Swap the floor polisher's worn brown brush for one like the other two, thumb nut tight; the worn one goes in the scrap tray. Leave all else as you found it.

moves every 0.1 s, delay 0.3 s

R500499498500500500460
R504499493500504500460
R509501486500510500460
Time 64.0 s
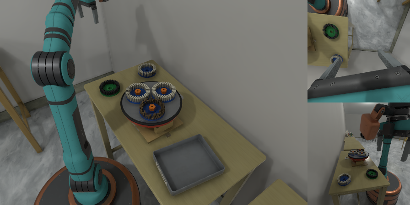C546 R412623527500600500420500561110

R519503472500520500460
R528505458500531500500
R535507448500539500500
R538508443501543500500
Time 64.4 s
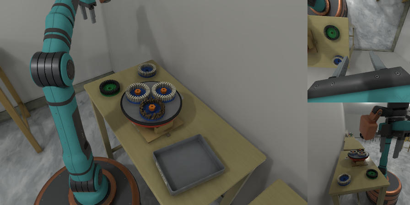C546 R415624523500600500427500568041

R539509443500544499500
R539509443500544499500
R539509443500544499500
R539509442500544500500
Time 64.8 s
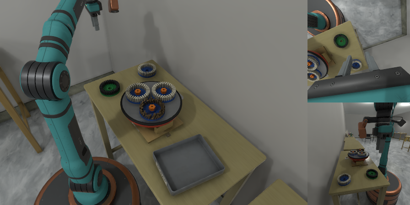C546 R426627508499600500462500592040

R539510442500544500500
R539510443499544500500
R539511444499544499500
R540511443499544499500
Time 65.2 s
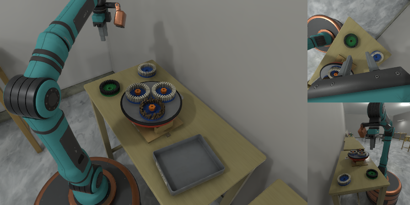C546 R440630488499600501514499599040

R540511443499544499500
R539511443499544499500
R539512444499544499500
R539513444500544499500
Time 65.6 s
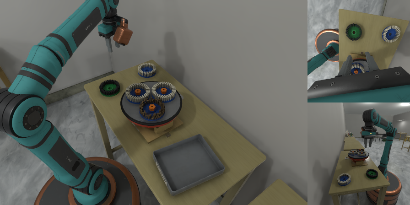C546 R454635469500600501562500578040

R539513443500544500500
R539513443500544500500
R538514444499544500500
R539516444498544499500
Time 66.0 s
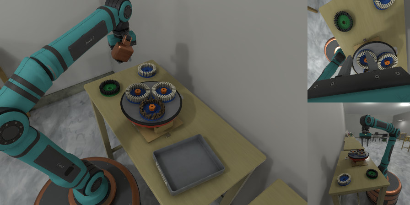C546 R469640448500600501596500529040

R539517445498544499500
R538518444499544499500
R537521446499544499500
R535525448499543499500
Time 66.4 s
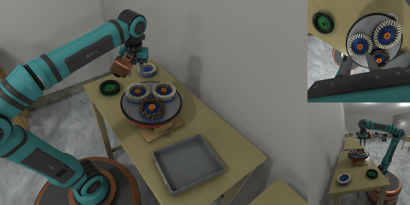C546 R483646429499600500597501477040

R529525458499538500500
R520522472499530500500
R511514485499519500500
R504507494499509499500
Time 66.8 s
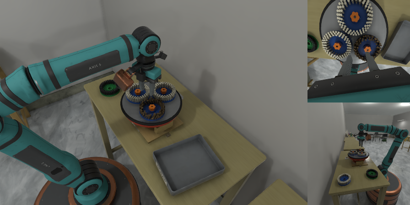C546 R494653413500600500577500436040

hold
hold
hold
hold
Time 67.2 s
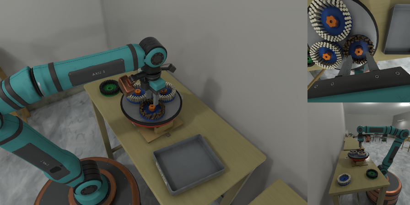C546 R498658408500600500561500420040

hold
hold
R499498499
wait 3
R499506499
R499513499
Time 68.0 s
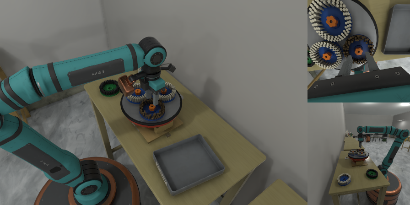C546 R498658408500600500561500421040

R499522499
R499526499
R499524499
R499519499
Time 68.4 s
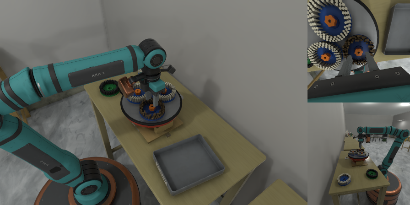C546 R498660408500600500561500421040

R499510499
hold
hold
hold
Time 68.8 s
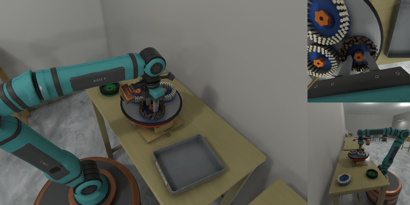C546 R497669408500600500561500421040

R499499499500500500460
hold
hold
hold
R500499499500488500500
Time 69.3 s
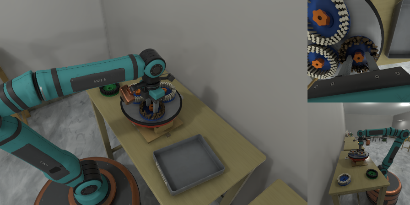C546 R497669408500600500561500421028

R500499499500466500500
R500499499500445500500
R500499499500434500500
R499499499500431500500
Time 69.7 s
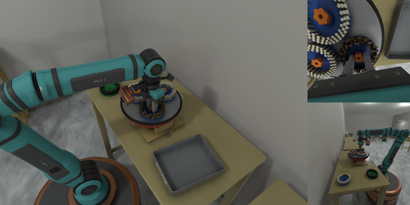C546 R497669408500600500566500425027

R499499499500431500500
R499499499500430500500
R499499499500430500500
R499499499500430500500
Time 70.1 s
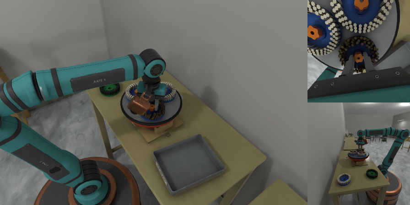C546 R498669408500600500600500492027

R499499499500431500500
R499499499500431500500
R498499499500431500500
R498499499500431500500
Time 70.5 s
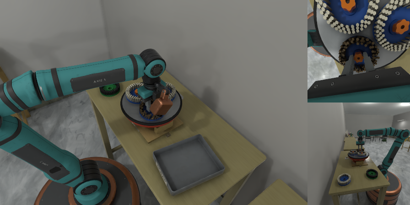C546 R498669408500600500572500569027

R498499499500431500500
R498499499500430500500
R498499499500430500500
R498499498500430500500
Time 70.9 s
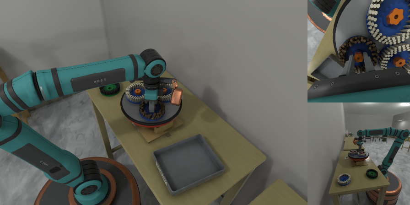C546 R498669408500600500498500600027

R498499498500431500500
R498499498500431500500
R499499498500431500500
R499499498500431500500
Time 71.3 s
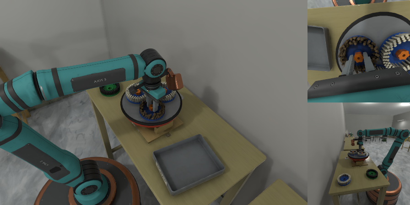C546 R498669408500600500424500565027

R499499498500430500500
R499499498500430500500
R499499498500430500500
R499499498500431500500
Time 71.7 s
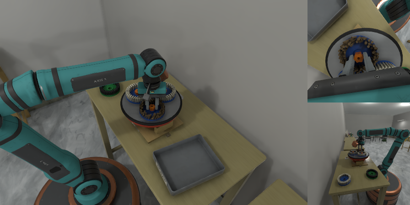C546 R498669408500600500403500478027

R499499498500431500500
R500499498500431500500
R500499498500431500500
R500499498500443500500
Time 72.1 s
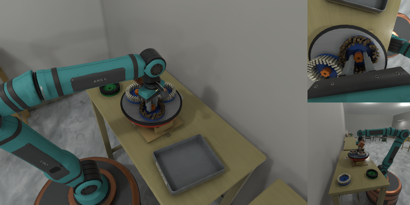C546 R497669408500600500451500413027

R500499498500465500500
hold
hold
hold
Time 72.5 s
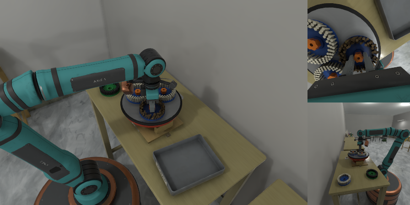C546 R497669408500600500518500402027

hold
R500499499500500500500
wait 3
R500499499500500500500
hold
hold
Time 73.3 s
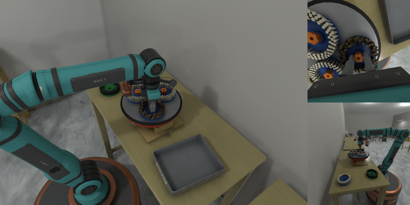C546 R497669408500600500522500403027

hold
R500499499500522500510
R500499499500542500507
R500499499500560500500
R499499499500565500500
R499499499500568500500
R499499499500569499500
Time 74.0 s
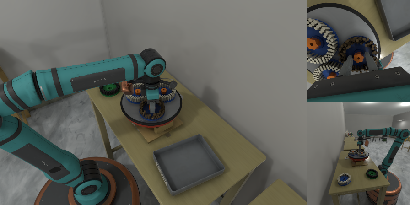C546 R498669408500600499494499400034

R499499499500570499500
R499499499500569499500
R499499499501569500500
R499499499501569500500
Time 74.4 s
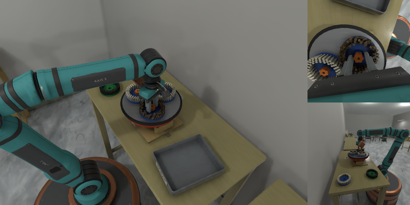C546 R498669408500600499423499436034

R499499499500570500500
R499499499500570499500
R500500500500570499500
R499500500500569499500
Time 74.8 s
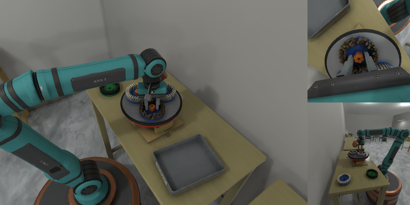C546 R498669408499600500400499504034

R499499500500569500500
R499499499500569500500
R500499499500569500500
R500499499500569500500
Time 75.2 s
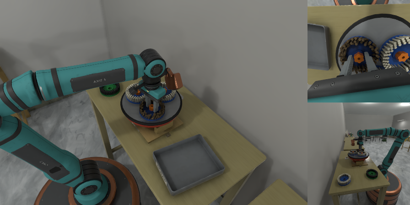C546 R498669408500600500444500583034

R499499499500570500500
R499499499500570500500
R499499499500570500500
R499499499500569500500
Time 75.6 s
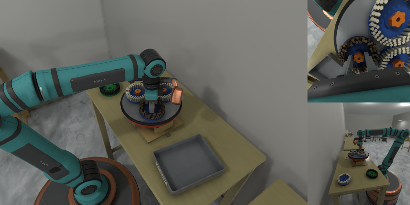C546 R498669408500600501524499597034

R499499500500569501500
R499499500500569501500
R500500500500569501500
R500500499500570500500
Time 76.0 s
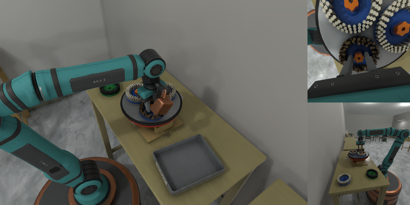C546 R498669408501600501583499556034

R500499499500570500500
R499499499500569500500
R499499499500553500500
R499499499500529501466
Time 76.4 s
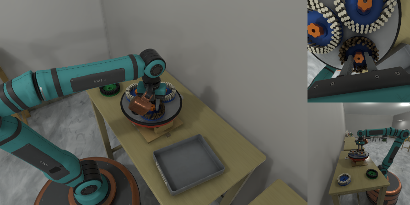C546 R498669408500600500594500466034

R499499499500494500500
R500499499500463500500
R500499499500441500500
R500499499500432500500
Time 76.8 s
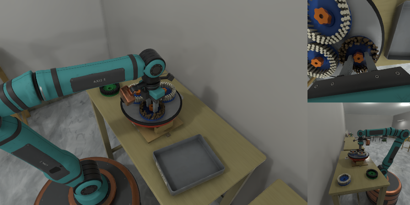C546 R497669408500600500561500421028

R499499499500430500500
R499499499500430500500
R499499499500431500500
R499499499500431500500
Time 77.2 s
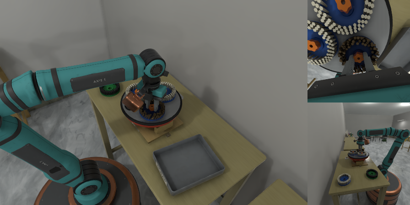C546 R498669408500600500594500466027

R499499499500431500500
R499499499500430500500
R499499499500430500500
R498499499500430500500
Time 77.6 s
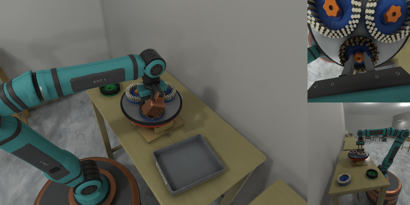C546 R498669408500600500583500555027

R498499499500431500500
R498499499500431500500
R498499499500431500500
R498499499500430500500
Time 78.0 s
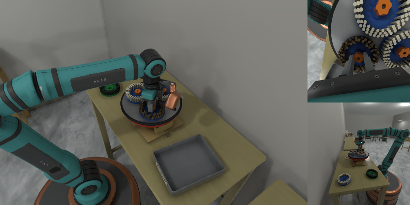C546 R498669408500600500514500599027

R498499498500430500500
R498499498500431500500
R498499498500431500500
R499499498500431500500
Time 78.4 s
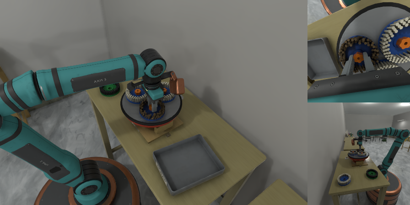C546 R498669408500600500445500583027

R499499498500430500500
R499499498500430500500
R499499498500430500500
R499499498500431500500
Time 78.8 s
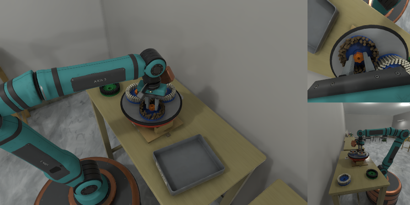C546 R498669408500600500400500505027

R499499498500431500500
R499499498500431500500
R500499498500431500500
R500499498500431500500
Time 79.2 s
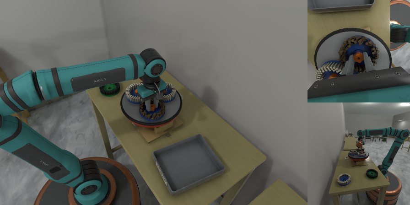C546 R497669408500600500430500429027

R500499498500447500500
R500499499500469500500
hold
hold
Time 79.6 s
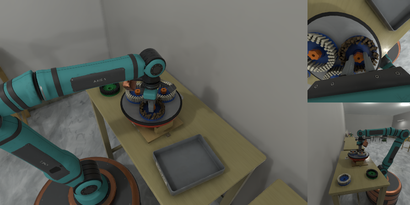C546 R497669408500600500495500400027

hold
R500499499500524500510
R500499499500547500507
R500499499500565500500
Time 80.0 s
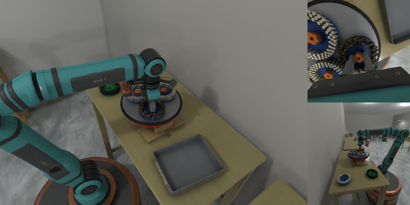C546 R497669408500600500522500402027

R499499499500569500500
R499499499500569500500
R499499499500570499500
R499499499500570499500
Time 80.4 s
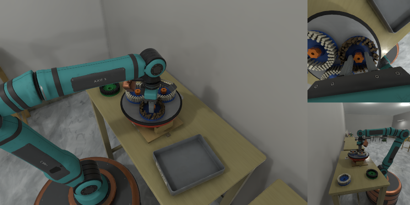C546 R498669408500600499479499402034

R499499499500570499500
R499499499501569500500
R499499499501569500500
R499499499500569500500
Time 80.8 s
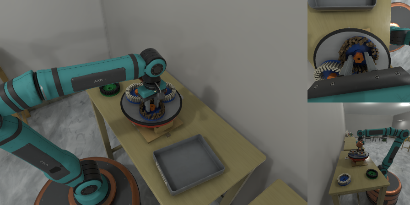C546 R498669408500600499409499459034

R499499499500569499500
R500499500499569499500
R499499500500570499500
R499499500500570500500
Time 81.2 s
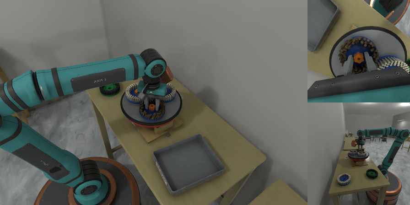C546 R497669408499600500408499540034

R499499499500570500500
R499499499500569500500
R500499499500569500500
R499499499500569500500
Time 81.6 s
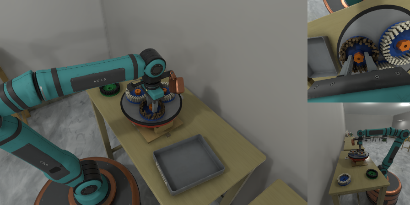C546 R497669408500600500459500591034

R499499499500569500500
R499499499500569500500
R500499499500570500500
R500499499500570500500
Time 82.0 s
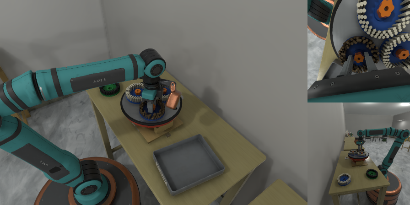C546 R498669408500600501549500587034

R500499500500570501500
R499499500500569501500
R499499500500569501500
R499499499500569500500
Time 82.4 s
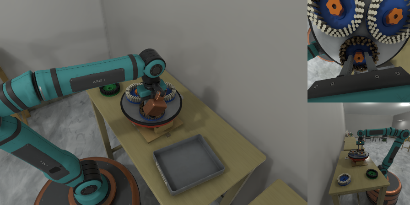C546 R498669408501600500598499522034

R499499499500566500500
R499499499500546500500
R499499499500520500465
R500499499500484500500
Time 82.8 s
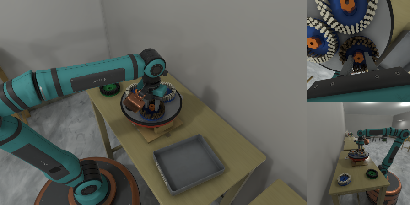C546 R498669408500600500587500451034

R500499499500456500500
R500499499500438500500
R500499499500431500500
R499499499500430500500
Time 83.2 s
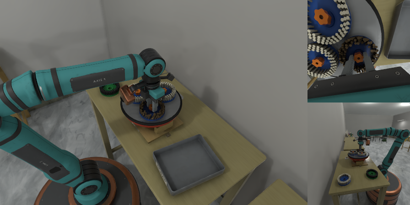C546 R497669408500600500566500425028

R499499499500430500500
R499498499500431500500
R499498499500431500500
R499498499500431500500
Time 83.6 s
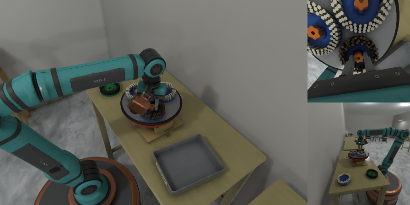C546 R498669408500600500600500492027

R499498499500430500500
R499498499500430500500
R498498499500430500500
R498498499500431500500
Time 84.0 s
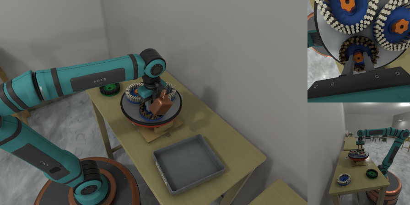C546 R498669408500600500565500576027

R498498499500431500500
R498498499500431500500
R498497499500430500500
R498497498500430500500
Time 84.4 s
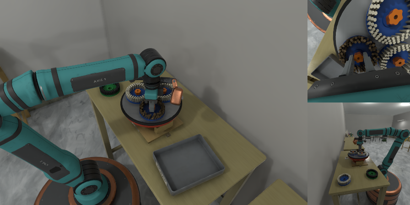C546 R498668408500600500487500599027

R498497498500430500500
R499497498500431500500
R499497498500431500500
R499497498500431500500
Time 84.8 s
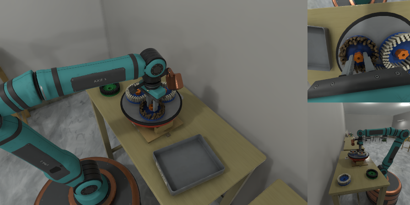C546 R498668408500600500424500565027

R499497498500431500500
R499497498500430500500
R499497498500430500500
R499496498500430500500
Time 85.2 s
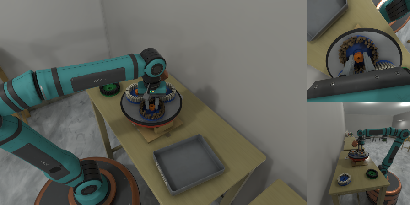C546 R498668408500600500403500478027

R499496498500431500500
R500496498500431500500
R500496498500435500500
R500496498500454500500
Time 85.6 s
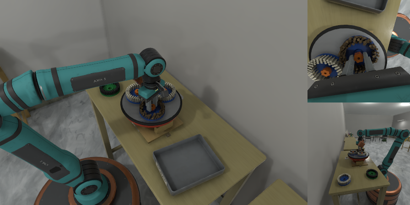C546 R497668408500600500451500413027

R500496499500476500500
hold
hold
hold
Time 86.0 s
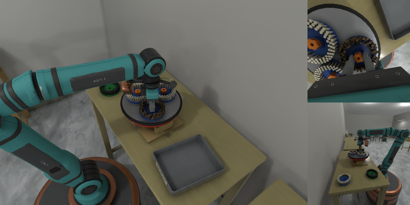C546 R497668408500600500518500402027

R499499499500500500500
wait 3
R500498499500523500510
R500497499500545500507
R500497499500563500500
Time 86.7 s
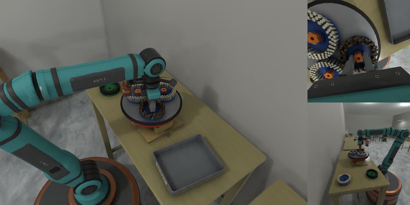C546 R497668408500600500522500402027

R499498499500567500500
R499499499500569500500
R499499499500569500500
R499499499501570499500
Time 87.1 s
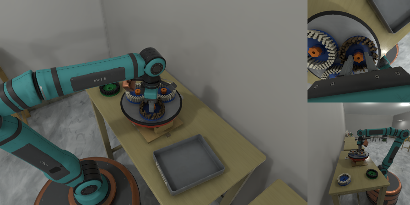C546 R498668408500600499471499404034

R499499499500570499500
R499500499500570499500
R500500499500569500500
R500500499501569500500
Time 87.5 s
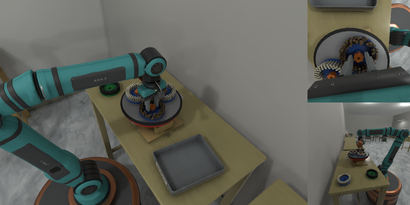C546 R498668408500600500410500457034

R499499499500569500500
R499499500500569499500
R499499500500569499500
R499499500500570499500
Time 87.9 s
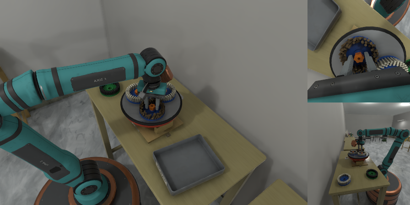C546 R498668408499600500404499528034

R499499499500570500500
R499499499500570500500
R500500499500569500500
R499500499500569500500
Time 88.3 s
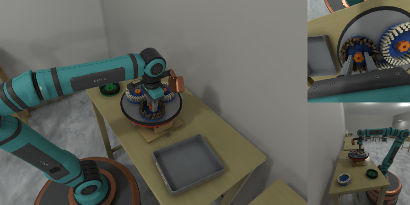C546 R498668408500600500467500594034

R499500499500569500500
R499499499500569500500
R499499499500569500500
R500499500500570501500
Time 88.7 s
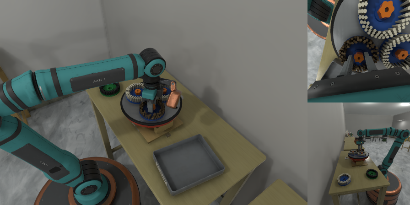C546 R498668408500600501547499588034

R500499500500570501500
R500499500500570501500
R499499499500569500500
R499500499500569500500
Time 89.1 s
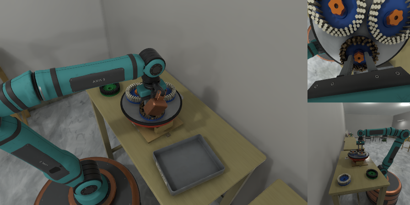C546 R497668408500600500597500524034

R499500499500567500500
R499499499500549500500
R499499499500524500466
R499499499500488500500
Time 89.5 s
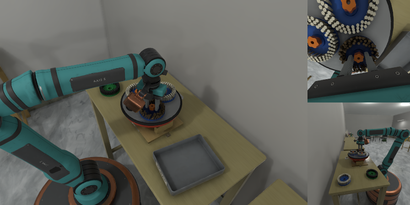C546 R498668408501600500583500444034

R500499499500459500500
R500499499500441501500
R500499499500434500500
R499499499500433500500
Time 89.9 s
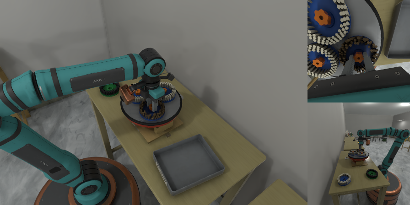C546 R497668408501600500569499428027

R499499499500433500500
R499499499500434500500
R499499499500434500500
R499499499500434500500
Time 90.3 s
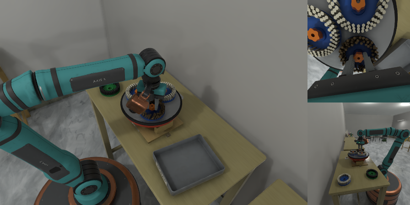C546 R498668408500600500600500497027

R499498499500433500500
R499498499500433500500
R499498499500433500500
R499499499500434500500
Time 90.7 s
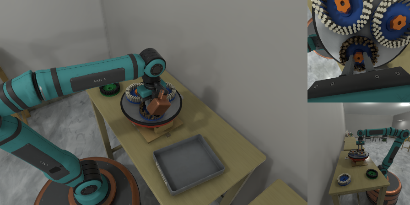C546 R498668408500600500572500569027

R499499499500434500500
R499499499500434500500
R499499499500435500500
R499498499500447500500
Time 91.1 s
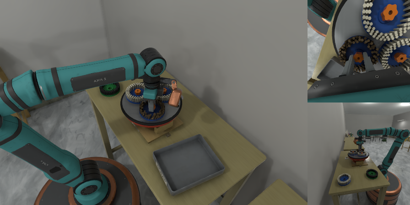C546 R498668408500600500500500600027

R499498499500462500500
R499498499500479500500
hold
hold
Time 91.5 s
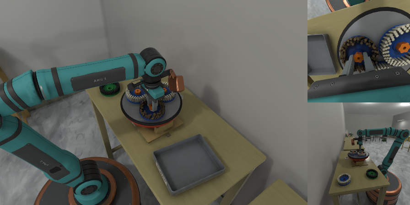C546 R498668408500600500439500579027

hold
R499496499
R498492499
R496484499500498500500
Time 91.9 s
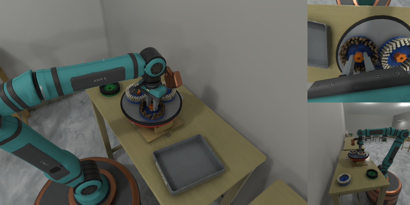C546 R498668408500600500425500566027

R491478499500497500500
R476478502500495500500
R459483504500494500500
R445493506501494500500
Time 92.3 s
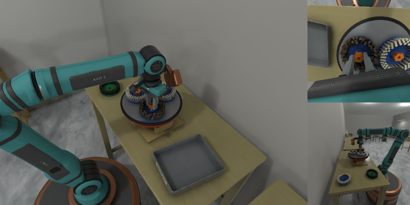C546 R497665408500600500424500566027

R442502506501494500500
R455516504501494501500
R472526502500494501500
R488531501500494501500
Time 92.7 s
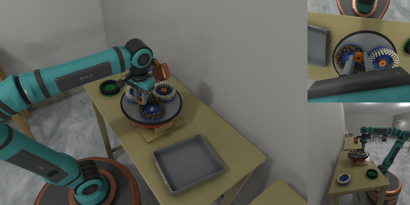C546 R483660409501600500420501560027

R496529501500495500500
R499521500
R499512499
hold
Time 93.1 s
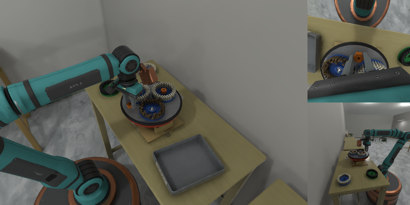C546 R474670410500600500416500554027

R500501500
R500500500
hold
hold
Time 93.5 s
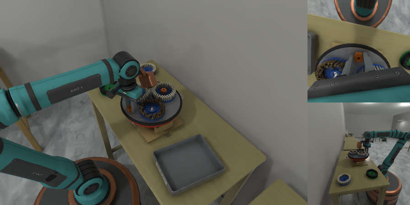C546 R474673410500600500415500553027

R500500500500500500510
hold
hold
hold
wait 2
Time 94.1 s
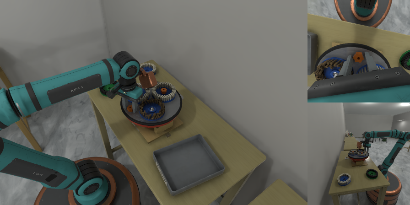C546 R474673410500600500415500553037

R500487499501501499500
R501475499502504498506
R506465499504509495500
R515465499507515492500
R533471498509519490500
R550480495510521489500
R559491494510521490500
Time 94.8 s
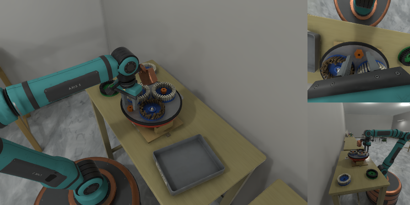C546 R475665410503600503419501558043

R556501494510519490500
R539513496508515492500
R520522497505509495500
R506527499503504497500
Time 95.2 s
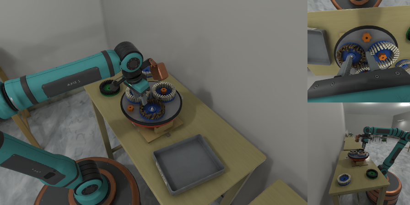C546 R488659409515598511433502574043

R501526499
R500520499
R500513499
hold
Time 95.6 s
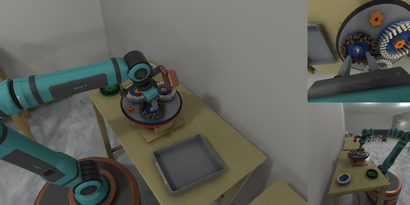C546 R499666409524596516444500583043

hold
hold
R499499500500500500460
R499499500500500500460
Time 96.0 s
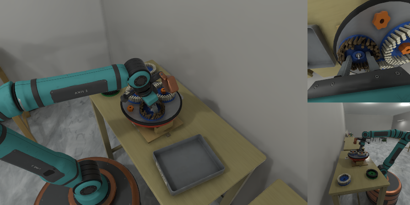C546 R499671409524596517444500583043

R500499499500500500463
R500500499
hold
hold
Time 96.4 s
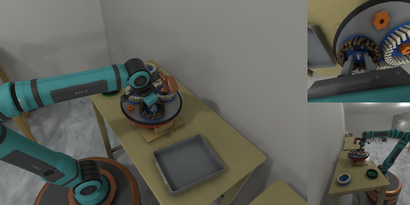C546 R498671409524596517444500583032

R500497500
R500494500
R500487499
R500480499
R500471498500502500500
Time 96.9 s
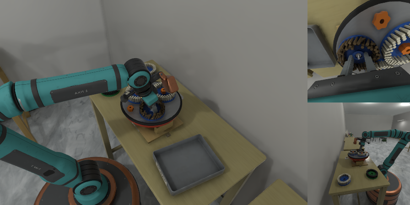C546 R499670409524596516444500583032

R503466494500503500500
R512468481500507501500
R523476467500510501500
R532487454499513501500
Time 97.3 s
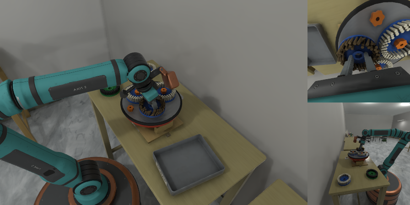C546 R499662408525596516446500584032

R538495447499513500500
R540502443499513500500
R540508442499514500500
R539516442499514500500
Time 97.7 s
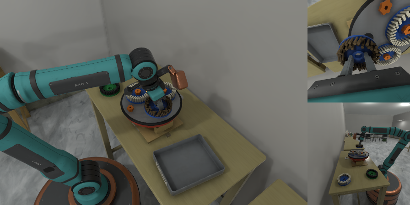C546 R508656395525596513457499590032

R538522444499514500500
R536530447499513499500
R533538452499513499500
R527548460499513499500
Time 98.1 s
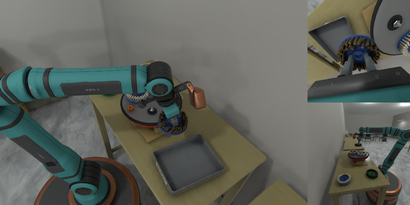C546 R521659378526596510470499595032

R520554469499513499500
R512550480499511499500
R506539489499509499500
R501523496
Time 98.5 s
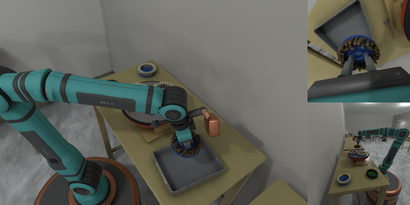C546 R533675362528596504487499599032

hold
R499502500
hold
hold
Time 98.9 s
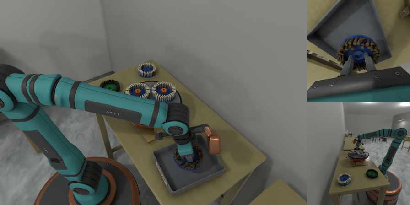C546 R535685359529596501495500600032

R499504499
R499511499
R499523499
R499531500
R499529500
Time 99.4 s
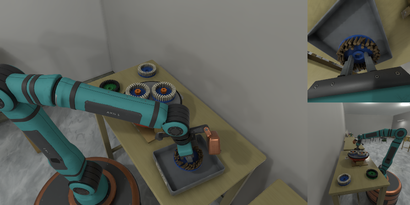C546 R535687359529596501495500600032

R499522500
R499512500
R499507500
hold
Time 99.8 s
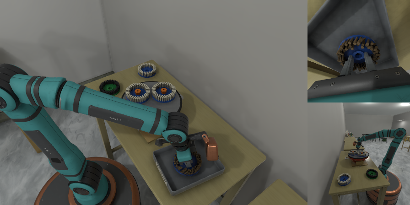C546 R535697359529596501495500600032

hold
hold
R499499500
hold
hold
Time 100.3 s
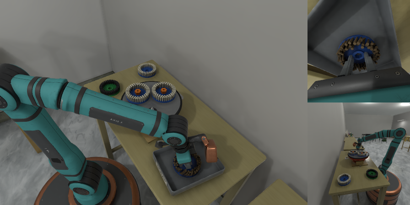C546 R535699359529596502495500600032

hold
R499499499500500500512
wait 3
R499495500
R499485500
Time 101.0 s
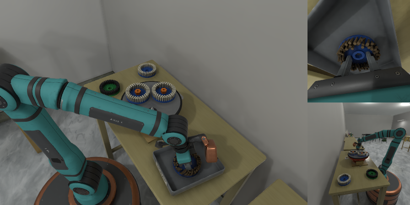C546 R535699359529596502495500600044

R499472500500499500500
R498458500500497500500
R497449505499494501500
R494444515499488502500
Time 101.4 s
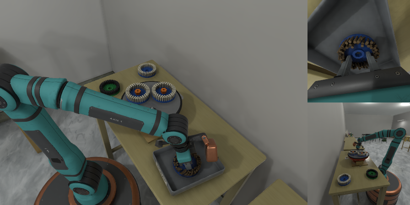C546 R535696359529596501495500600044

R491444528498484503500
R488449540498481504500
R485456550498480504500
R483465557499480504500
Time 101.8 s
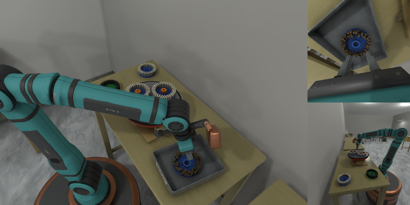C546 R534679362527596503486501599044

R482471561499480503500
R482477564499480503500
R481481565500480503500
R481484566500480503500
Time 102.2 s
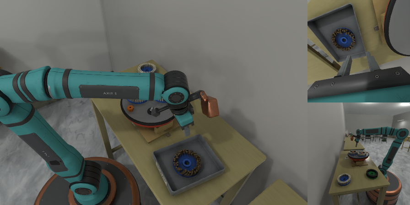C546 R529665379522597506463503593044

R481487567501480503500
R481490568501480503500
R481493568501480503500
R480495568501479502500
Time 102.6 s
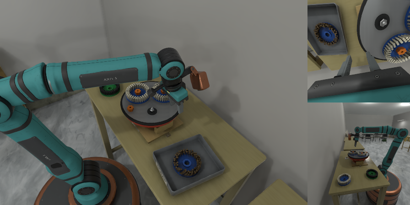C546 R521657404517598509440503580044

R480497568502479502500
R480499568502480502500
R481501568502480502500
R481502568502480502500
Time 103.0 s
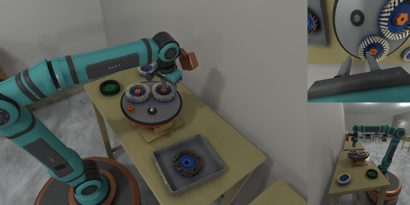C546 R515655428511599513422501563044

R481504569503480501500
R480506568503480501500
R480509568504480501500
R481510567504480501500
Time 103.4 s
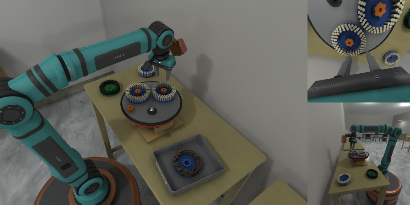C546 R508656451506599516409499542044

R481513567504480501500
R481515567504480501500
R481519566504480500500
R482522565504480500500
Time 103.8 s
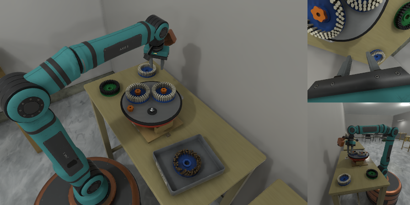C546 R502658471502598520403497522044

R482526563505480500500
R483530561505480500500
R484536557505480500500
R485543552505480499500
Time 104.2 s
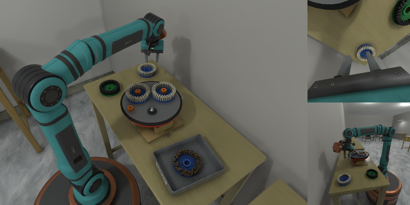C546 R495666497496597523400497495044

R487548543505481499500
R491549529505484499500
R495541517504487500500
R498525506503493500500
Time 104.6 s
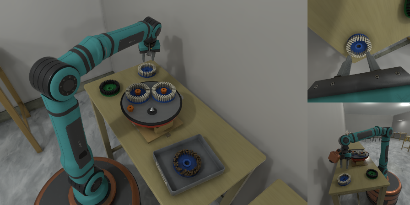C546 R490677513491596526403498474044

hold
hold
hold
R500500500
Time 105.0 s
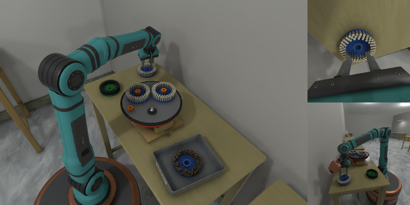C546 R488691519487595529408500461044

hold
hold
hold
R500499499
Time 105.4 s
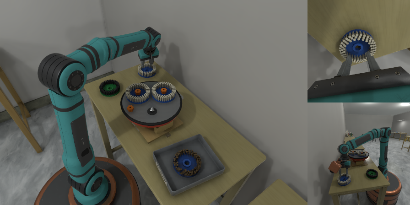C546 R488691520487595529408500461044

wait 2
R499505499500499500500
R498512499
R499519499
R499521499
R500517499
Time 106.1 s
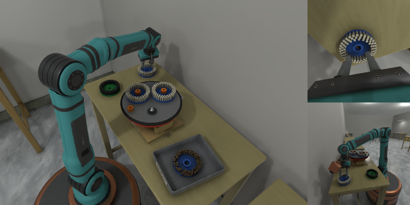C546 R488693520487595529408500460044

R499511499
hold
hold
R500499499
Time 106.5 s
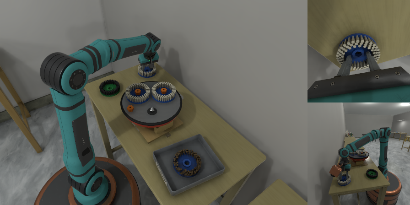C546 R488699520487595529408500460044

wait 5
R500498499
hold
hold
R499499499501500500460
R499499499501500500460
R499499499500500500460
R500499499500500500500
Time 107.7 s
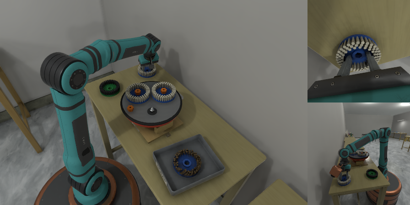C546 R488699519487595529408500460044

hold
hold
R499493499
R499486499500501500500
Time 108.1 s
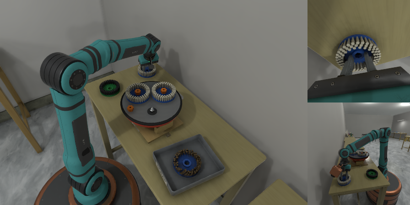C546 R488699519487595529408500460032

R500472497499506500500
R501460493498511500500
R502448483497516500500
R502444472497518500500
R504445460497520500500
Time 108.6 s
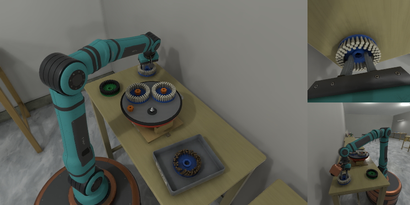C546 R488696519488595529408500462032

R504451451497520499500
R505458444497520499500
R504465440497520499500
R505470436498521499500
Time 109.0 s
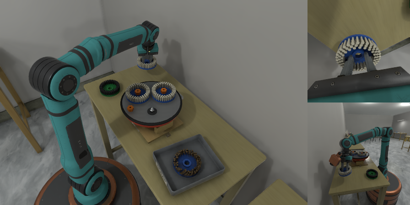C546 R489678511493596528402498482032

R505474434498521499500
R505479432499521499500
R505482432499520499500
R505485431499520499500
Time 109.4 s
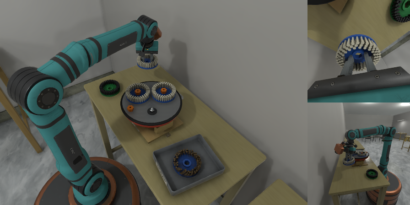C546 R491665492501597526400499506032

R505487431499520499500
R505490430499521499500
R505492430500521498500
R505494430500521498500
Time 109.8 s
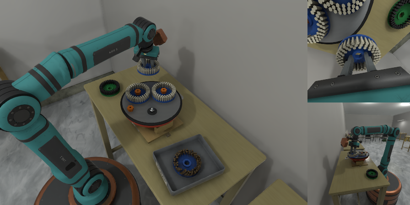C546 R493658468507597524405500530032

R505496430501520498500
R505498429501520498500
R505501429501520498500
R504504432501521498500
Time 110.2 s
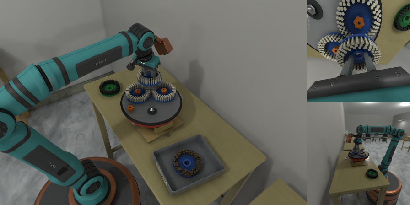C546 R495655445515596522415500553032

R504509438502520498500
R504515455502516498500
R503519472501512498500
R502519488
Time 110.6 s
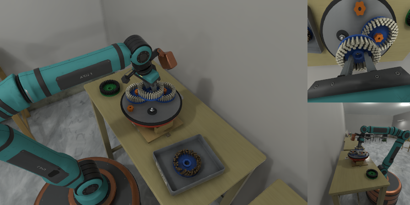C546 R497655421521596520431500572032

R501515495
R500508499
hold
hold
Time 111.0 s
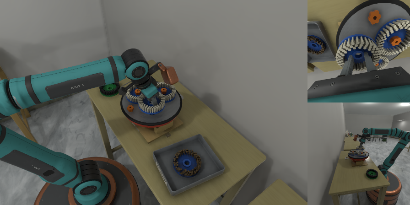C546 R498662409526595518444500583032

hold
R500502499
R500505499
R500510500
R499512500
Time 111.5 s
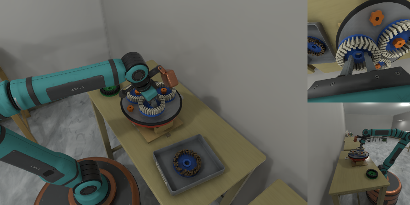C546 R498663409526595518444500583032

R500513500
R500512499
R500510499
R499507499
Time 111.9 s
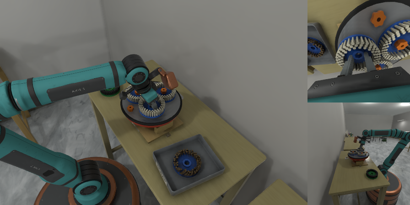C546 R499666409526595518444500583032

R499503499
hold
hold
R499500499500500500512
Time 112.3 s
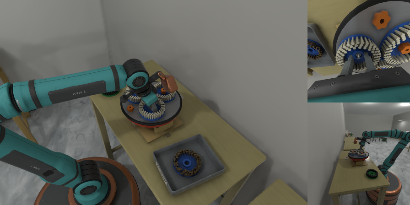C546 R499670409527595518444500583032

hold
hold
hold
hold
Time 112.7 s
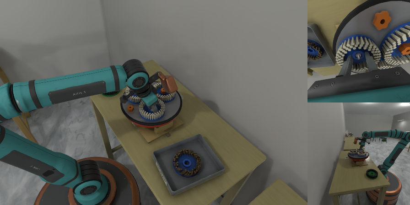C546 R498671409527595518444500583044

hold
hold
hold
R501500500
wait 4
R499491499
R499482499
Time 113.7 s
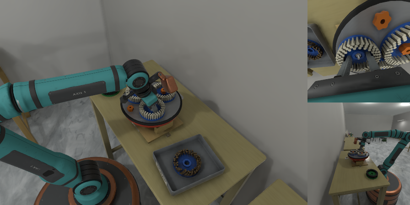C546 R499671409527595518444500583044

R499471500498496500500
R497467500496489501496
R488473501490473501500
R477483501485457502500
R465493502482445503500
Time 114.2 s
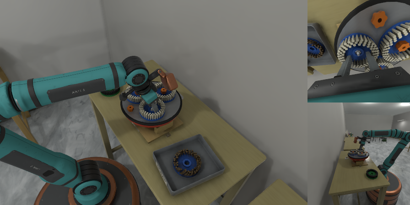C546 R498666409526595518443500582044

R457500502482441505500
R453505503484440507500
R453509502487441508500
R463512502490447509500
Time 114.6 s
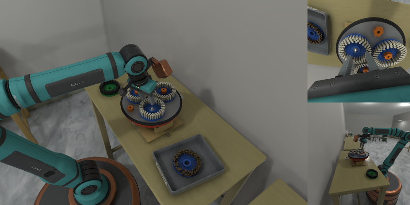C546 R490659409517598511410511542040

R474513501493457508500
R487509500496473506500
R494505500
hold
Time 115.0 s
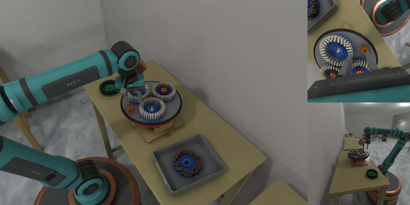C546 R477661410505600503402506482040

hold
R500499499500500500500
R500499499
hold
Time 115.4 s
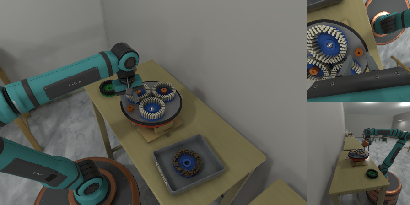C546 R473664410500600500409500459040

R500501500
R500506500
R500512500
R500519500
R500522500
R500519499
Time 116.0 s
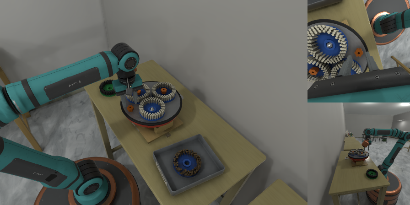C546 R474665410500600500409500459040

R499513499
hold
hold
R500500500
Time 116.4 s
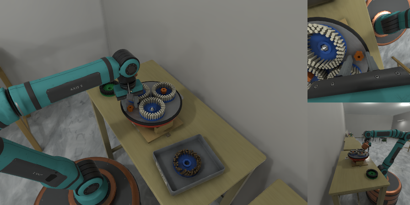C546 R474672410500600500409500459040

hold
hold
R500499499500500500460
hold
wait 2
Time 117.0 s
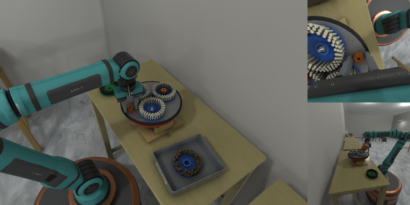C546 R474673410500600500409500459040

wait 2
R500485500500489500500
R501470500500477500500
R507463499500460500500
R516467498500450500500
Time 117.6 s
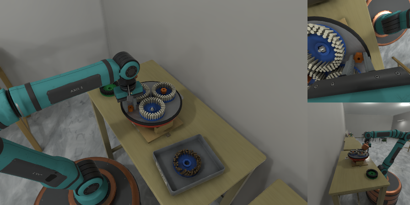C546 R474673410500600500409500458027

R532478496500444501500
R546487495500444501500
R553498494499444500500
R552506494499443499500
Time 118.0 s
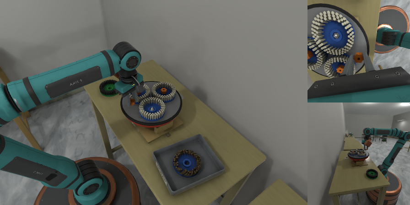C546 R477662410500600500438501421027

R538513495499453499500
R522517497500468499500
R508515498500485500500
R501509499500494500500
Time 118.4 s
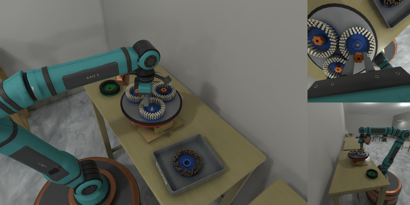C546 R494661409500600500501500400027

hold
hold
hold
hold
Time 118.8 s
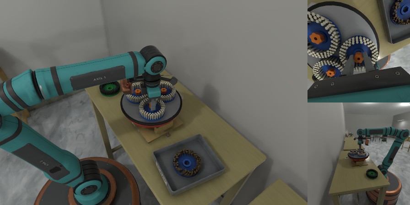C546 R498666408499600500522500402027

hold
hold
R498498499
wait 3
R500501499
R500502499
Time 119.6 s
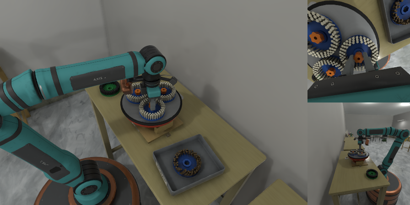C546 R497666408499600500521500402027

R500505499
R499506499
R499506499
R499505499
hold
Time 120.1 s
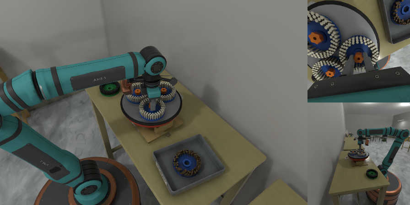C546 R498667408499600500521500402027

hold
R499500499500523500500
R499500499500546500500
R499500499500565500500
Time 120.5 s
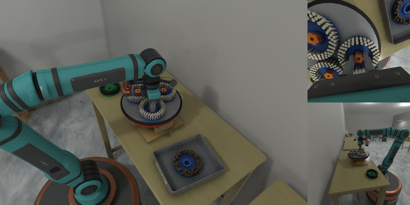C546 R497669408500600500521500402027

R499500499500569500500
R499501499500570500500
R499501499500570500500
R499501499500570500500
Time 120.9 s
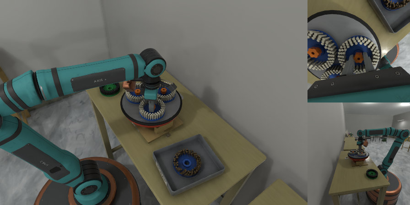C546 R497669408500600500480500402027

R499501499500570500500
R499501499500570500500
R499501499500570500500
R499501499500570500500
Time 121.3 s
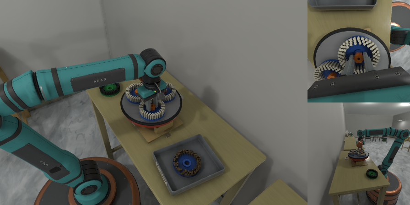C546 R498669408500600500409500459027

R499501498500570500500
R499501499500570500500
R499501499500570500500
R499501499500570500500
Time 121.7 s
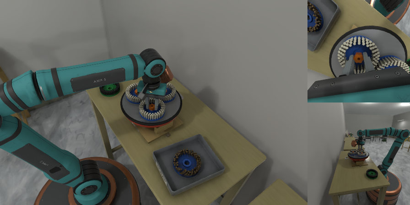C546 R498669408500600500408500540027

R498501499500570500500
R498501499500570500500
R498501499500570500500
R498501499500570500500
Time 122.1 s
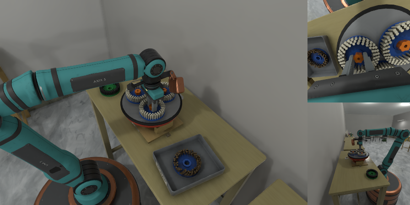C546 R498669408500600500458500591027

R498501499500570500500
R499501499500570500500
R499501499500570500500
R499501499500570500500
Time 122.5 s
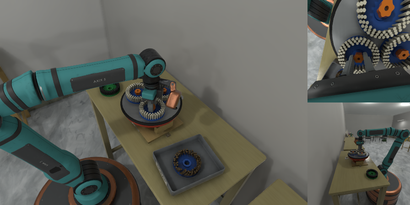C546 R498669408501600500549500587027

R499501499500570500500
R499501499500570500500
R499501499500570500500
R499501499500570500500
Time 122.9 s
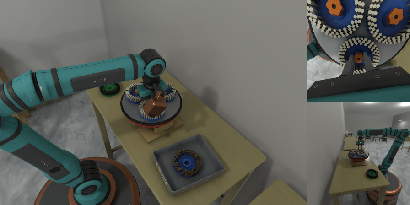C546 R498669408500600500597500522027

R499501499500566500500
R499501499500546500500
R499501499500524500500
hold
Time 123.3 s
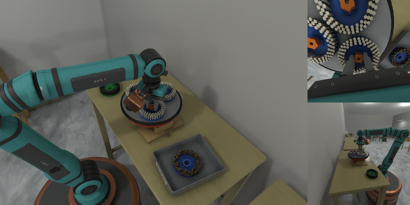C546 R498669408500600500587500451027

hold
hold
R499499499
hold
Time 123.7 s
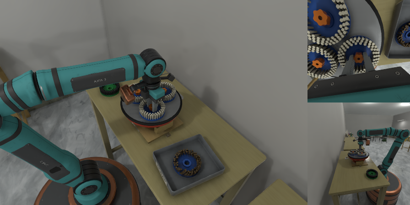C546 R498669408500600500561500421027

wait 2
R499500499500477500510
R499500499500454500508
R499500499500436500500
R499500499500431500500
R499499499500430500500
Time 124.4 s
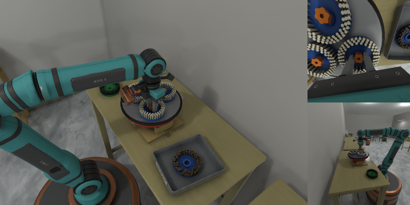C546 R497669408500600500570500429037

R499499499500430500500
R500499499500431500500
R500499500501431500500
R500499500501431500500
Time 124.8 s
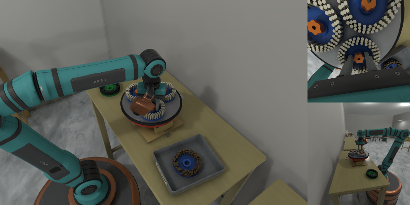C546 R497669408500600500599500513035

R499499499501430499500
R499499499500430499500
R499499499500431499500
R499499499500431500500
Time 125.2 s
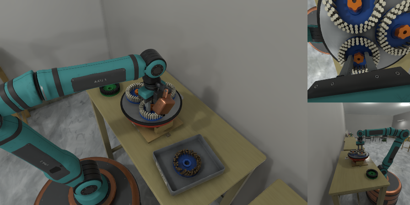C546 R498669408499600500557500582035

R499499499500431500500
R499499499501430500500
R499498499501430500500
R499498499501431500500
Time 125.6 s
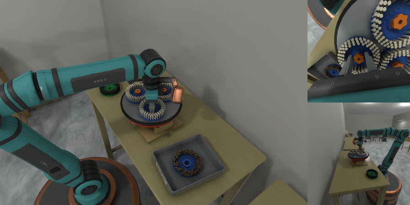C546 R497669408500600500477500597035

R499499499500431500500
R499499499500431500500
R500499499500430500500
R500499499500430500500
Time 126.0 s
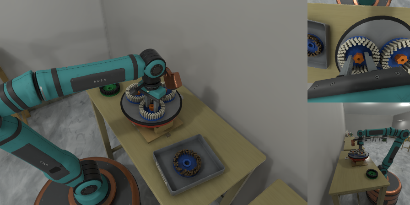C546 R497669408500600500412500548035

R500499499501431500500
R499499500500431500500
R499499499500431500500
R499499499500430500500
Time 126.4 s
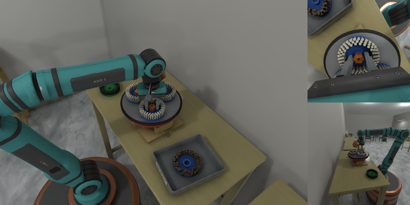C546 R498669408500600500403500477035

R499499499500431501500
R499499499500431501500
R500499500500434500500
R500499499500453500500
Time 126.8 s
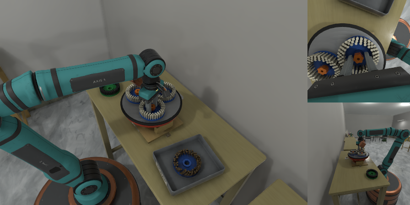C546 R497669408500600500461500408035

R500499499500480500465
R499499499499516500500
R499499499499545500500
R499499499500563500500
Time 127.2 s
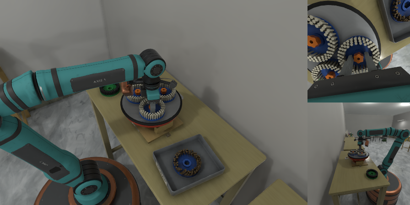C546 R497669408500600500520500402027

R499499499500569500500
R499499499500570500500
R499499499500569500500
R499499499500569500500
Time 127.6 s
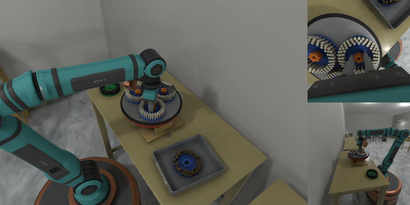C546 R497669408500600500459500409027

R499499498500569500500
R499499498500570500500
R499499498500570500500
R499499498500569500500
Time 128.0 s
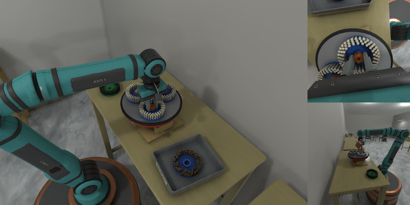C546 R498669408500600500405500469027

R499499498500569500500
R499499498500569500500
R499499498500570500500
R498499499500570500500
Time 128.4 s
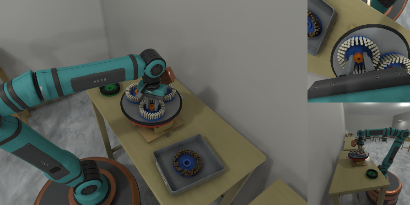C546 R498669408500600500408500540027

R498499499500570500500
R498499499500569500500
R498499499500569500500
R498499499500569500500
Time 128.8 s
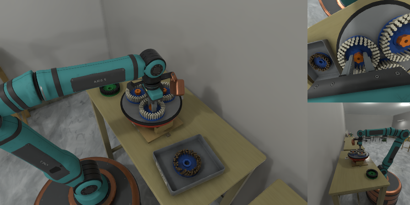C546 R498669408500600500469500595027

R498499499500570500500
R498499499500569501500
R498499499500569501500
R498499499500569501500
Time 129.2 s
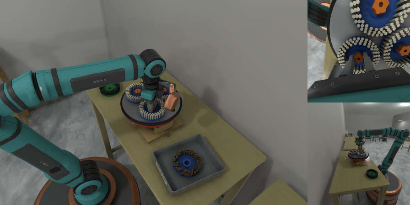C546 R498669408501600500558500582027

R499499499500570500500
R499499499500570500500
R499499499500570500500
R499499499500569500500
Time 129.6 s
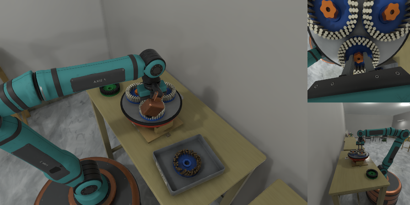C546 R498669408500600500599500512027

R499499499500565500500
R499499499500546500500
R499499499500524500500
hold
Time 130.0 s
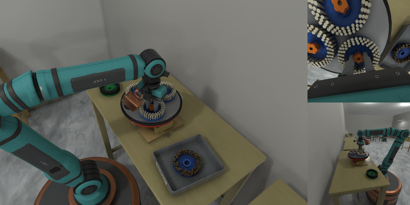C546 R497669408500600499576500435027

hold
hold
R499499499500477500510
R499499499500454500507
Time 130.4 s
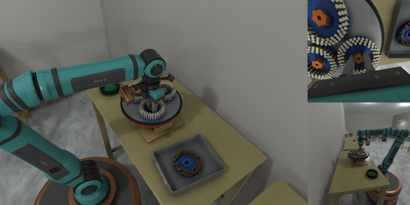C546 R497669408500600499561500420027

R499499499500435500500
R500499500500431500500
R500499500500430500500
R500499500500431500500
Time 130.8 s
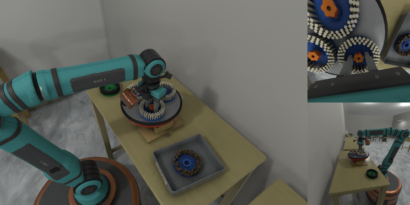C546 R497669408500600500583500444034

R499499499500431500500
R499499499500431500500
R499499499500430500500
R499500499500430500500
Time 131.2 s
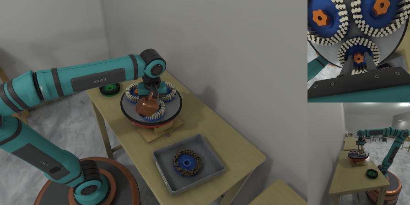C546 R498669408500600500594500533034

R499499499501430500500
R499499499501431500500
R499499499501431500500
R499499499500431499500
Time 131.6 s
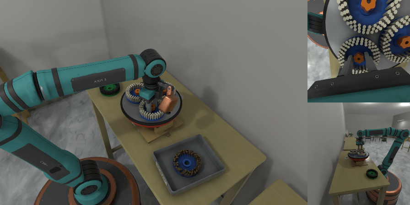C546 R497669408500600500538501592034

R499499499500431499500
R499499499500430500500
R500499499501430500500
R500499499501430500500
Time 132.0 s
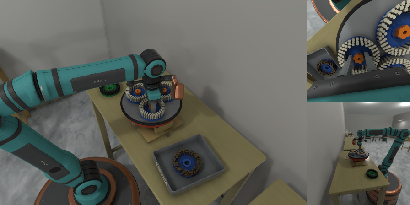C546 R497669408500600500458500591034

R500499499501431500500
R499499499500431500500
R499499499500431500500
R499499500500431500500
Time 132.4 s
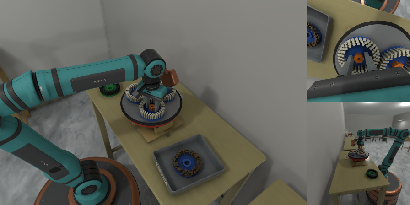C546 R498669408500600500408500539034

R499499499500431500500
R499499499500430500500
R499499499500430500500
R500499499500430501500
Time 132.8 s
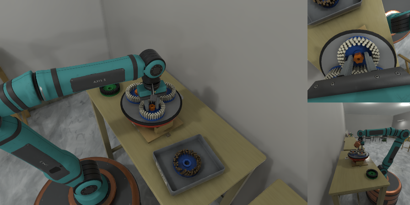C546 R497669408500600500409500458034

R500499500500431500500
R500499499500435500500
R499499499500454500500
R499499499499480500466
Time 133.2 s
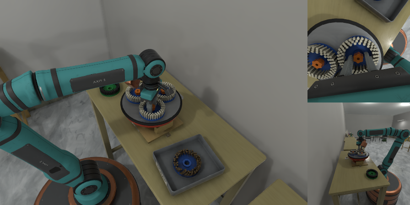C546 R498669408500600500481500402034

R499500500499516500500
R499500500500544500500
R499500499500563500500
R500500499500569500500
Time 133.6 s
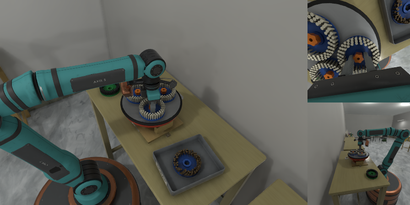C546 R497669408500600500519500402028

R500500499500570500500
R499500499500570500500
R499500498500570500500
R499500498500570500500
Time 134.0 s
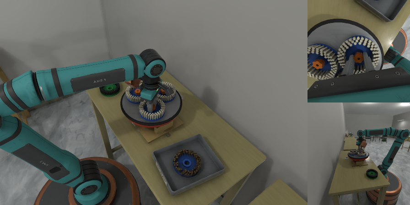C546 R497669408500600500450500413027

R499500498500569500500
R499500498500569500500
R499500498500569500500
R499500498500570500500
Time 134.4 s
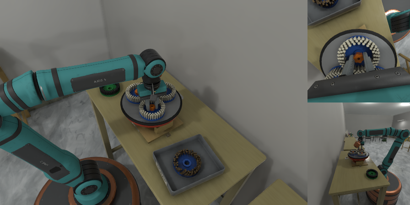C546 R498669408500600500402500479027

R499500498500570500500
R498500498500570500500
R498500498500569500500
R498500498500569500500
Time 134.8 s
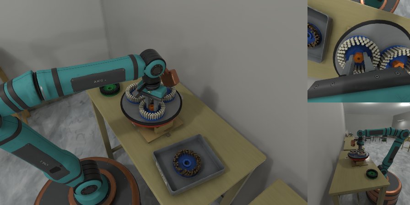C546 R498669408500600500419500558027

R498500499500570500500
R498500499500570500500
R498500499500570500500
R498500499500569500500
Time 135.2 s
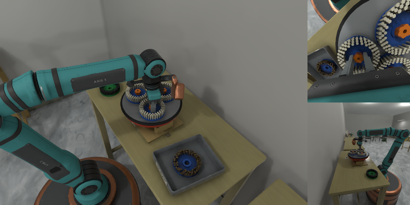C546 R498669408500600500488500599027

R498500499500569500500
R498500499500569500500
R498500499500570500500
R498500499500570500500
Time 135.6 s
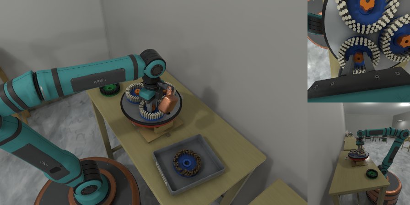C546 R498669408500600500566500575027

R499500499500570500500
R499500500500569500500
R499500500500569500500
R499500500500566500500
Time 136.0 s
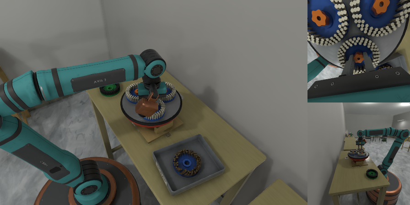C546 R498669408500600500600500491027

R499500499500547500500
hold
hold
hold
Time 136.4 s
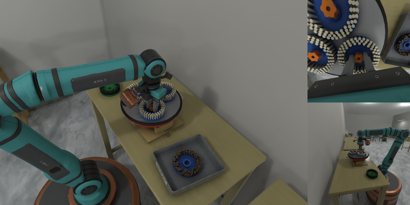C546 R497669408500600500565500424027

hold
R499500499500477500510
R499500499500454500507
R499499499500436500500
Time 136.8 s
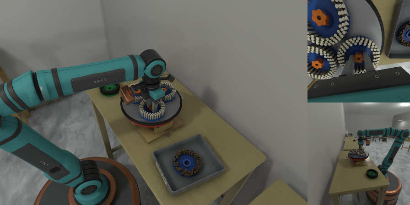C546 R497669408500600500561500420027

R500499500500432499500
R500499500500431499500
R499499499500431500500
R499498499500431500500
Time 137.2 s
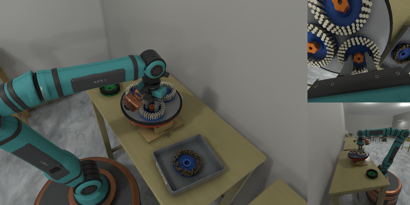C546 R497670408500600500596500471034

R499498499500431500500
R499499499500431499500
R499499499500431500500
R499499499500431500500
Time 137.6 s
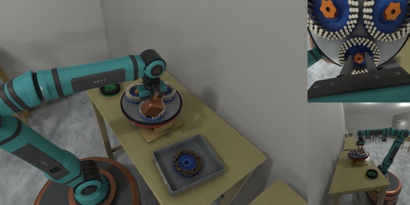C546 R497670408500600500591500542034

R500499500500431500500
R500499499501431500500
R499499499501431500500
R499499499501431500500
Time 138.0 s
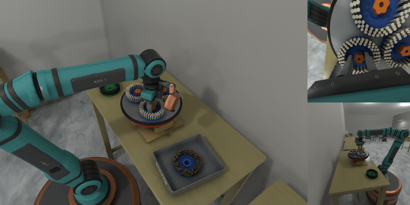C546 R497669408500600499520501598034

R499499499501432500500
R499499499500432500500
R499499499500431500500
R499499499500431500500
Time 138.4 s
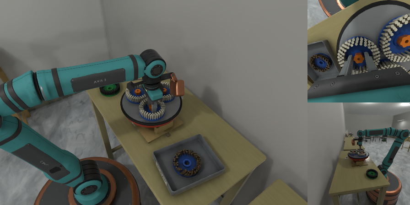C546 R497669408500600500450500587034

R500499499501431500500
R500499499501431500500
R500499499501435500500
R499499499500454500500
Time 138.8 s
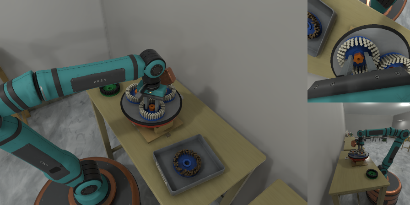C546 R497669408500600499402500522034

R499499499500479500466
R499499500500510500500
R499499500500532500500
R499499499500546500500
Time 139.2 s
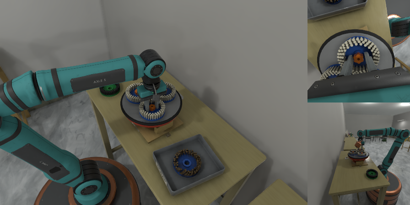C546 R497669408500600500411500455034

R499499499500551500500
R499499499500552500500
R499499499500551500500
R499499499500550500500
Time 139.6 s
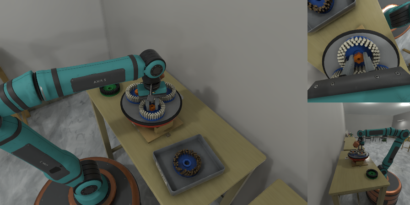C546 R498669408500600500401500488027

R499499499500550500500
R499499499500550500500
R499499499500550500500
R499499499500550500500
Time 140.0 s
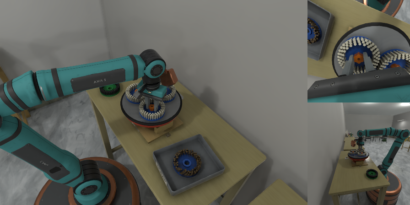C546 R498670408500600500412500548027

R499499499500550500500
R499499499500551500500
R499499499500500500500
hold
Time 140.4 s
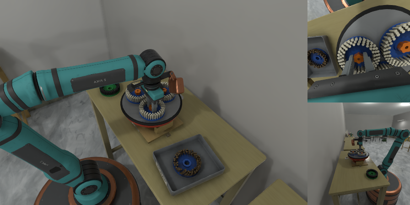C546 R497670408500600500454500589027

hold
R499499499
hold
hold
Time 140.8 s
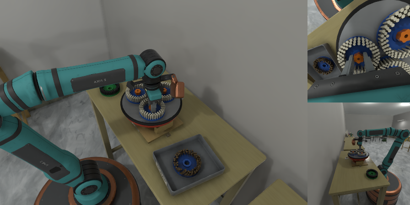C546 R498670408500600500464500593027

R499499499500504500500
R499499499500514500500
R499499499500517500500
R499499499500514500500
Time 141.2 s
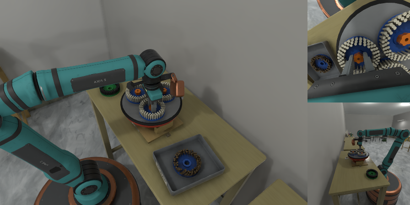C546 R498670408500600500463500593027

hold
hold
hold
R499499499500503500515
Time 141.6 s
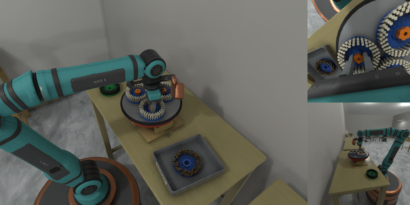C546 R497670408500600500475500597027

hold
hold
hold
hold
hold
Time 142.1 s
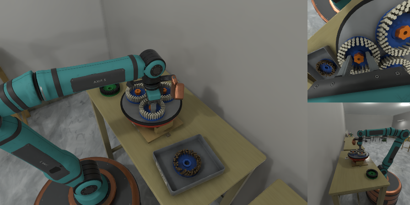C546 R497670408500600500477500597042

R500493499
R499484499500498499500
R498469498501489497500
R493457497502477494500
R483449492502464490500
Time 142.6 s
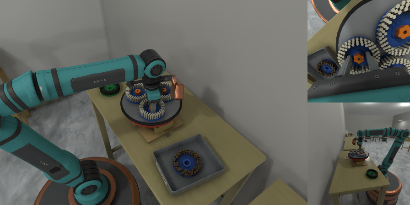C546 R497669408500600500478500598042

R472447487502455488500
R461451482500451485500
R456457480499451485500
R460467482498459486500
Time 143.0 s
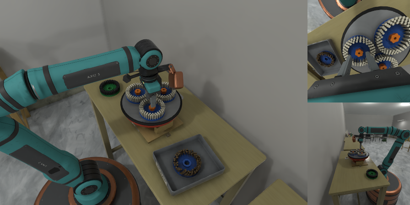C546 R496657407505600502457500590042

R469476486497469490500
R483486492498482494500
hold
R499498499
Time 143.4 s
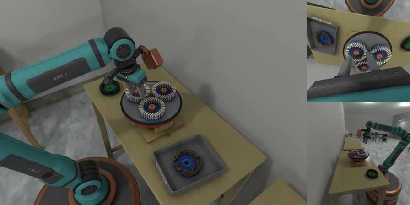C546 R482641401520598509416512553042

hold
hold
hold
hold
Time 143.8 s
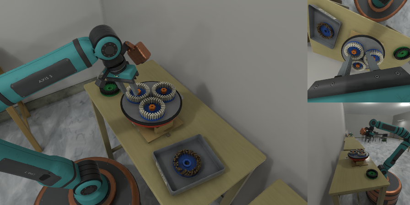C546 R477638399524597511409518538042

hold
R501500500
hold
hold
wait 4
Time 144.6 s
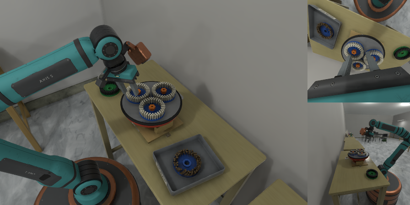C546 R478638399523597511409518539042

hold
hold
hold
hold
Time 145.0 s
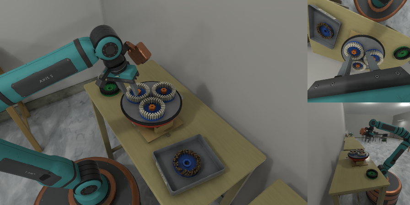C546 R478638399523597511409518539042

hold
hold
hold
hold
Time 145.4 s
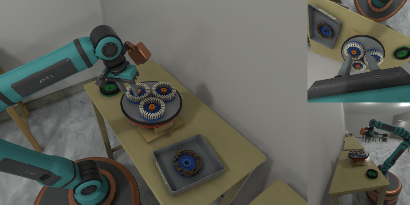C546 R478638399523597511409518539042

done
